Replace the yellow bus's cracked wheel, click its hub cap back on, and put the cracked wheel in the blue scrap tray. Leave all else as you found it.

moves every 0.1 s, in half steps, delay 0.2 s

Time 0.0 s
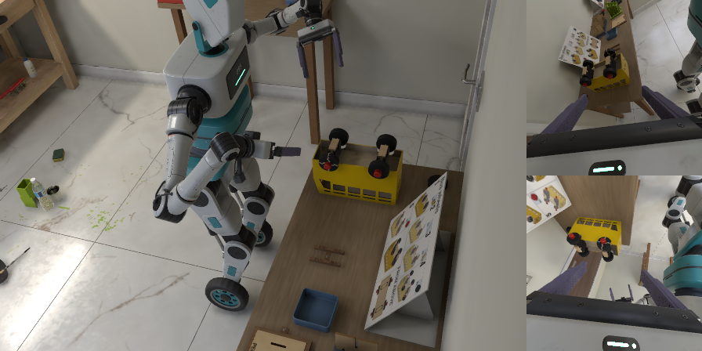C544 R477763550547562563415514550128e395776512 L520771659509564423411539523128e480771761

hold
B502500504
B506500515
B512500531
B518501545
R504500502 L501502502 B522501556
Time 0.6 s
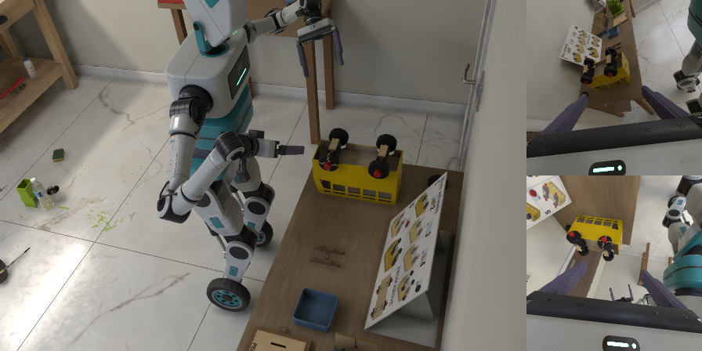C544 R484762552544562565413514546128e404776511 L521771663512564424410540519128e476771764

R504500502 B525502564
L499500503 B527502570
B528502571
B527501568
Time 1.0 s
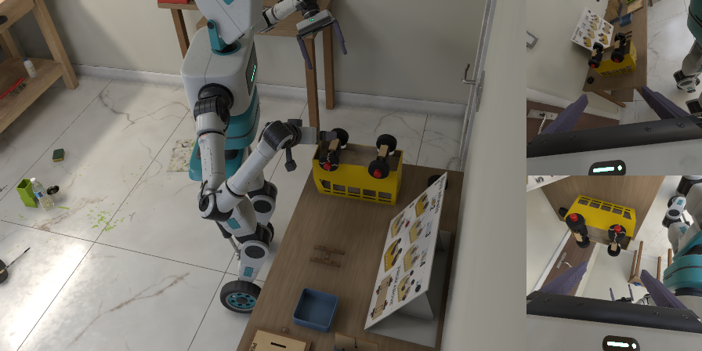C544 R511763566531562572405514529128e440776510 L526771681526563427408540501128e463772772

R500500500 B524501562
B520501554
B516501542
B511501528
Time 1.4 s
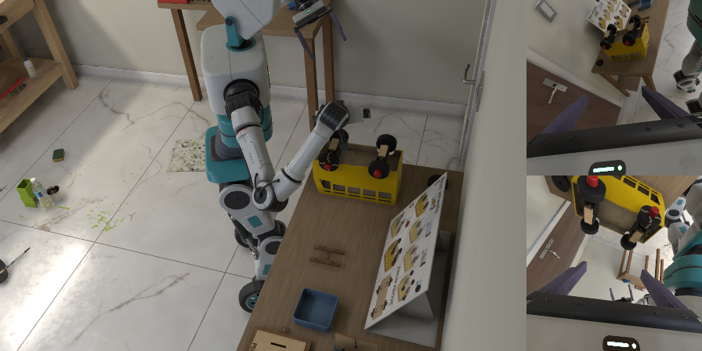C544 R535763584516562576401514510128e476776515 L528771700540563434410539483128e448772777

R498500497 L501500497 B505500513
hold
hold
hold
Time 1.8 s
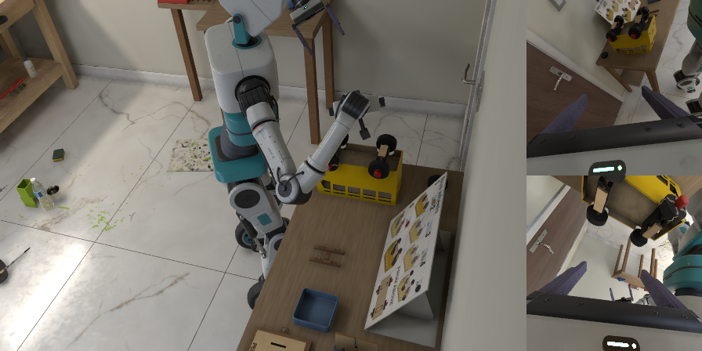C544 R541763590512562577401514505128e486776518 L528771706543563436411540479128e444772778

hold
R500500500 L502500499
hold
hold
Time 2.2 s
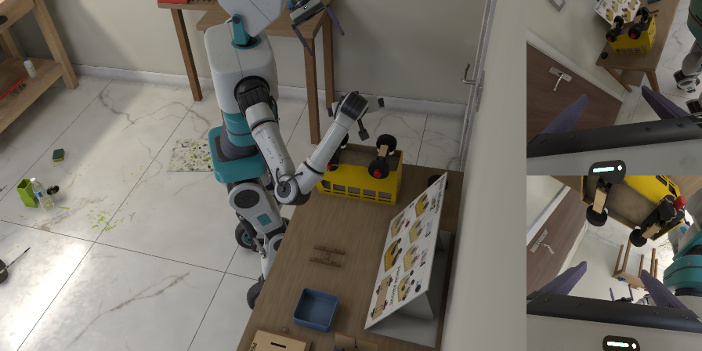C544 R541763590513562577401514505128e485776518 L528771705543564436411539479128e444771778

hold
R507494501497498499462
R518490499495496498500
R526488497489494497500
R531486498489494497500
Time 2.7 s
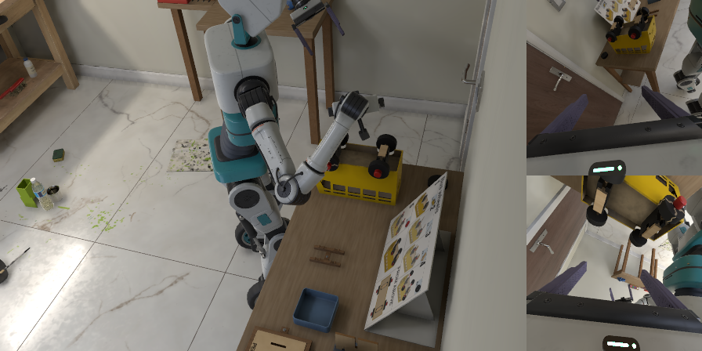C544 R542762589512563576401514504128e486772517 L528771705543564436411539479128e444771778

R533486497488494495500e517436490
R538490494488494495500e539462508
R547500494485494494500
R557510495484492495500
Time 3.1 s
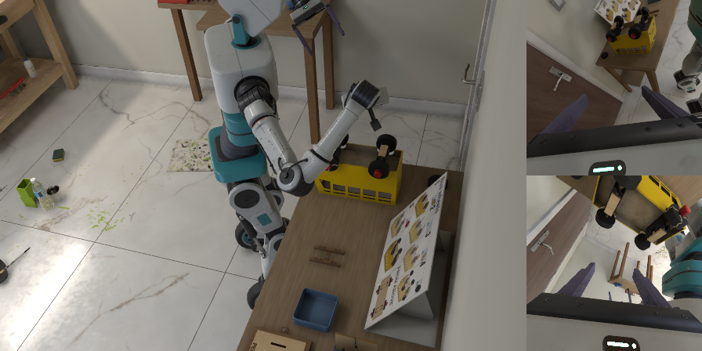C544 R548759589510570571401517497090e492759515 L528771705543564436411540479128e444771778

R560516496481490495500e572500542
R573528495475488493500e563480538
R586546493473486492500e557468536
R589560491470486492500e550470536
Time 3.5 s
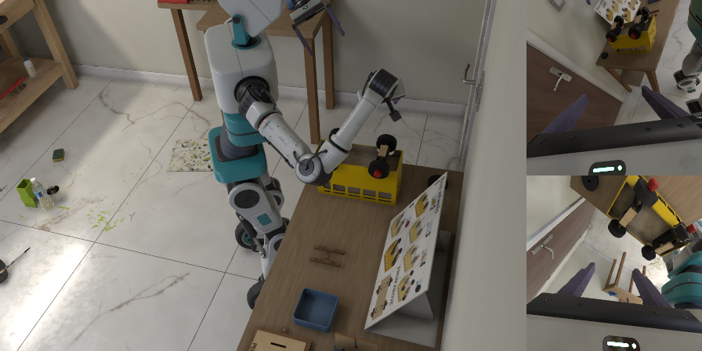C544 R561762587507578562403519487090e507758524 L528771705543564436411539479128e444771778

R588568489469486490500e549482541
R584572489469484490500e542486541
R579580490469484490500e539486540
R574584488469484490500e536502544
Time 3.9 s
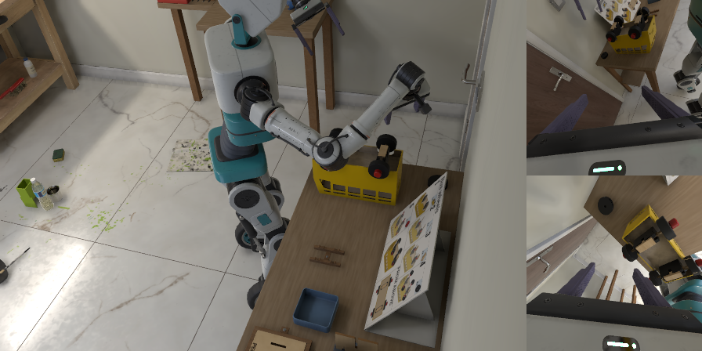C544 R580775585505590543406519472090e518753533 L528771705543564436411539479128e444771778

R568588489471484489500e534510543
R561594491469486490500
R555594492469486490500
R546592492472486491500
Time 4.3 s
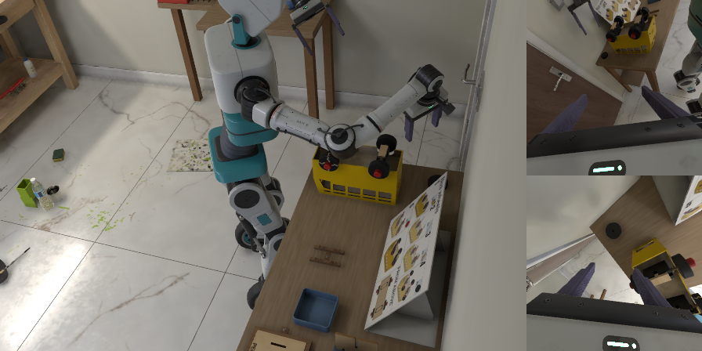C544 R596793583507597523412516456090e526754543 L528771705543564436411539479128e444771778

R537588493474486491500
R531586494477486492500
R527584494477488492500
R519584494477488492500
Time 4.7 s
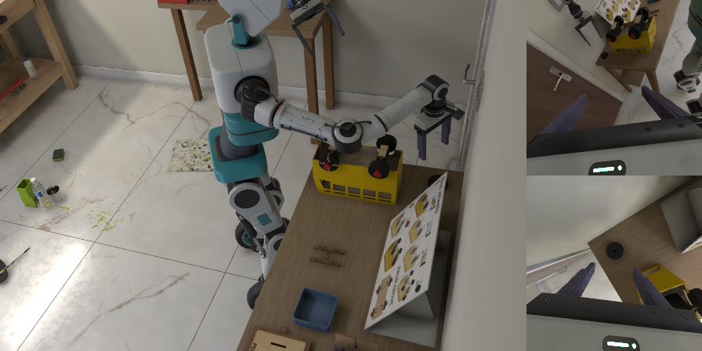C544 R605812581511599503418511444090e530758550 L528771705543564436411540479128e444771778

R515582494477486492500
R510572494478488494500
R507562496483490494500
R505542497488494495500
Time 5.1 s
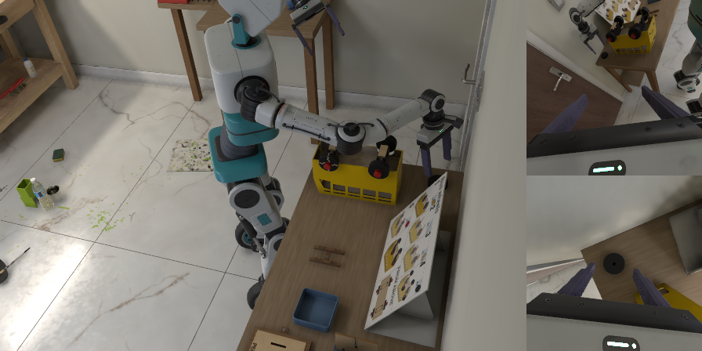C544 R609831580516598487425504434090e531764556 L528771705543564436411539479128e444771778

R503524498
R502510499497498499500
R500506500
hold
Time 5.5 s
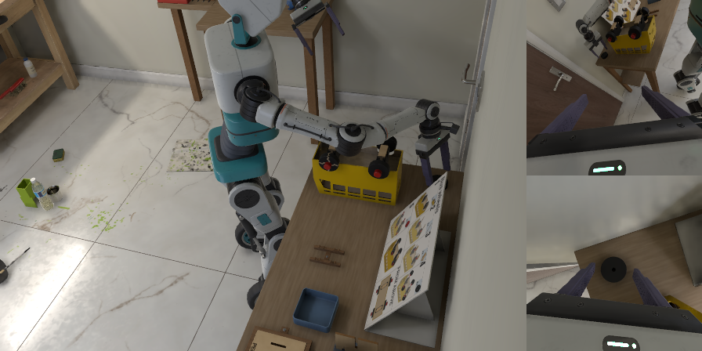C544 R610839579519596480427500432090e531767558 L528771705543564436411539479128e444771778

hold
R500506500
R500514500
R500524500
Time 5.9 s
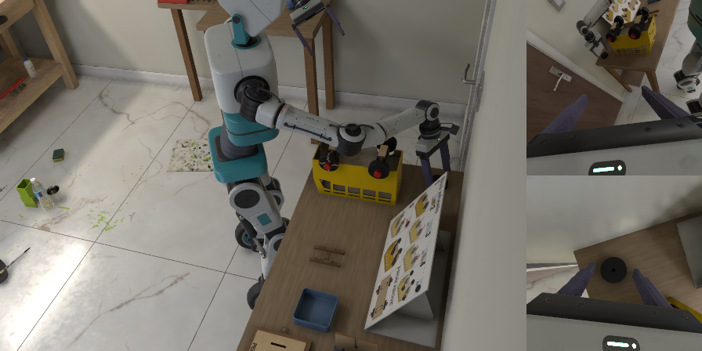C544 R610839579519596480428500431090e531767558 L528771705543563436411539479128e444771778

R500528500500500500460
R500524500500500500460
R500516500499500498460
R500508500
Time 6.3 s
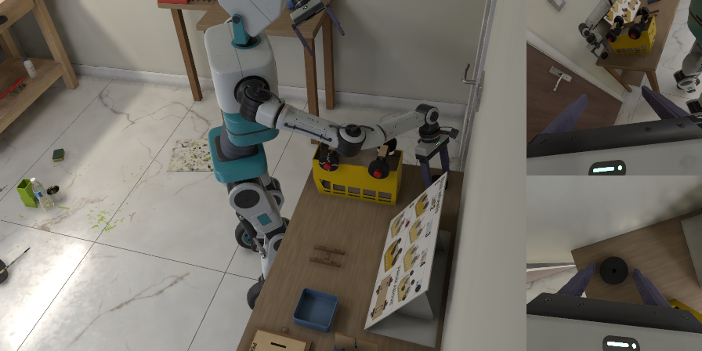C544 R610844579519596480428500431090e531769559 L528771705543564436411539479128e444771778

R500504500
hold
R500500500501500502460
R500500500500500500460
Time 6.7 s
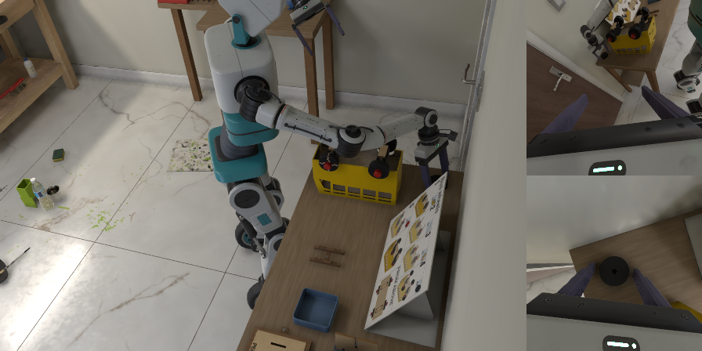C544 R610846579520596479428500431074e531770559 L528771705543563436411539479128e444771778

R500500500500500500490
R500500500500500500490
R500500500500500500490
hold
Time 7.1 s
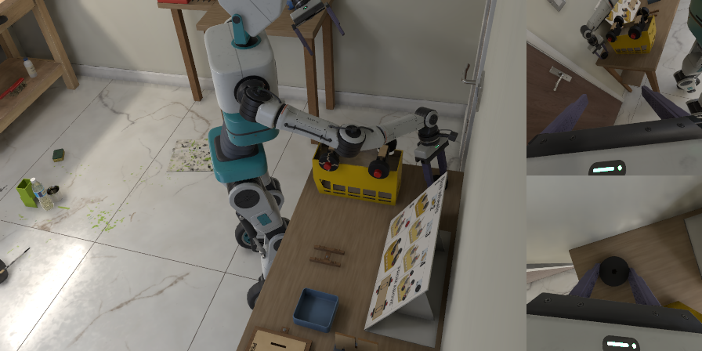C544 R610846579520596479428500431066e531770559 L528771705543563436411539479128e444771778

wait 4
R500488500
R500472500
R500448500500494500500
R498430501500488500500
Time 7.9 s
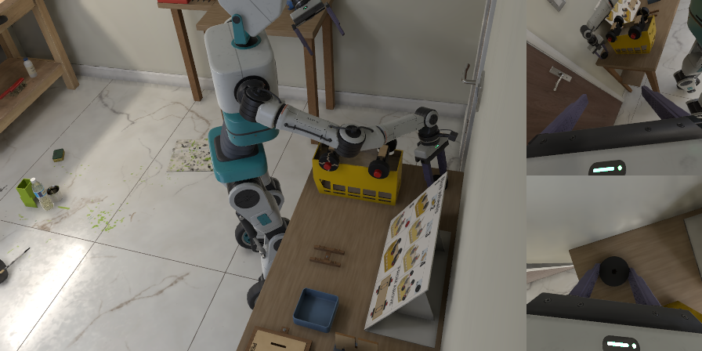C544 R610844579520596479428500431066e531768559 L528771705543564436411539479128e444771778

R496412500500482500500
R494402501500478500500
R488398500501476502500
R481400499499474503500
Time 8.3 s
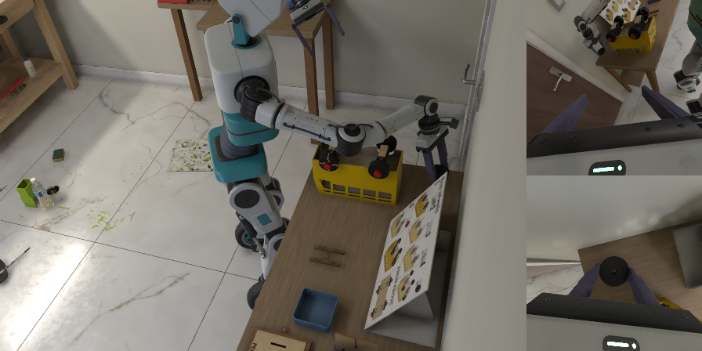C544 R610828579522596481435500424066e530761552 L528771705543563436411539479128e444771778

R473402501498472501500
R467404503500472500500e483472466
R455410502501472502500
R444418507501470502500
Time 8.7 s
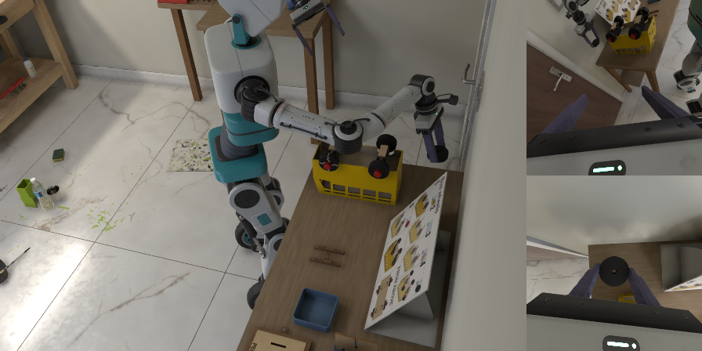C544 R605806580526596486453500412066e527753544 L528771705543563436411539479128e444771778

R431428512501470502500
R419440516499470503500
R412454520499468503500
R411468525501468502500
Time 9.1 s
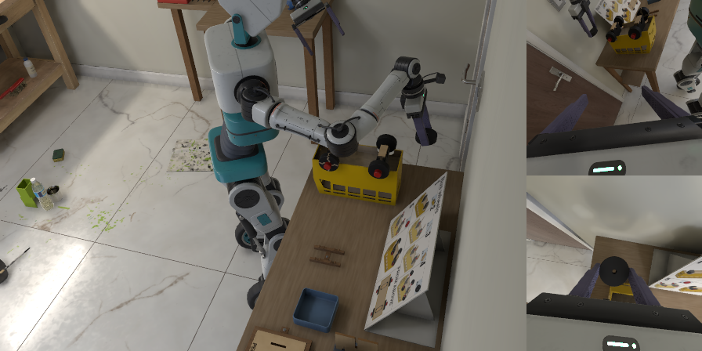C544 R591788581528596492474500404066e521748536 L528771705543563436411539479128e444771778

R420482525501472502500
R432492522501478502500
R453498518501484502500
R472500511501490502500
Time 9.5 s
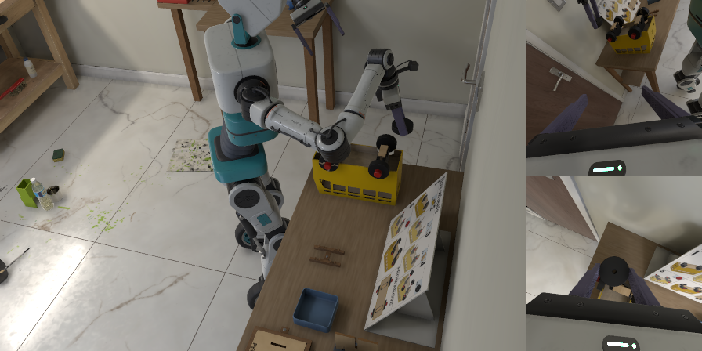C544 R573782586529596498496500400066e515747529 L528771705543563436411539479128e444771778

R488502507
hold
hold
R500500500
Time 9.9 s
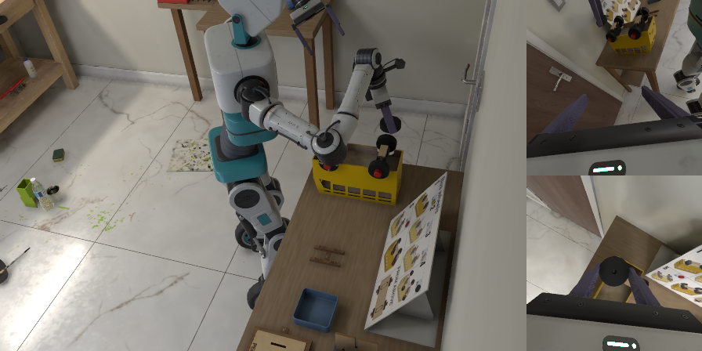C544 R568782588529596501502500400066e514747528 L528771705543563436411539479128e444771778

B499500499
B497500491
B492500477
L499500498 B486500462
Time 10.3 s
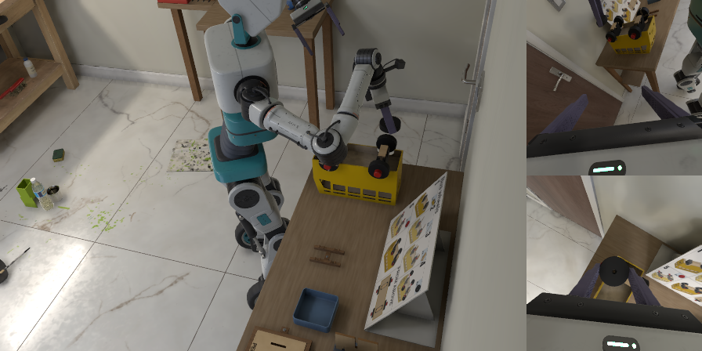C544 R567782587529596500501500400066e512747527 L528771704543563435410539480128e445771777

R498498497 B481501449
R498498497 L498498497 B478502439
B476502433
R497500499 L502500499 B475501432
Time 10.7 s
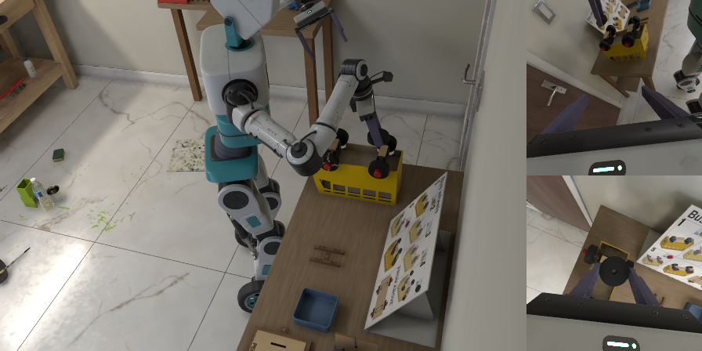C544 R550782568529596496486500401066e487747517 L528771690533564430408539493128e457771774

B476501434
R500500500 B479501441
B483501451
B488501465
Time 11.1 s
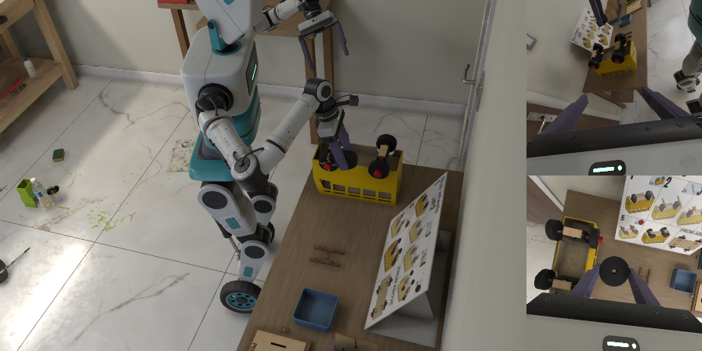C544 R522782546528596491467501406066e450747509 L525771669518564425409539512128e473771767

L501500502 B493500480
R504500502
L500502504
hold
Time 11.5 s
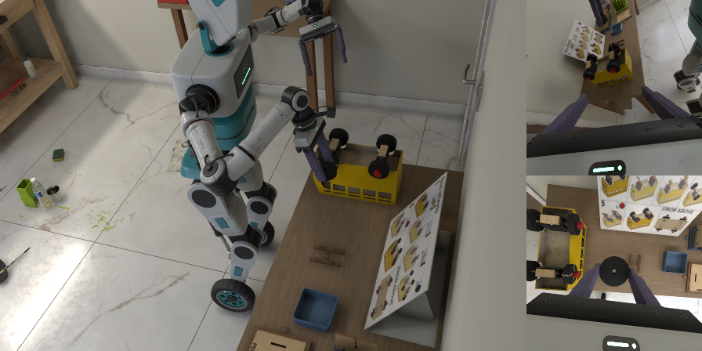C544 R511782540527596489460500408066e437747508 L523771663513564424410540518128e478771764

L500500500
hold
hold
hold
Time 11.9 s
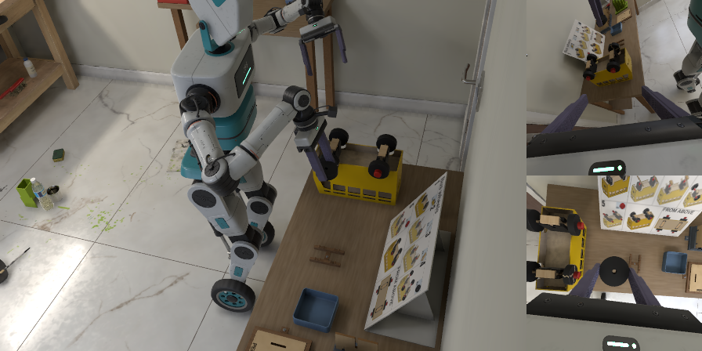C544 R512782540527596489461500408066e438747508 L524771663513564424410540518128e478771764

R503512498500502500500
R507528496500504500500
R515552494500506500500
R520572491500508500500
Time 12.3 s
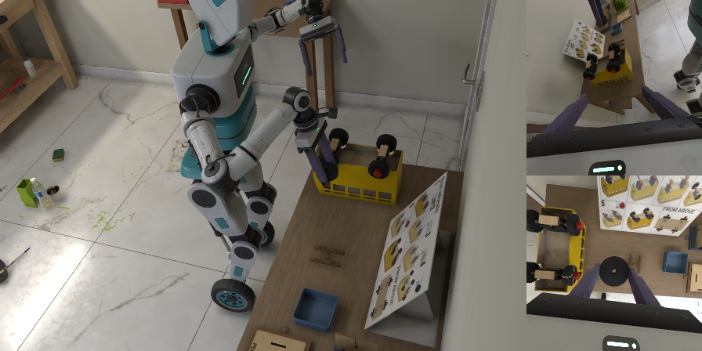C544 R513785540526596488459500409066e438748508 L524771663513563424410540518128e478771764

R524590489500512500500
R527600487499514498500
R525602488499512498500
R524602489499512498500
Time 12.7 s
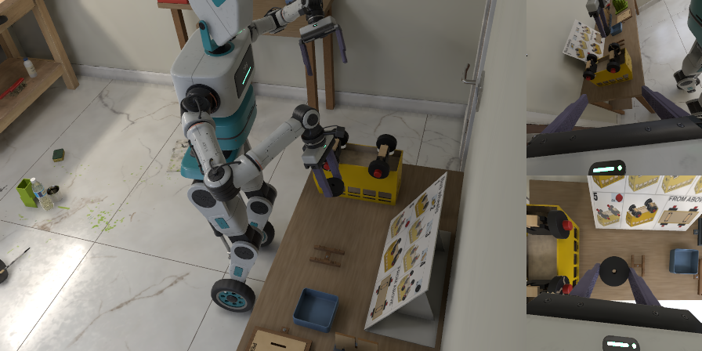C544 R518804537525596486452500412066e438755509 L524771663513564424410539518128e478771764

R524602489500514500500
R522604490500512500500
R517600493499512498500
R512592493499512498500
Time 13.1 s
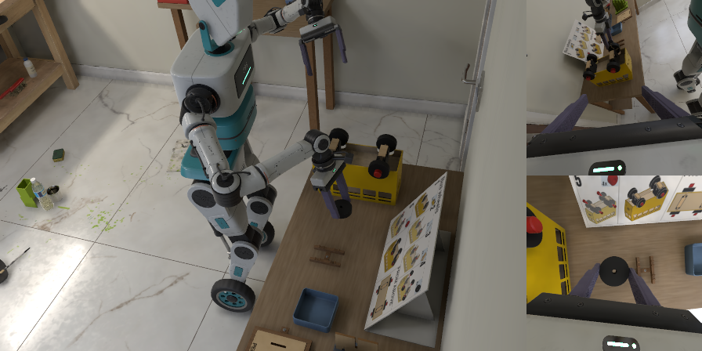C544 R523827535523596484444500417066e441763511 L524771663513564424410539518128e478771764

R507572496
R503550498500502500512
R501534502
R500524500
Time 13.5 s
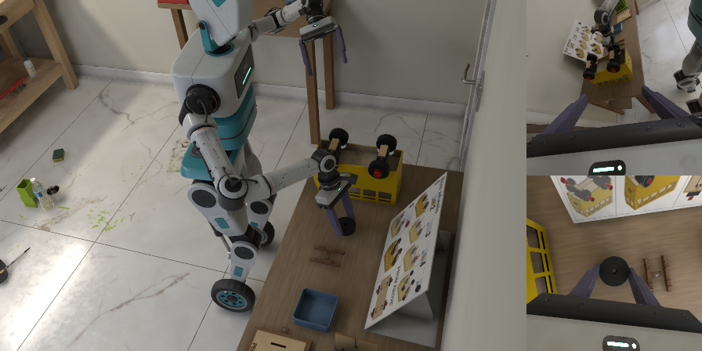C544 R525843534522596482439499421066e443769513 L524771663513564424410539518128e478771764

R500512500
hold
hold
hold
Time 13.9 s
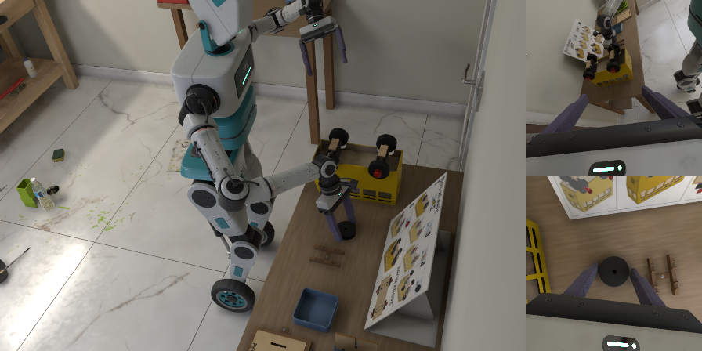C544 R525846534522596482439499421078e443771514 L524771663513564424410539518128e478771764

hold
R500488500 L500500496500500500460
R500474500502500499500 L500502491503500501460
R498460504508502498500 L501502481504500502460
R496452505518506499500 L500504472506500503460
R494458510527508499500 L502504462506502503463
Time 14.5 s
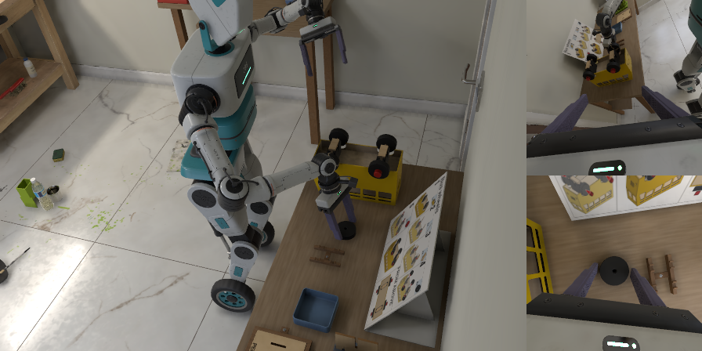C544 R525843534523596483439501421078e442769513 L524772662512565425410539518108e480770763

R491466512533510497472 L502506455509502504500
R488470516536510498500 L502508446512502505500
R487472517536510498500 L500508440513502506500
R485472518536510498500 L501510437513500506500
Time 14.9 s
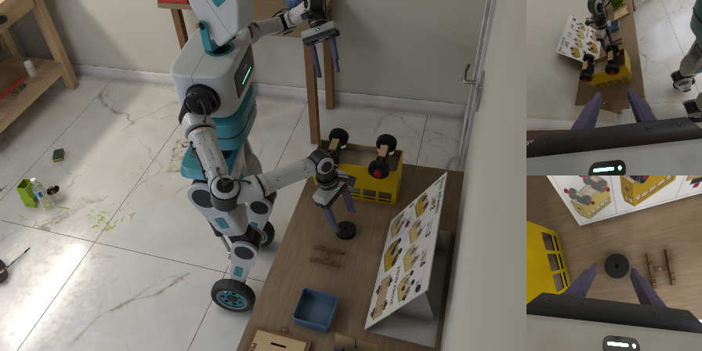C544 R523834537524597502434518427078e435765510 L524773653509570429409535522060e493771753

R485470518536510495500 L501512437513500506500
R483472519536510495500 L501512437513502506500
R483472519536510498500 L502510439513502506500
R484472521536510498500 L502512439511500507500
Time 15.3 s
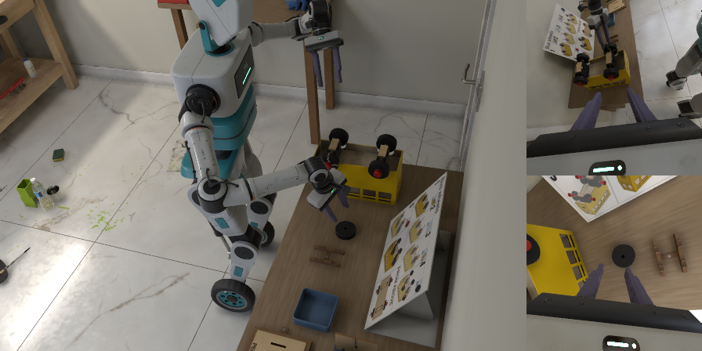C544 R520827541528592526430538440050e426763507 L524775639505577436407527526060e507770736

R482470522536510498500 L500514440510500506500
R482470522536510498500 L500514440512502505500
R484470521536510498500 L499514438513502506500
R484472521536510498500 L499518438513502506500
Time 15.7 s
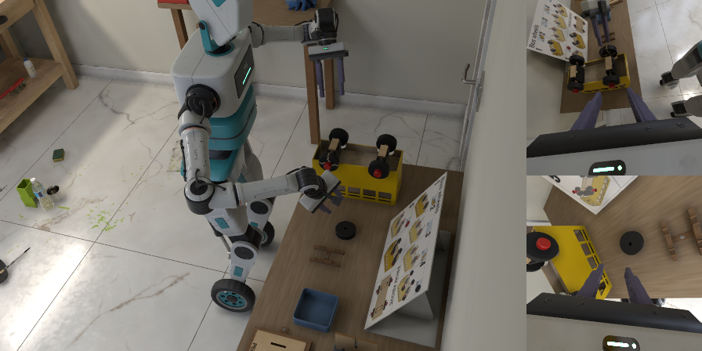C544 R516821545532582547426553458050e419761506 L524778626500583444406520529060e515768720

R485472522536510498500 L499520441512502505500
R484472525536510498500 L500522443512500505500
R485470527536510495500 L500522443513500506500
R488472528536510495500 L499526445513502506500
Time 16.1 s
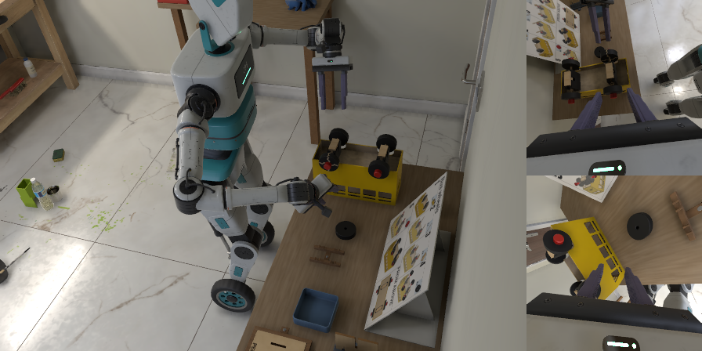C544 R512814550538566565425563480050e412759505 L524782612495588453406512532060e519765704

R491474528536510498500 L497530451510502506500
R494476531536510498500 L496530461509500504500
R497478531536510498500 L497526470506500503500
R499480531533508497500 L497522479505500502500
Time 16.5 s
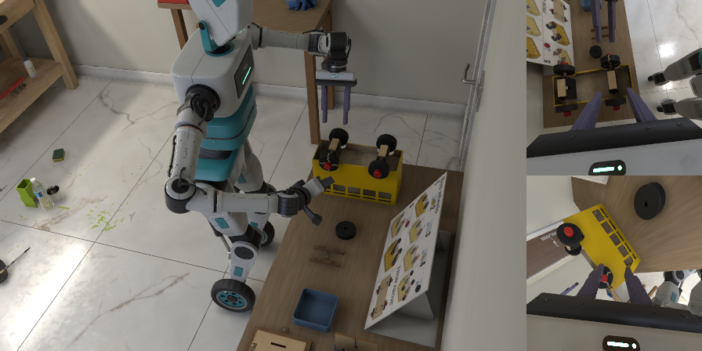C544 R510808556545546577426567503050e407758505 L524788601489592461406504534060e519763691

R500484525527508499500 L498518485504500502500
R501492518518506499500 L498510492
R503496510511504499500 L500506496501500502500
R501498506 L501504497
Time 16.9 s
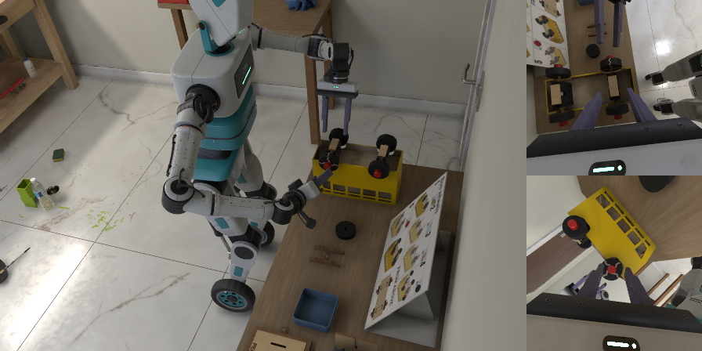C544 R510805562551528582427565523050e406759506 L523793597487593465406500534060e519763686

R501498502502500499500 L499502498
L499502498
hold
hold
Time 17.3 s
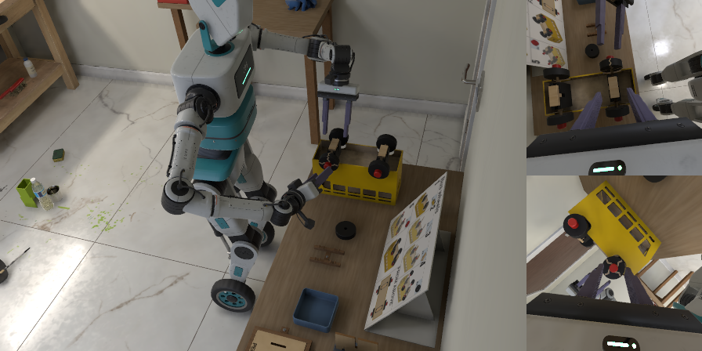C544 R510804563552524582428565526050e406760506 L523794596487593466406500534060e518763686

hold
R503502505 L498508497
R507502512 L498518492
R512504521e512508500 L496532489
R516504528500498500500e519512501 L495542487
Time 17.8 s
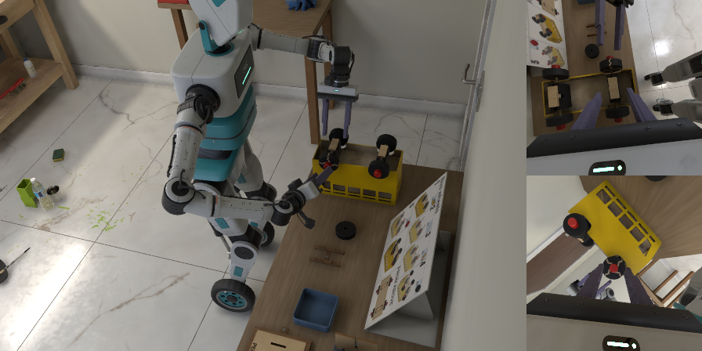C544 R511804564552524582428564526050e406761506 L523796595487593465406500534060e518764685

R514502529 L494544485
R510502526500500500460 L496540484500498500460
R507502521500500500460 L495534487502498499460
R506500515500500500460 L498524492499500498460
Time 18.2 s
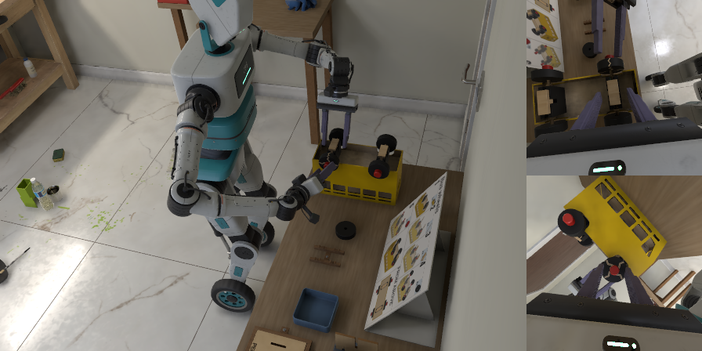C544 R514805570551524583428565526050e409763506 L522805592487593466406499534060e517769684

R502500508 L498512497
R499500503500500500466 L499502498500500500500
L500498500500500500460
R500500500 L500498500500500500500
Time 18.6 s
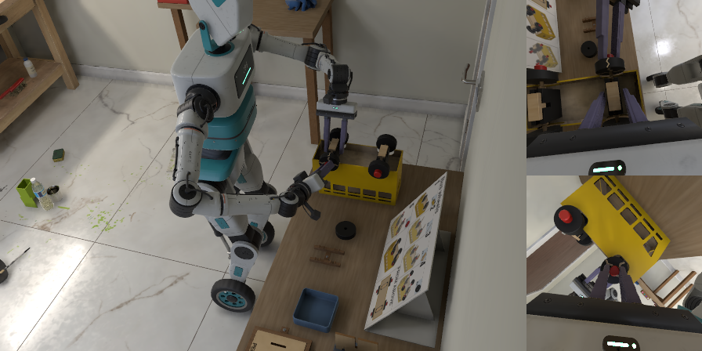C544 R515805572551524583428565526023e410764506 L521808591488593466406500534030e516770683

hold
hold
hold
hold
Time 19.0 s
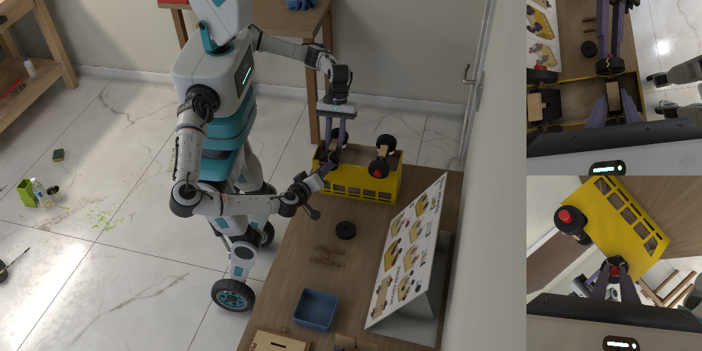C544 R515805572551524583428565526023e410764506 L521808591488593466406500534030e516770684

hold
hold
L502496499
hold
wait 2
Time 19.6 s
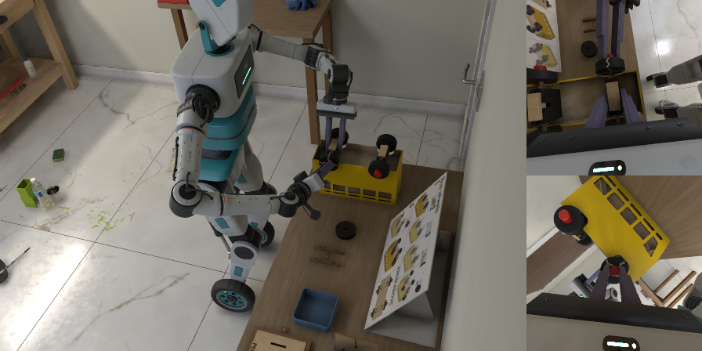C544 R515805572551524583428565526023e410764506 L521808591487593466406500534030e516770683

R497502495
R496502489
R494500485
R493500479
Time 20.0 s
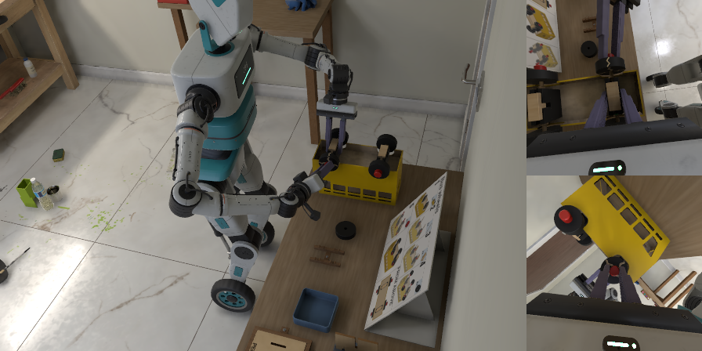C544 R514805571551524583428565526023e410764506 L521808590488593466406500534030e516770683

R491500473
R491500475
R494500481
R495498487
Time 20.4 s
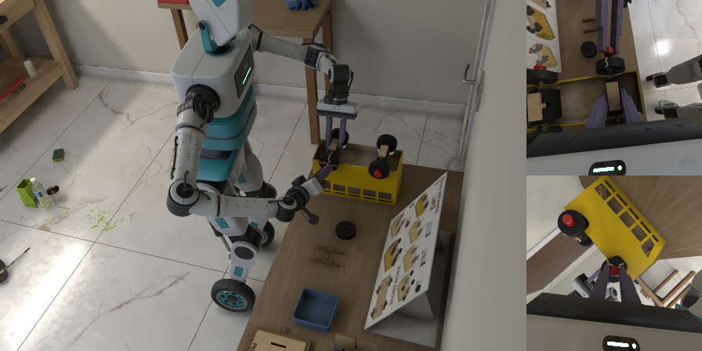C544 R513805566551524583428565526023e408762506 L521808591487593466406500534030e516770683

R498500492
R498500497
hold
hold
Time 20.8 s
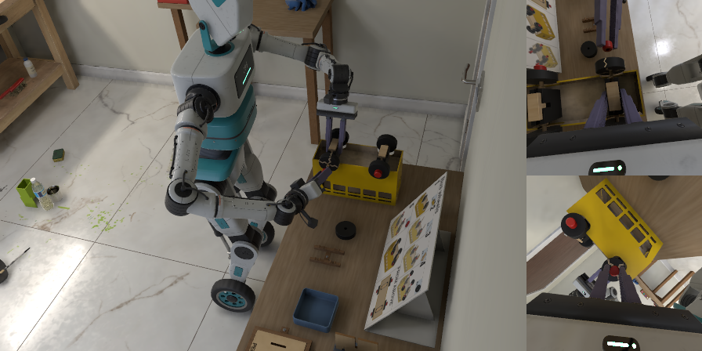C544 R512805564551524583428565526023e408761506 L521808591487593466406500534030e516770683

hold
R497504495495500503500
R496506489489500504500
R492510482478498506500
R489516476468496509500
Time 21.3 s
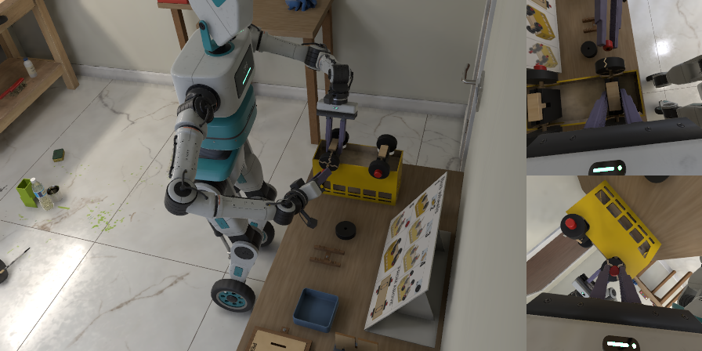C544 R511806563551528581427564523023e407760506 L521808591487593466406500534030e516770683

R486522471464496509500
R484526472464498509500
R483528475465498511500
R484530477463496512500
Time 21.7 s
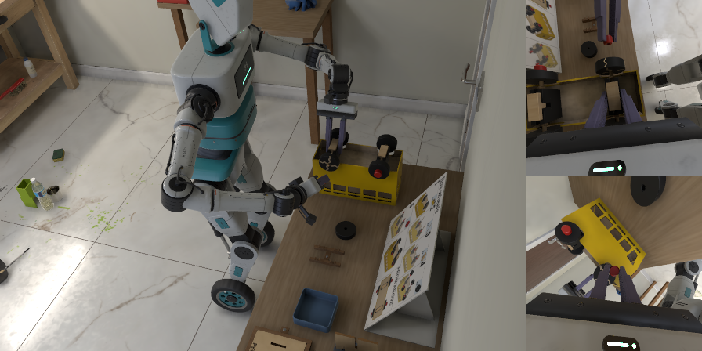C544 R509810557546551572423563505023e405755505 L521808591487593466406500534030e516770683

R485534478462496510500
R486536480464496509500
R486534480464496509500
R486534480462498510500
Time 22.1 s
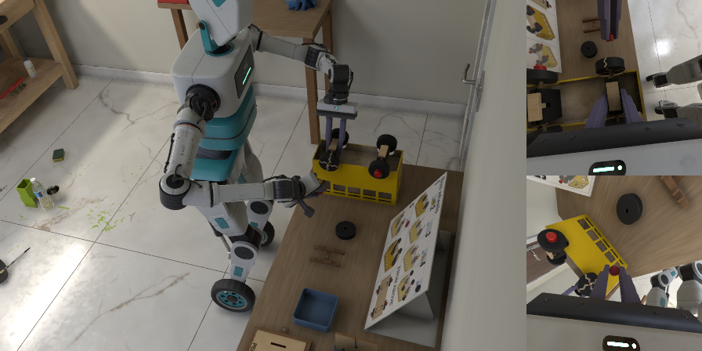C544 R505818553539573556418555486023e406754505 L521808591487593466406500534030e516770683

R486536483462498510500
R488534484462496510500
R487534482462496510500
R488534484464496509500
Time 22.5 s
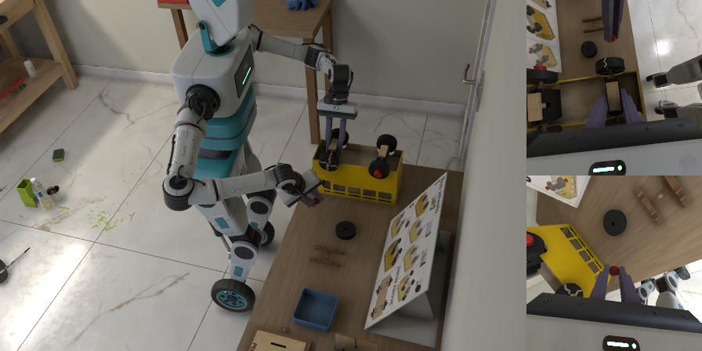C544 R503825549532588534415543470023e409756505 L521808591487593466406500534030e516770683

R489534485464498509500
R489532485462498510500
R489532485462496510500
R492532486463496512500e548526507
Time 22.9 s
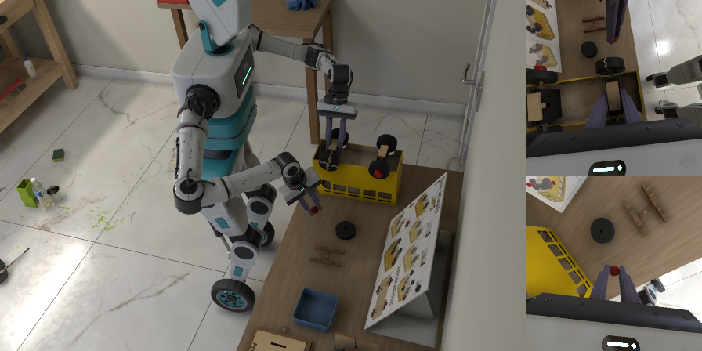C544 R500833545525596509413526459023e416761506 L521808591487593466406500534030e516770683

R492532486463498512500
R493530488464498509500
R495530491472498507500
R497532495480498505521
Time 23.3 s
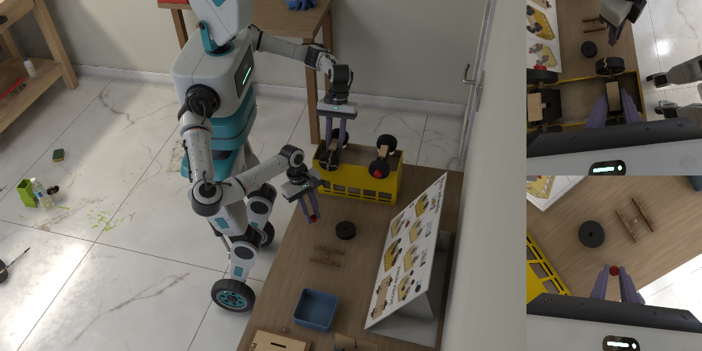C544 R498840542517597482413507452023e427768508 L521808591487593466406500534030e516770683

R496530498488498502500
R497522499
R499512498
hold
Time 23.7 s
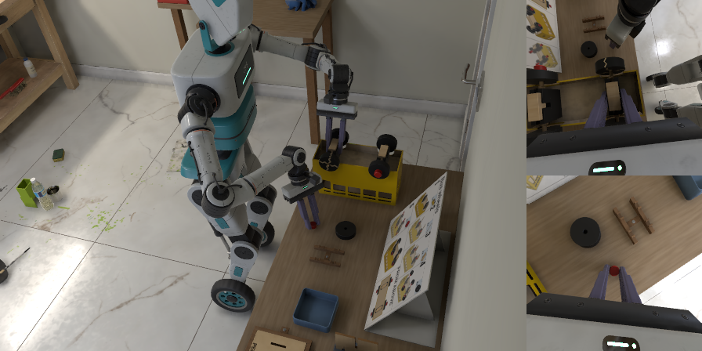C544 R498846542516595472413500451044e431772511 L521808591487593466406500534030e516770683

hold
hold
R500486500
R501472502503500501500
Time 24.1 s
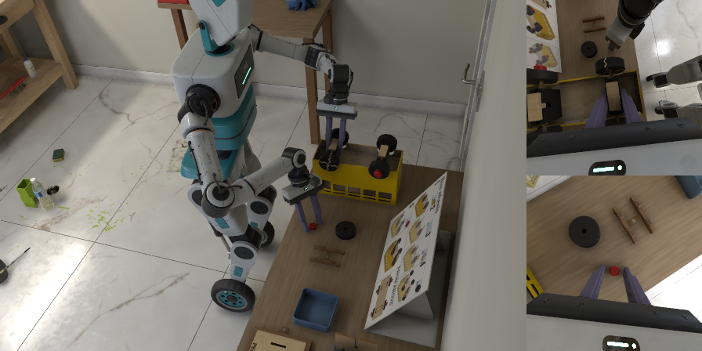C544 R498846541516595473413500451044e431772511 L521808591487593466406500534030e516770683

R503462505512502498500
R504460507522504494500
R504464511530504492500
R506466515535504489540
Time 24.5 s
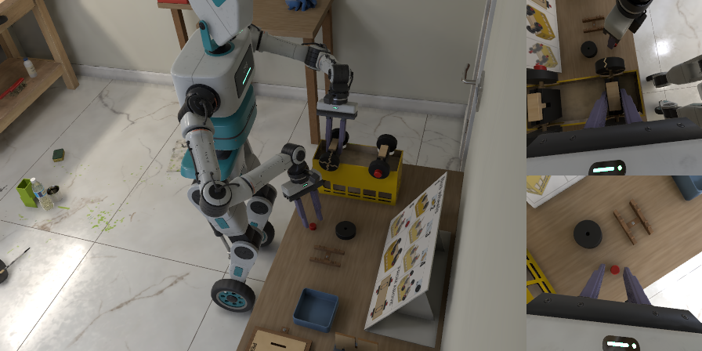C544 R498839542517597481412506452044e428768509 L521808591487593466406500534030e516770683

R509468516537504488540
R511468515535504489540
R512466516535504489540
R513466518535504489540
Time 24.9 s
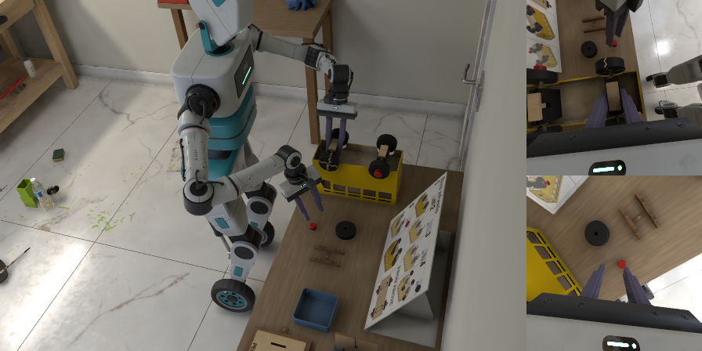C544 R500832546525597506412525459044e418761506 L521808591487593466406500534030e516770683

R513466518537504488528
R514466520538504490500
R514466520536504491500
R515466522535504489500
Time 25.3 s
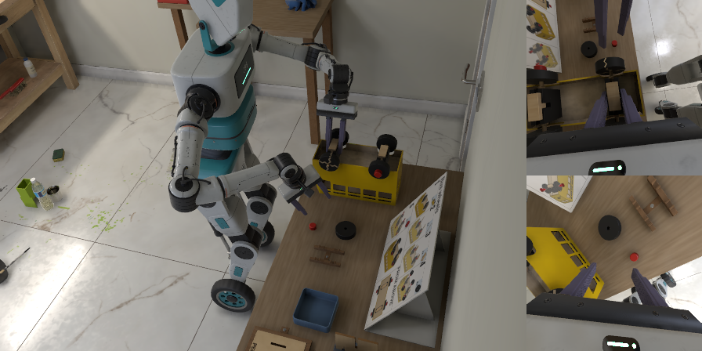C544 R503824550533589531414542471084e410756505 L521808591487593466406500534030e516770683

R513466523537504488500
R513466523537504488500
R516466523535504489500
R515468526535504489500
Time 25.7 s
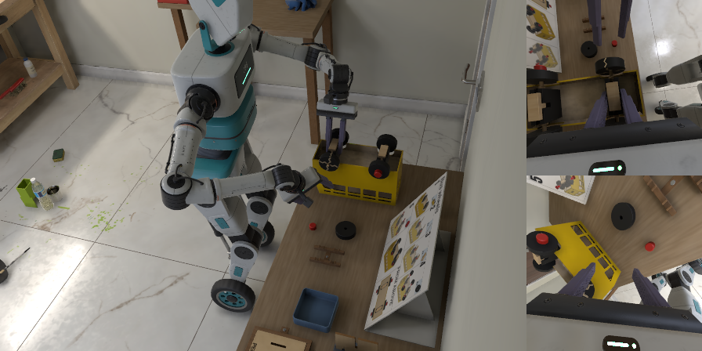C544 R506817554541574553418555487088e406753505 L521808591487593466406500534030e516770683

R516470528536504491500
R516470528538504490500
R515472531537504488500
R514476533535504489500
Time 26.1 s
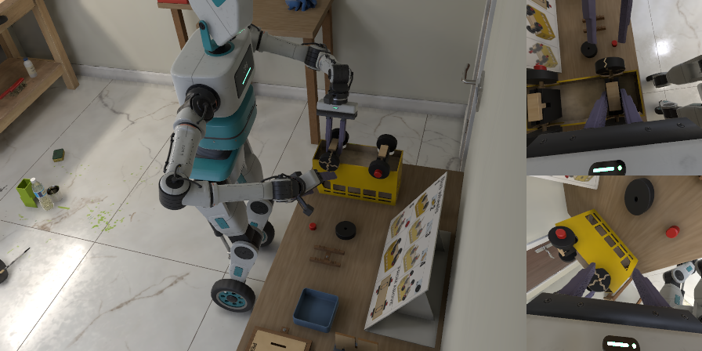C544 R510810560548554569422562506088e405754505 L521808591487593466406500534030e516770683

R516480537534504490500
R517486539529504490500
R516492541518502495500
R514496545506500499460
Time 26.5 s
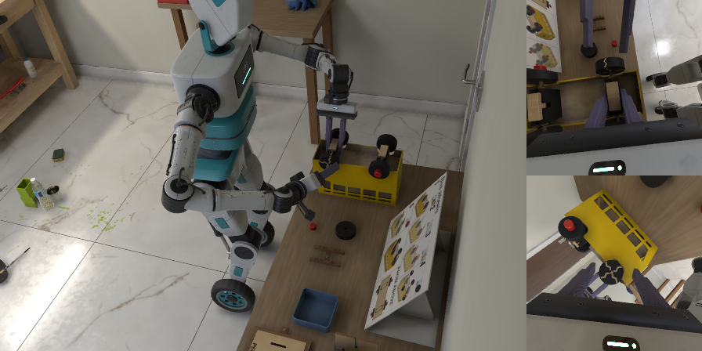C544 R513806568554532578427564524088e407759506 L521808591487593466406500534030e516770683

R513498539500500500460
R510500529500500500460
R504500516
R500500504500500500460
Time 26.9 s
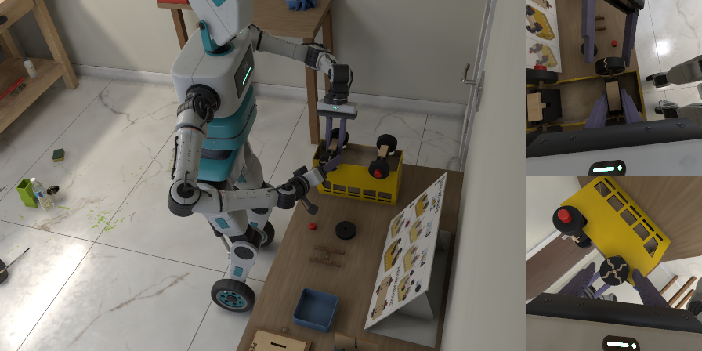C544 R516805576554529579428564526070e410763506 L521808591487593466406500534030e516770683

R500500500500500500490
R500500500500500500490
R500500500500500500490
hold
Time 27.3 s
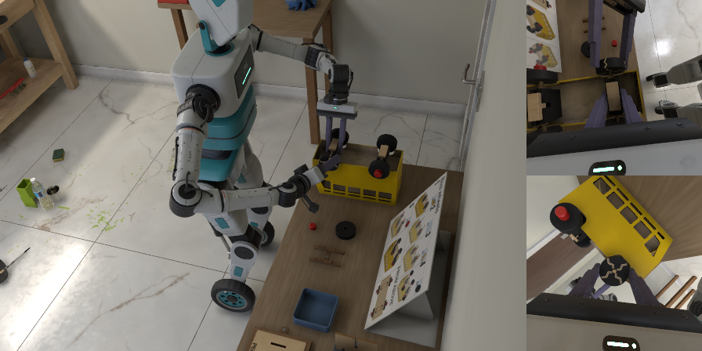C544 R516805576554529579428564526066e410764506 L521808591487593466406500534030e516770683

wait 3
R497500490
R492500477
R486500464
R483500454498500501500
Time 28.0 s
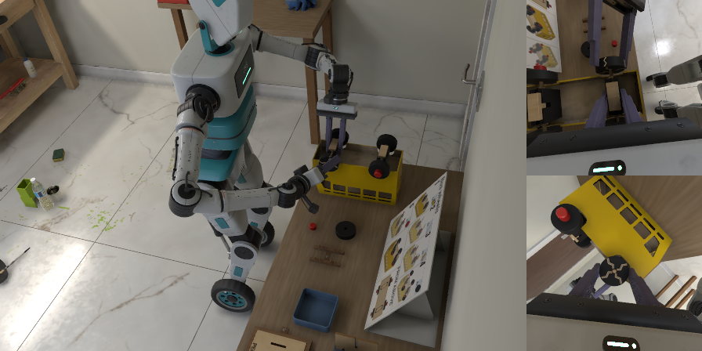C544 R516805574554529579428564526066e409763506 L521808591487593466406500534030e516770683

R483502445490500503500
R482506436481500506500
R483510425473498509500
R481514419469498511500
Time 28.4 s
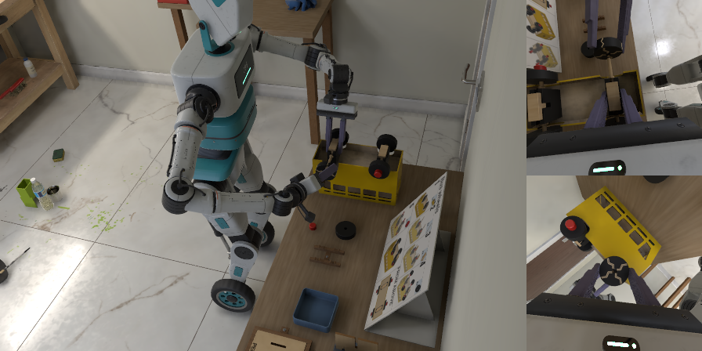C544 R512806562554536576426564521066e405757505 L521808591487593466406500534030e516770683

R482514416467500512500
R484514415465500511500
R485514412465500511500
R485514412466498513500
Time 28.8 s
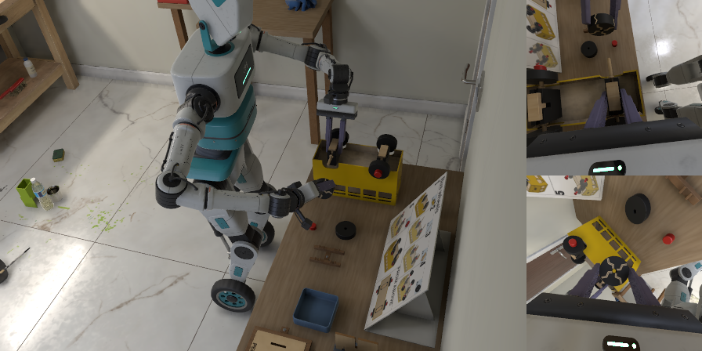C544 R508809544549558565421561505066e402751505 L521808591487593466406500534030e516770683

R485514412466498513500
R485516412466500510500
R485516412466500510500
R485516412466500513500
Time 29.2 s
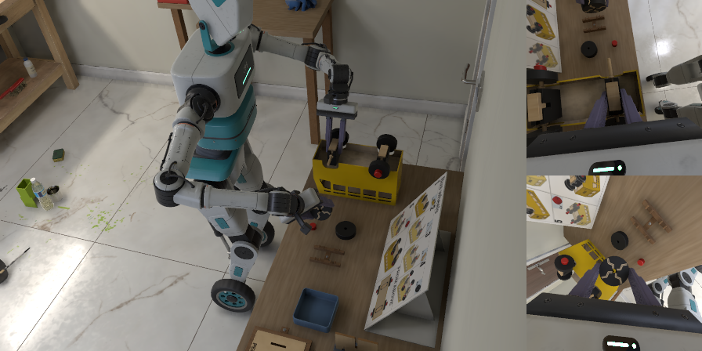C544 R505812524543577548416553489066e403750505 L521808591487593466406500534030e516770683

R486516411466500513500
R486516411465500511500
R485516409465498511500
R485518412465498511500
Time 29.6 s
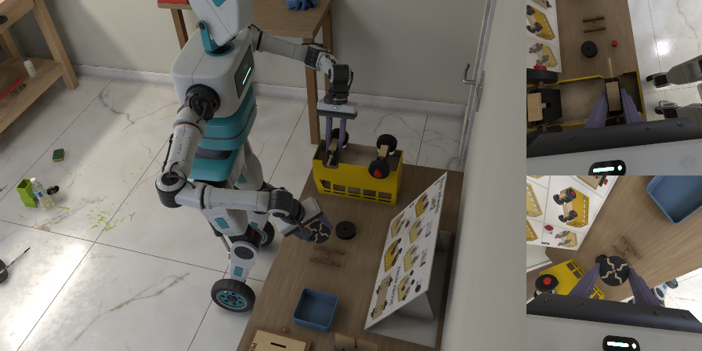C544 R502816504535590526412541477066e405752505 L521808591487593466406500534030e516770683

R485520412465500511500
R485522412465500511500e517502497
R486522411466500513500
R487524413465500511500
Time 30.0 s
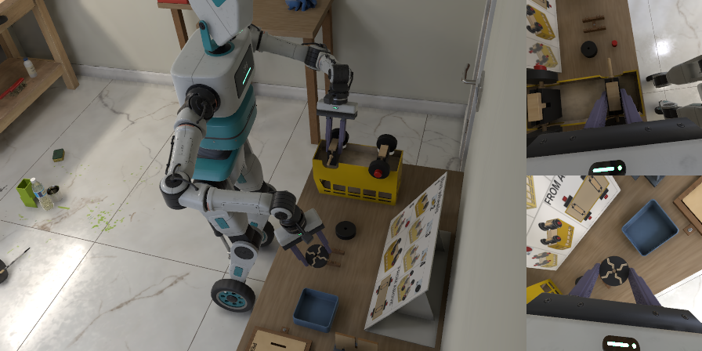C544 R498821485527596502409526467066e408753505 L521808591487593466406500534030e516770683

R487534420466498510500
R488538426466498510500
R489538440471500510500
R492534458477500508500
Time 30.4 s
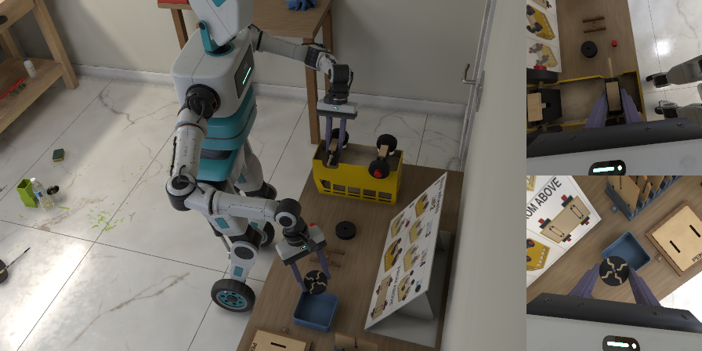C544 R495827466519596478408509462066e412756505 L521808591487593466406500534030e516770683

R494524473484500504500
R497514486490500503500
R499506494
hold
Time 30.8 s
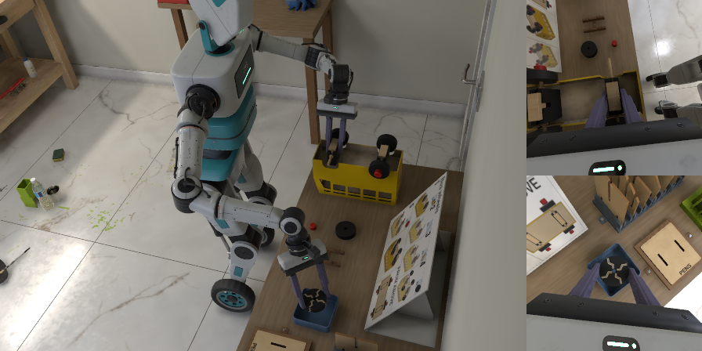C544 R494833460514593466408500461066e413758505 L521808591487593466406500534030e516770683

R500500500499500498500
hold
hold
R502506499
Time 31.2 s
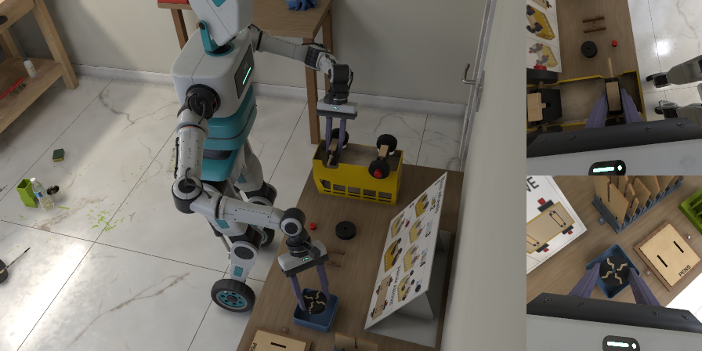C544 R494833459515592465408500461066e413758505 L521808591487593466406500534030e516770683

R503516498
R503526498
R501532497
R502532499
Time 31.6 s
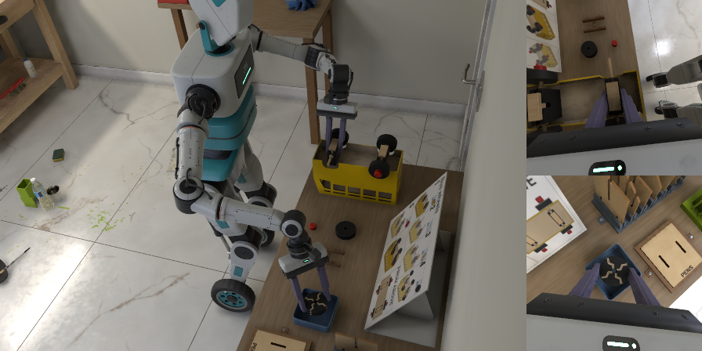C544 R495837459515593465408500461066e415760505 L521808591487593466406500534030e516770683

R500530500500500500510
R500526500500500500507
R500518500
R500508500
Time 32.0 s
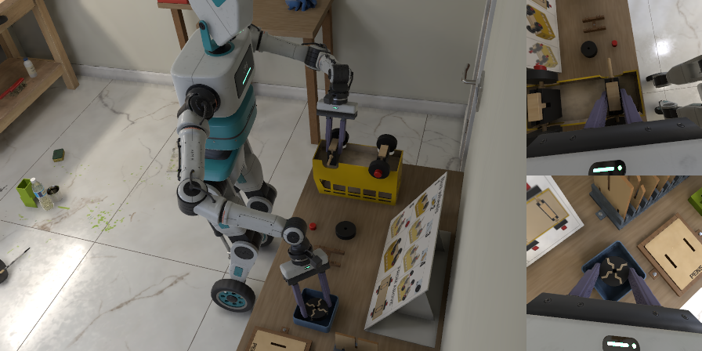C544 R495843459515593465408500461066e416762506 L521808591487593466406500534030e516770683

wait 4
R500500500
hold
hold
R500486500
R501468502
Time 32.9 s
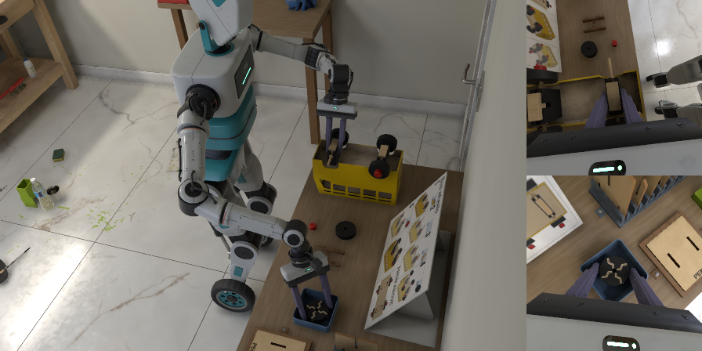C544 R495845459515593465408500461073e416763506 L521808591487593466406500534030e516770683

R503444510500498500500
R509428525501494502500
R521430553501492502500
R531444579501490502500
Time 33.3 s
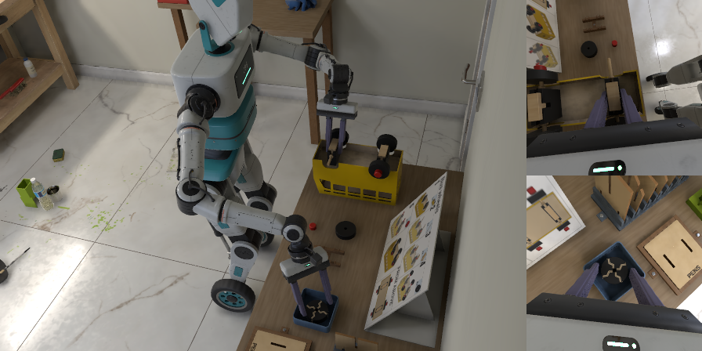C544 R496836460515593465408500460073e414759505 L521808591487593466406500534030e516770683

R537464594501488502500
R540480599503488501516
R542492603503488501500
R540498604500488500500
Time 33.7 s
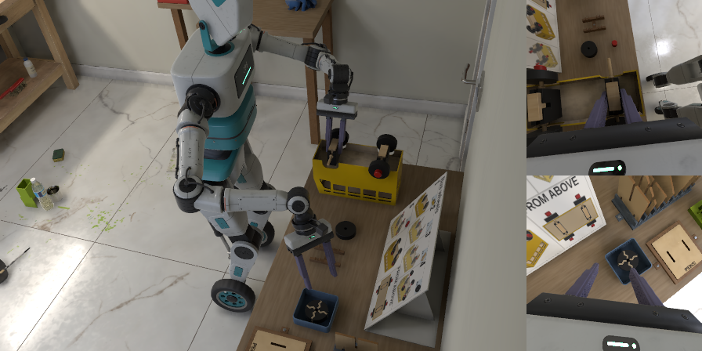C544 R503825478517593467412499453073e417759505 L521808591487593466406500534030e516770683

R541504605500488500500
R540508604503488501500
R539514602503488501500
R539520602503488501500
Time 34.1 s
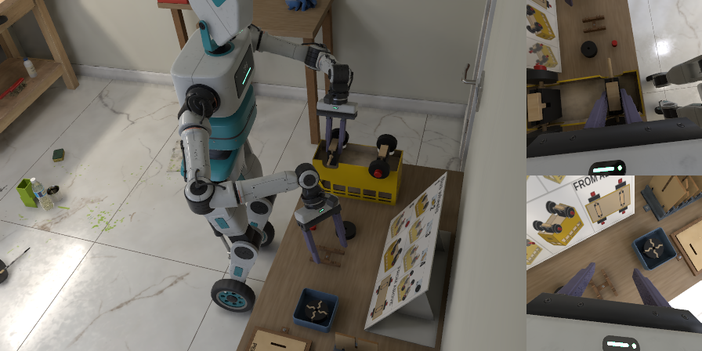C544 R512825501520593469416499445089e426764507 L521808591487593466406500534030e516770683

R538530600503488501500
R537538594501488502500
R529544575500490500500
R522546554502492499500
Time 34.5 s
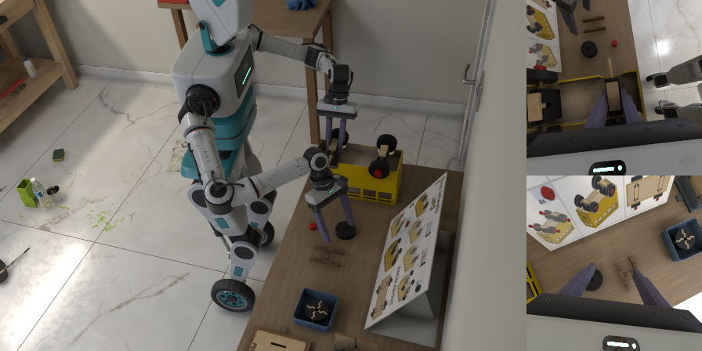C544 R520830523522594472422500438089e438772513 L521808591487593466406500534030e516770683

R513536534
R505522518500496500500
R502510508
R502504503
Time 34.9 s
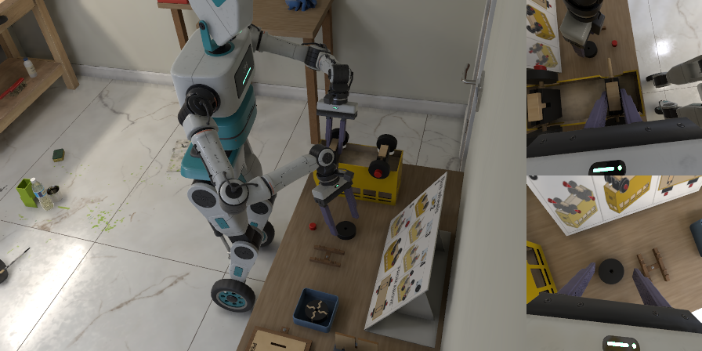C544 R525838534523594474425500434089e443776516 L521808591487593466406500534030e516770683

R500502500
hold
hold
hold
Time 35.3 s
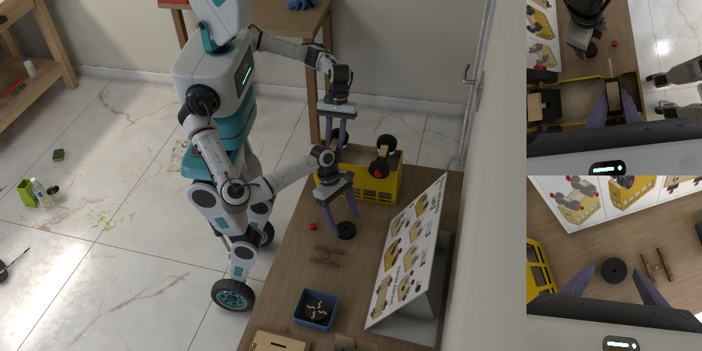C544 R525840534523594473425499433089e443776516 L521808591487593466406500534030e516770683

R500512500
R500524500500500500460
R500530500500500500460
R500526500502500499460
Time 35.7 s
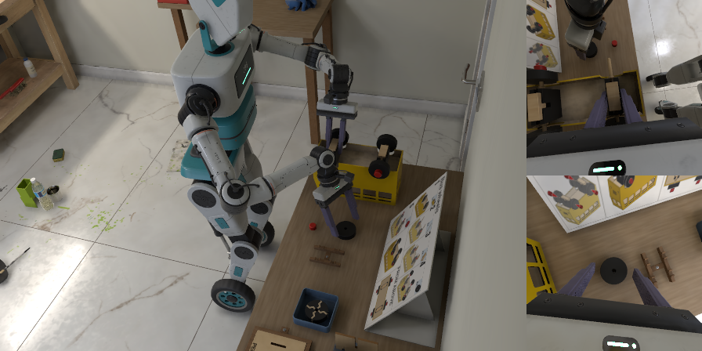C544 R525842534523594474425499433089e443777517 L521808591487593466406500534030e516770683

R499516498
R499504498500500500500
R498500501500500500460
R498500501500500500490
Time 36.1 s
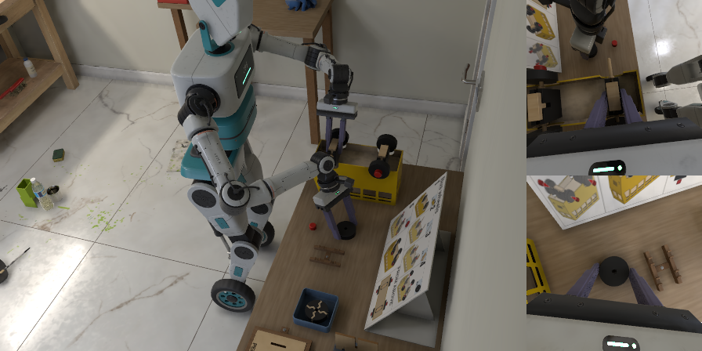C544 R525846534523594474425500433067e442778517 L521808591487593466406500534030e516770683

R500500500500500500490
R500500500500500500490
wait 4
R500488500
R500476500503500501500
R498468505512502498500
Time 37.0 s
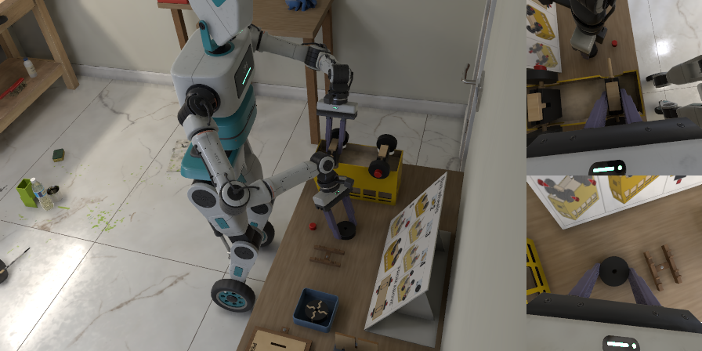C544 R525846534523594474425500433067e442778517 L521808591487593466406500534030e516770683

R497466511523506496500
R494468515530506497500
R491468517534506495500
R489468518535506494500
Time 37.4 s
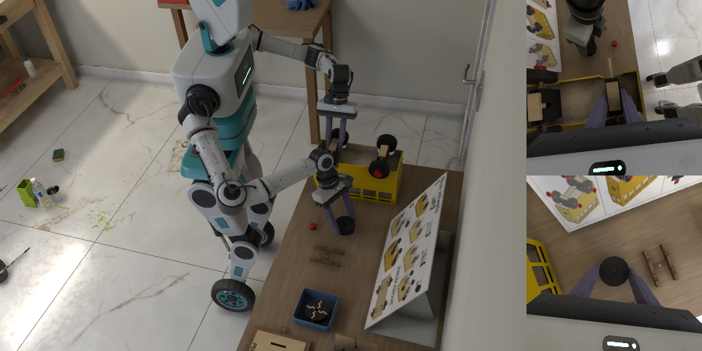C544 R524839536524596485424509436067e439775514 L521808591487593466406500534030e516770683

R488468519535506494500
R487470521534506495500
R487470521534508495500
R487470521535508496500
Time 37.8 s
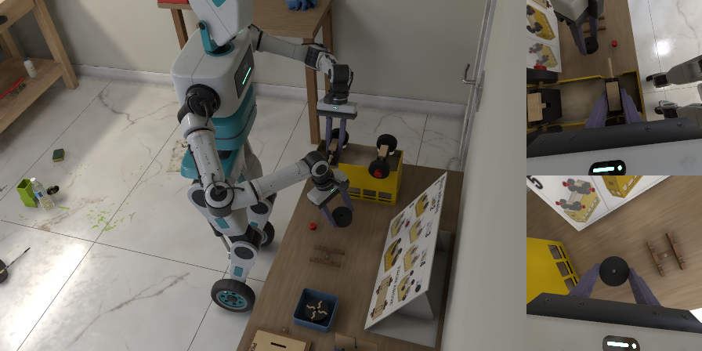C544 R522832540529595509422529445067e430771510 L521808591487593466406500534030e516770683

R488468523535506496500
R486468524535506494500
R486470524535506494500
R486468524534506495500
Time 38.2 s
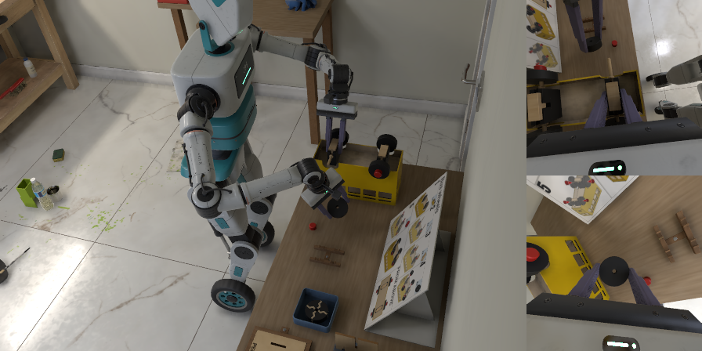C544 R519825545533589532421544459067e422768508 L521808591487593466406500534030e516770683

R487468526534506495500
R485470527535506494500
R488470528535506494500
R488468528534506495500
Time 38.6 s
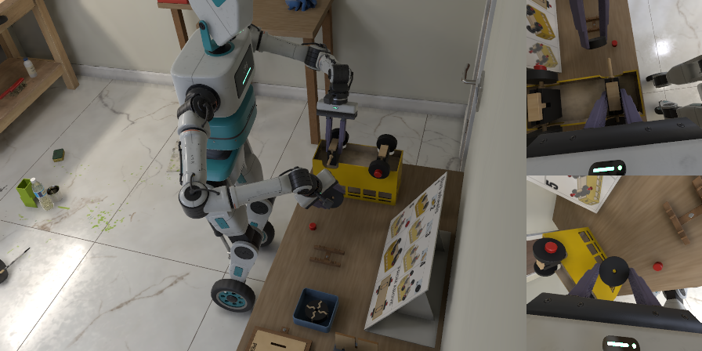C544 R516818550539576552421557476067e414766507 L521808591487593466406500534030e516770683

R489470529535506496500
R490472531535506496500
R493472532535506494500
R495474532535506494500
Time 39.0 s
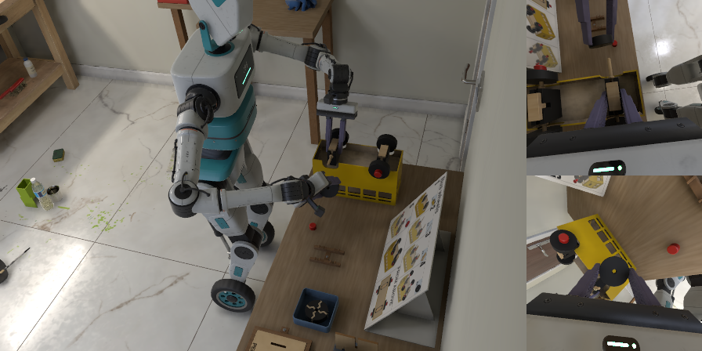C544 R513812556545559568423563496067e408764506 L521808591487593466406500534030e516770683

R498476533534506495500
R502480529529506495500
R502486524525506495500e495510503
R503490517517504497500
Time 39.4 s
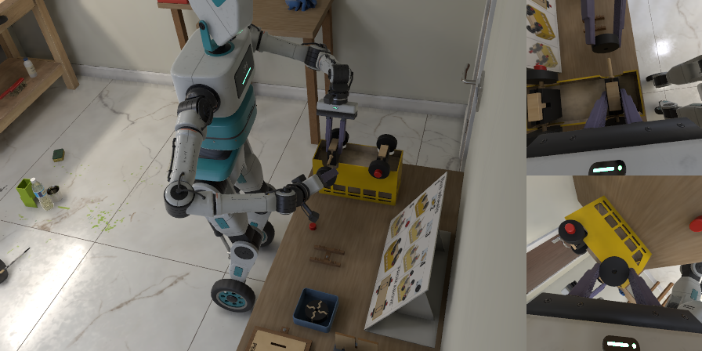C544 R513806563550538578426565516067e405766507 L521808591487593466406500534030e516770683

R500496512511502499500
R499498507
hold
hold
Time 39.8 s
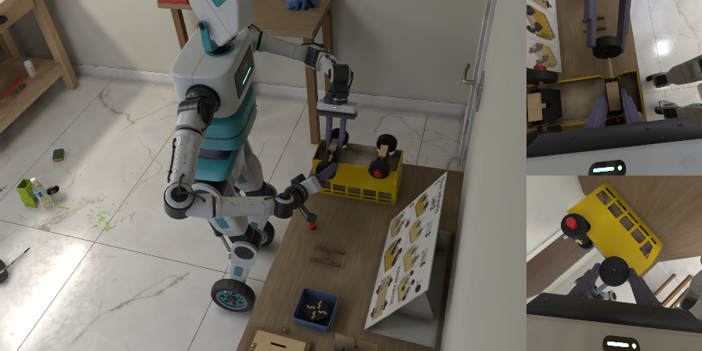C544 R513805567553528580428564526067e405767508 L521808591487593466406500534030e516770683

R500500500
hold
R500500500502500499500
hold
hold
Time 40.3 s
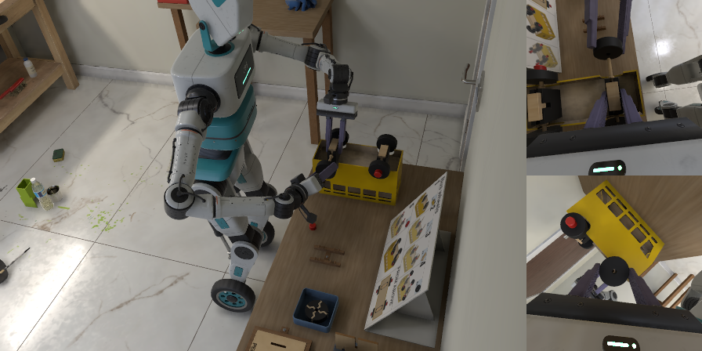C544 R513805567553527580428564526067e405767508 L521808591487593466406500534030e516770683

R503498505
R504498511
R505500513
R505500513
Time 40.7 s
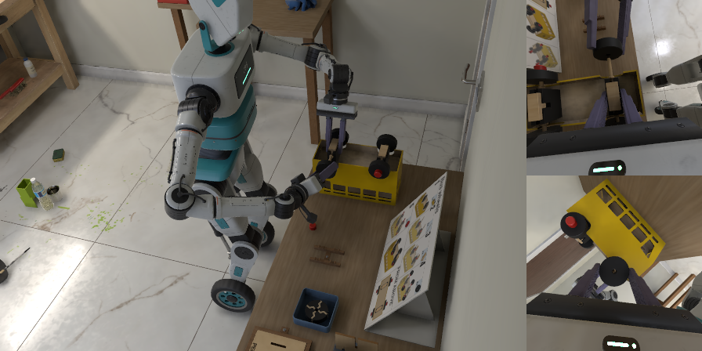C544 R514805568553527580428565526067e405768508 L521808591487593466406500534030e516770683

R505500518
R505500520
R507502524
R508502523
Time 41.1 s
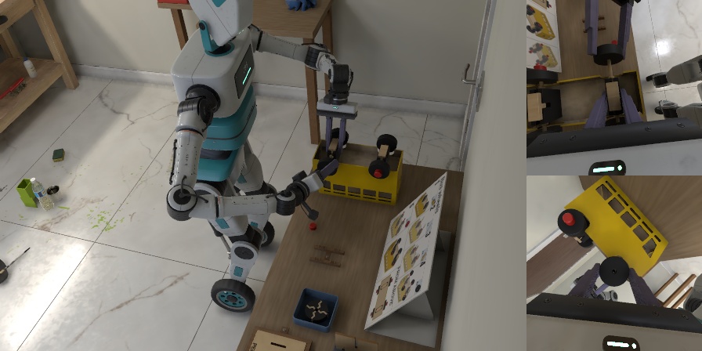C544 R515805571553527580428564526067e406770508 L521808591487593466406500534030e516770683

R508502523
R506502519
R503500510
hold
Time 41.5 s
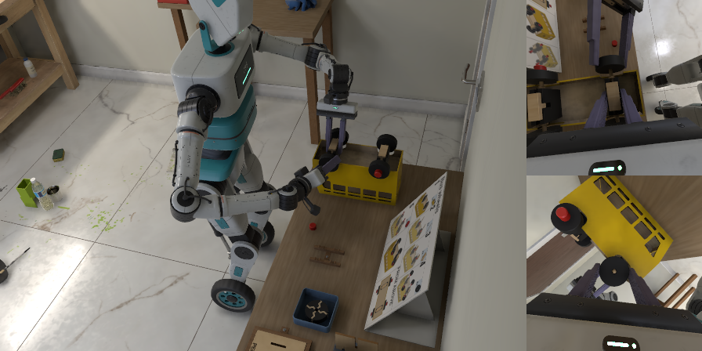C544 R517805576553527580428565526067e408772509 L521808591487593466406500534030e516770683

hold
R500500500500500500513
hold
hold
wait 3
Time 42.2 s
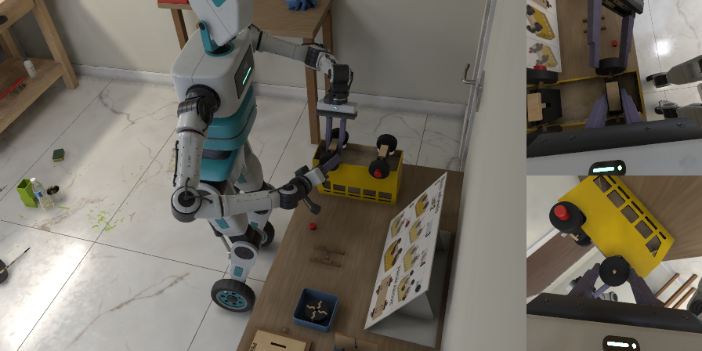C544 R517805576553527580428564526080e408772509 L521808591487593466406500534030e516770683

R497500495
R493500483
R488502467497500502500
R483504454490498503500
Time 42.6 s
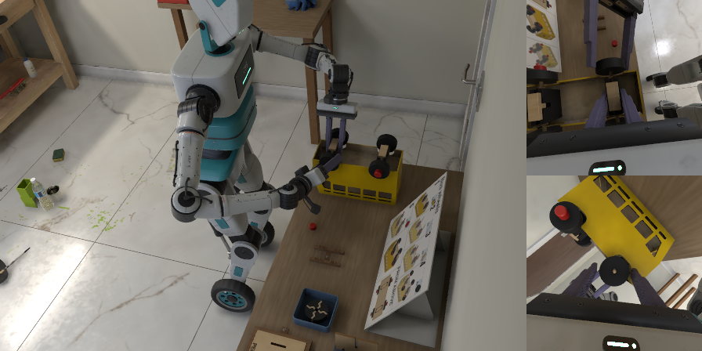C544 R516805576553527580428565526080e408772509 L521808591487593466406500534030e516770683

R482508455482498505500
R483512461474496508500
R485518469468496509500
R486522471465496511500
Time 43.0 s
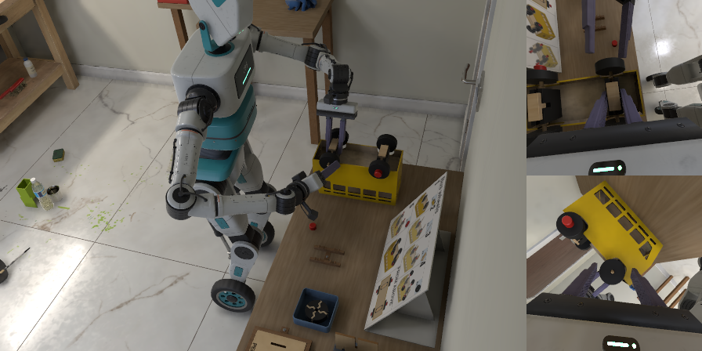C544 R513807567551536578426564519080e405764507 L521808591487593466406500534030e516770683

R484524472465496511472
R484526472466496510500
R483526475466496510500
R483528475466498510500
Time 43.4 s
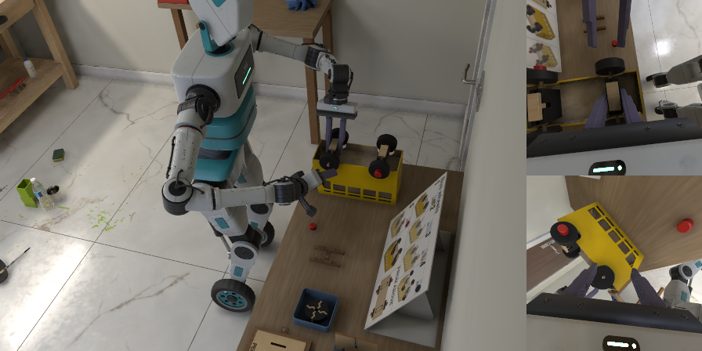C544 R510812560545559567421561500080e406759506 L521808591487593466406500534030e516770683

R484530477465498508500
R484532477466496510500
R485530478466496510500
R485530478465496511500
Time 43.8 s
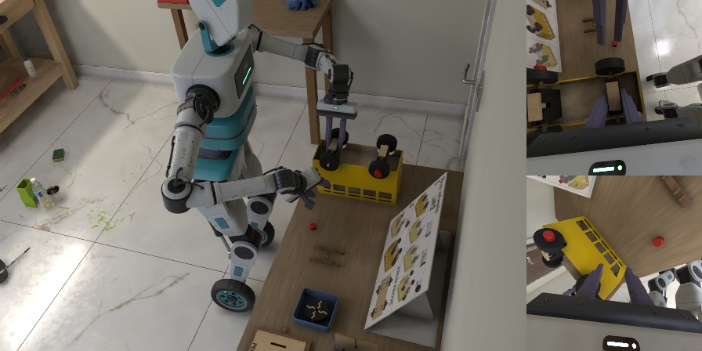C544 R506818555539577550417553484052e407759505 L521808591487593466406500534030e516770683

R485532478465496511500
R487530477465496508500
R486530480465496508500
R487532482466498510500
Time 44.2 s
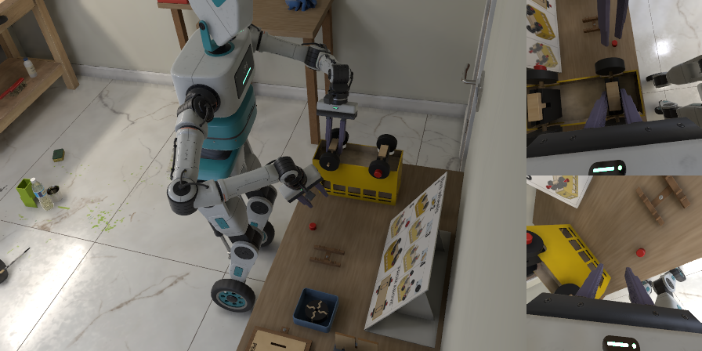C544 R503825550532590529414540469052e411762506 L521808591487593466406500534030e516770683

R487532482466498510500
R487530482465496511500
R488530484465496511500
R491530484466496510500
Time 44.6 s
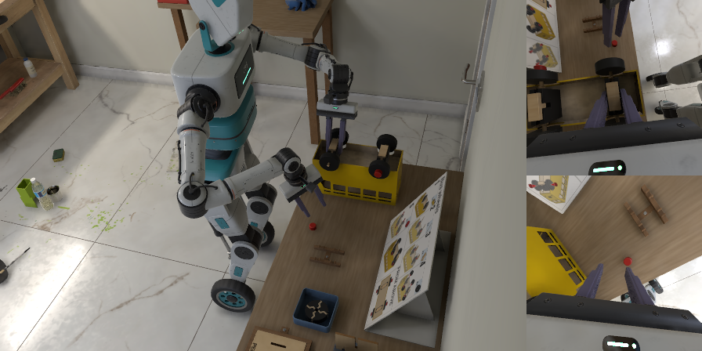C544 R500832546524597506412525458052e418768507 L521808591487593466406500534030e516770683

R492528486468496509500
R494522490470498508500
R496516493478498506500
R497510495486498503500
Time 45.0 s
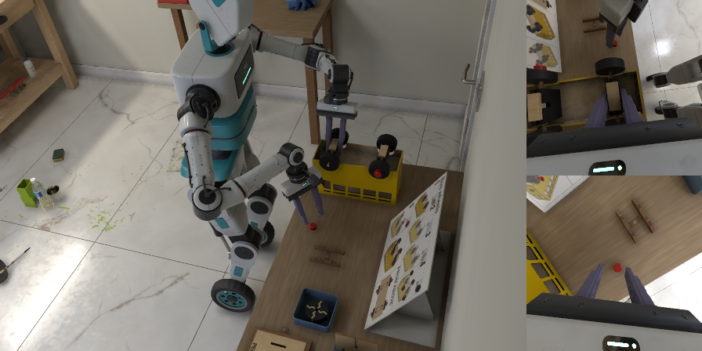C544 R499838542518597482413507452052e427775511 L521808591487593466406500534030e516770683

R498506497
R500504500498500501500
R498502501498500501500
hold
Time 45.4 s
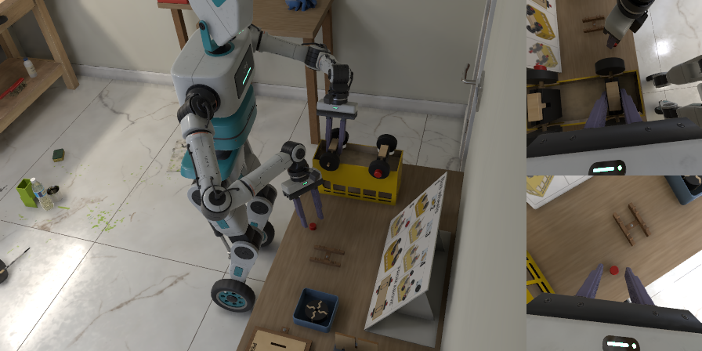C544 R498840541516595473413501451052e429777512 L521808591487593466406500534030e516770683

hold
hold
R498512501
R498524501500500500460
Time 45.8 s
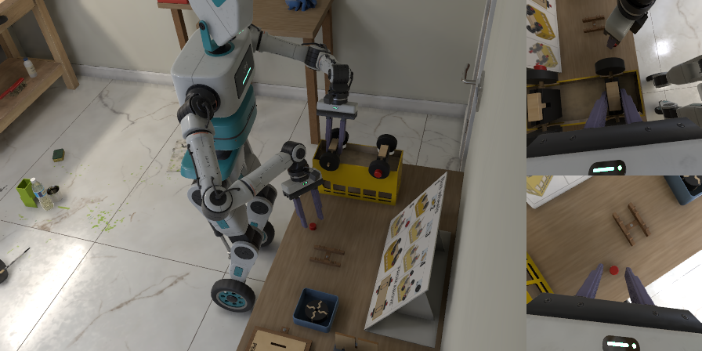C544 R498840542515595473413500451052e430777512 L521808591487593466406500534030e516770683

R498528501500500500460
R498524501500500500460
R498514501
R500504500
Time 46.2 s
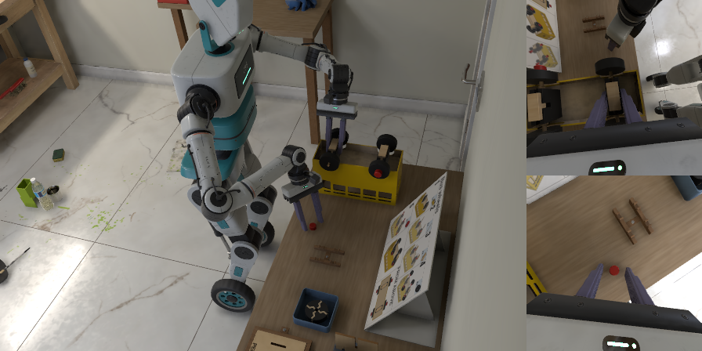C544 R498846542515595472413500451052e429779513 L521808591487593466406500534030e516770683

R500500500500500500464
hold
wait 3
R500486500502500499500
R500474500503500498500
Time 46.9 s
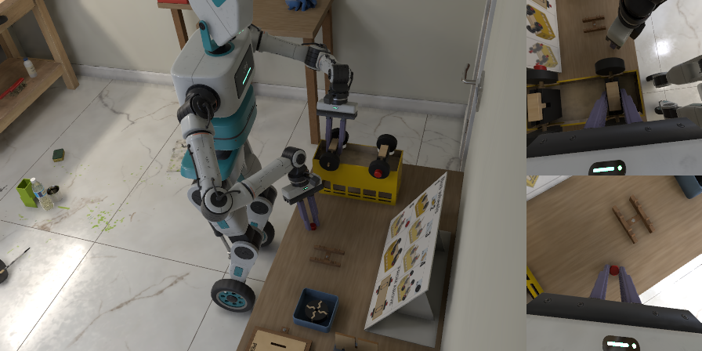C544 R498846542515595472413500451023e429779513 L521808591487593466406500534030e516770683

R502468503514502497500
R505468509527502494500
R506470510535502492500
R507470512536502491500
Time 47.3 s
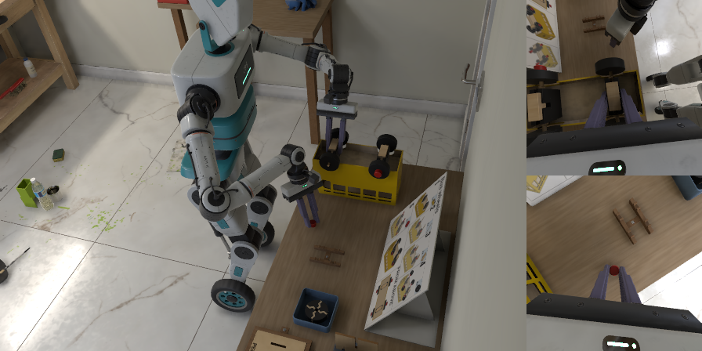C544 R498841542517596480413505452023e425775510 L521808591487593466406500534030e516770683

R510468513538504490500
R511468515538504490500
R511466515535504489500
R509466516535502489500
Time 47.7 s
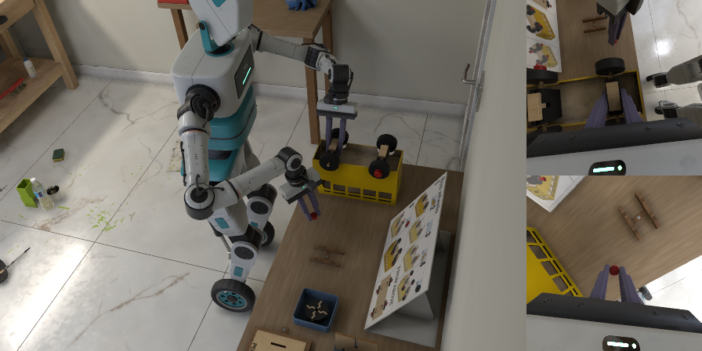C544 R500834545524597506413524458023e416766507 L521808591487593466406500534030e516770683

R511466515536502491500
R513466515536504491500
R513466515536504491500
R510466517536502491500
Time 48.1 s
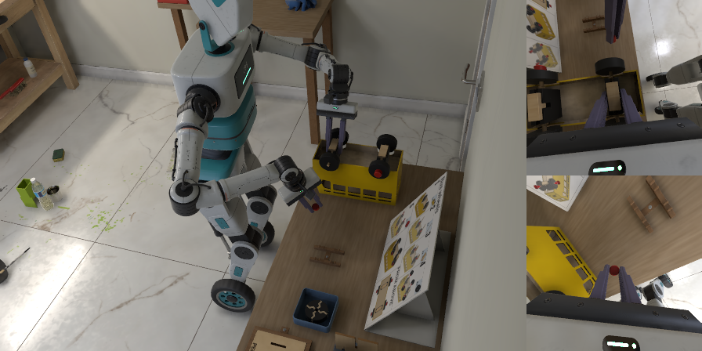C544 R502826548531590531414541469023e409760506 L521808591487593466406500534030e516770683

R514464520537502488500
R514464520537504488500
R514466520536504491500
R515466522536504491500
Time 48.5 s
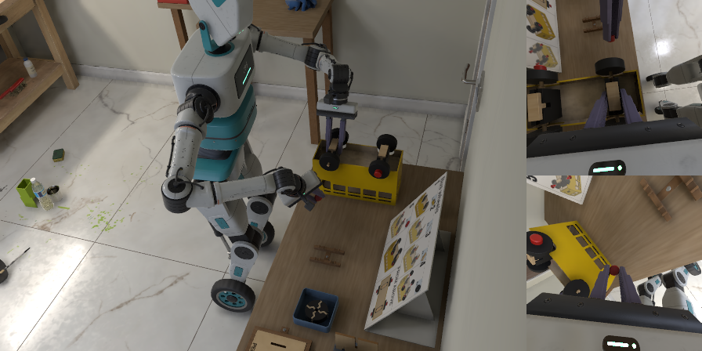C544 R505819552539575553417554484023e405757505 L521808591487593466406500534030e516770683

R514468524538502490500
R514468524538502490500
R516470528536504491500
R515474531536504491500
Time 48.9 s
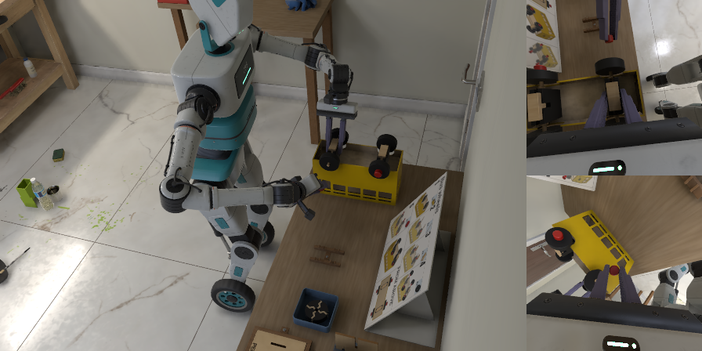C544 R508811557545555570422562502023e405759506 L521808591487593466406500534030e516770683

R513480527534502490500
R509484525527502491500e506526506
R507490517519502494500e505516504
R503494510511502499500
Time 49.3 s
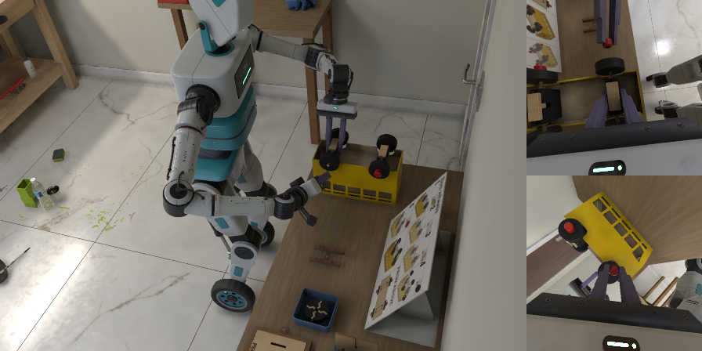C544 R512806563550532581426564520023e406765507 L521808591487593466406500534030e516770683

R501498506506500499500
hold
hold
hold
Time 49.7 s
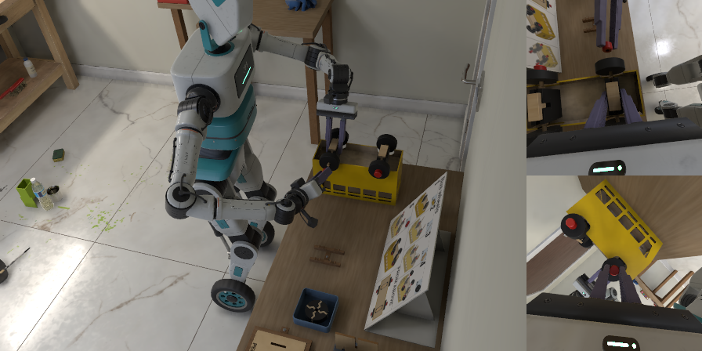C544 R512805565551524583428564526023e406767507 L521808591487593466406500534030e516770683

R503498510
R506498519
R508500523
R508500523
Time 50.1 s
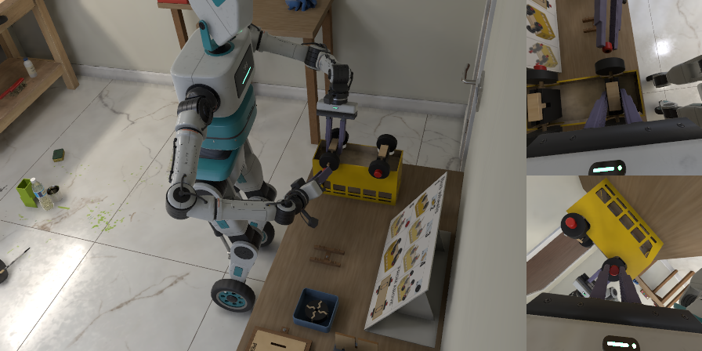C544 R513805566551524583428564526023e407768508 L521808591487593466406500534030e516770683

R507498521
R506500519
R506500519
R506500519
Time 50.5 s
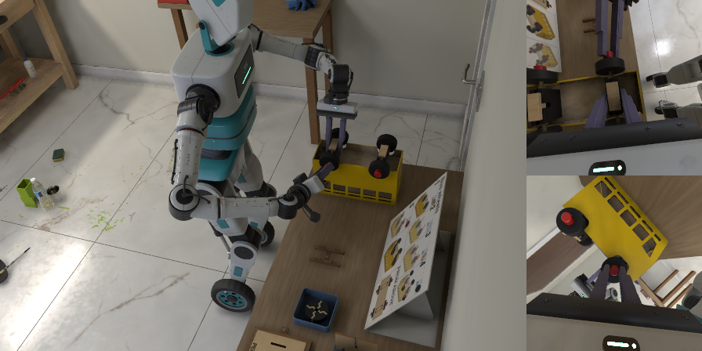C544 R515805571551524583428564526023e408770508 L521808591487593466406500534030e516770683

R507498524
R506498527
R504498523
R502500520
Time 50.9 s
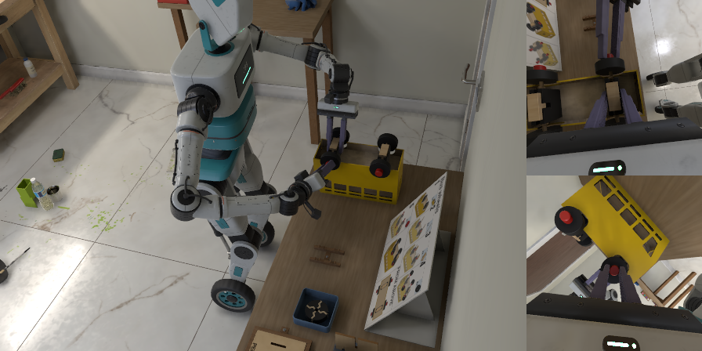C544 R516805573552525582428564526023e409770508 L522808592488593467406500534030e516770684

hold
hold
R497498506
R494498497
R491498489
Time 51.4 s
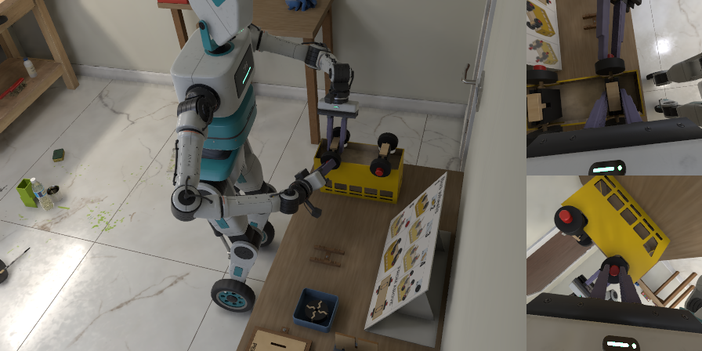C544 R516805574552525582428565526023e409770508 L523808592488594467406500533030e516770684

R492500486
R496500489
hold
hold
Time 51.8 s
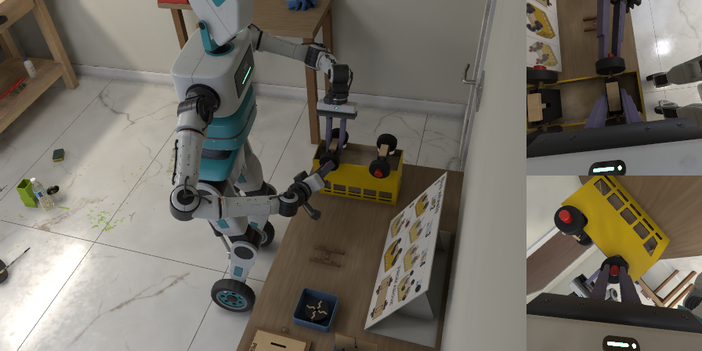C544 R515805572551524583428564526023e408770508 L521808590488593466406500533030e516770683

R500500496500502500521 L502498503500502500520
hold
hold
hold
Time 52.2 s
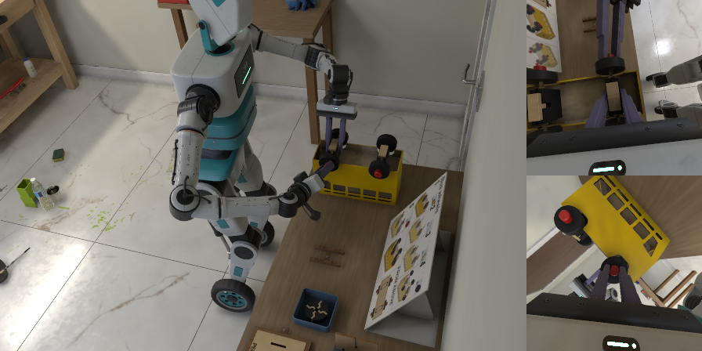C544 R515805571551524583428564526024e408770508 L521808590487593466406500534030e516770683

hold
L500500500500500500500
R498500497 L500500500
R495500487 L500490504
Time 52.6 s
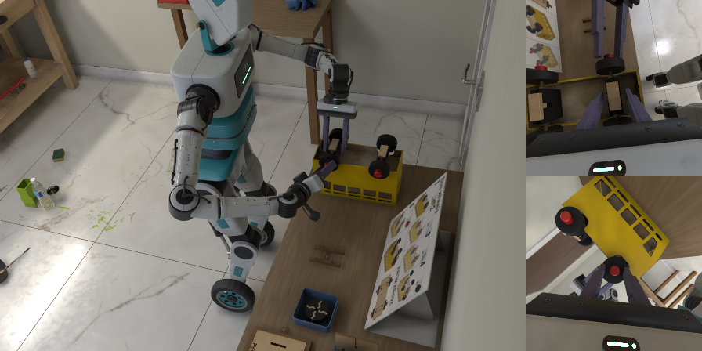C544 R515805571551524582428564526044e408770508 L521807591487593466406500534050e516770683

R490496474 L502474512
R482482453 L506448519
R478466437 L510428526
R478448437 L511418531
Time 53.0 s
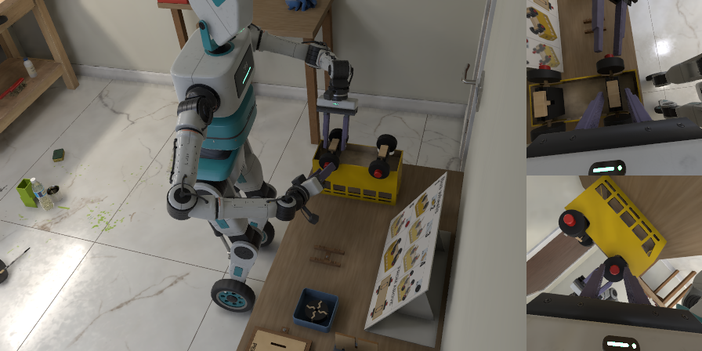C544 R512803565552524582428564526044e405766507 L522801593487593466406500534050e517767684

R482438448500498500526 L511422531500500500520
R487448466 L508440523
R493466479500500500500 L505464513
R496486489 L503484505
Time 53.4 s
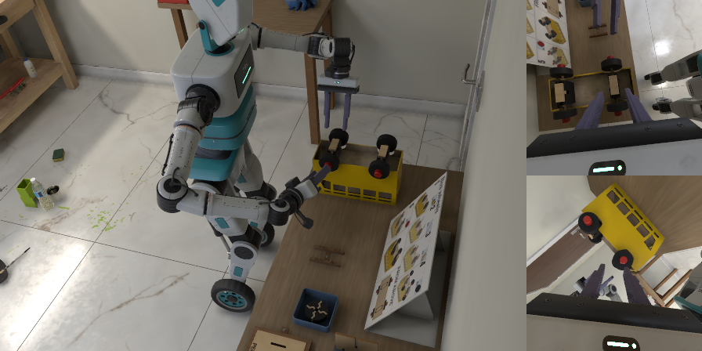C544 R508792554551524583428564526044e402756506 L524785599488593465406500534057e519759686

hold
hold
hold
hold
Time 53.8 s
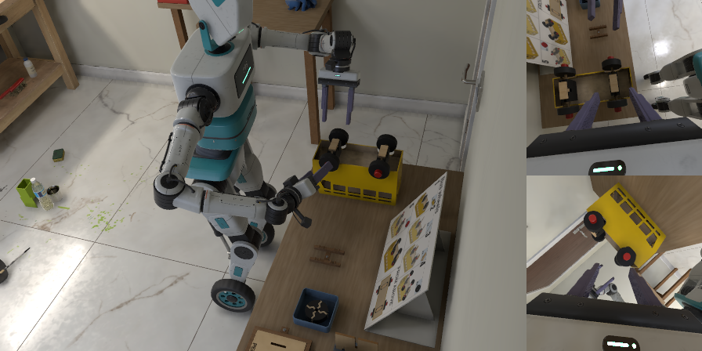C544 R508790552551524582428564526070e401754506 L525783600488593466406500534070e519758686

hold
hold
hold
L500502500
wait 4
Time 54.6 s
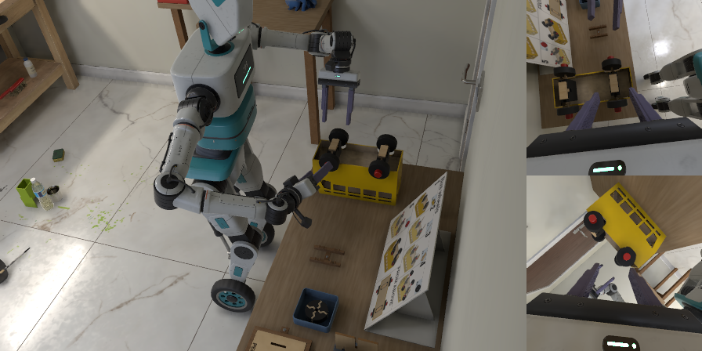C544 R508790552551524582428564526070e401754506 L525783600488593466406500534070e519758686

hold
hold
hold
hold
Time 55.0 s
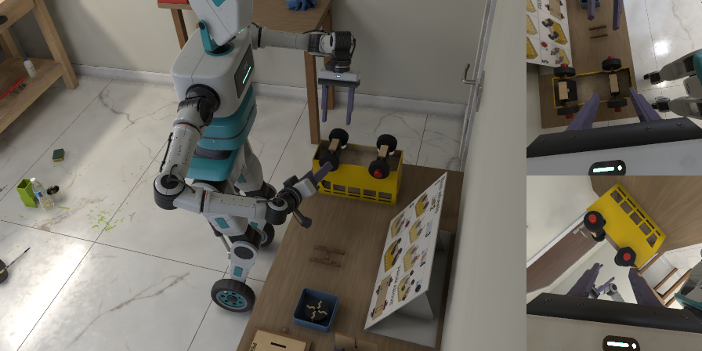C544 R508790552551524582428564526070e401754506 L525783600488593466406500534070e519758686

hold
hold
hold
hold
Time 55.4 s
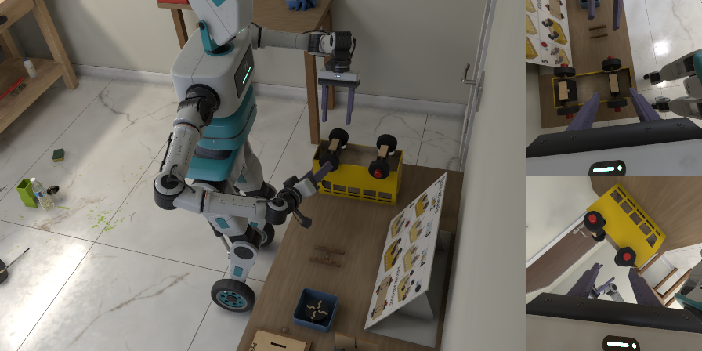C544 R508790552551524582428564526070e401754506 L525783600488593466406500534070e519758686

done
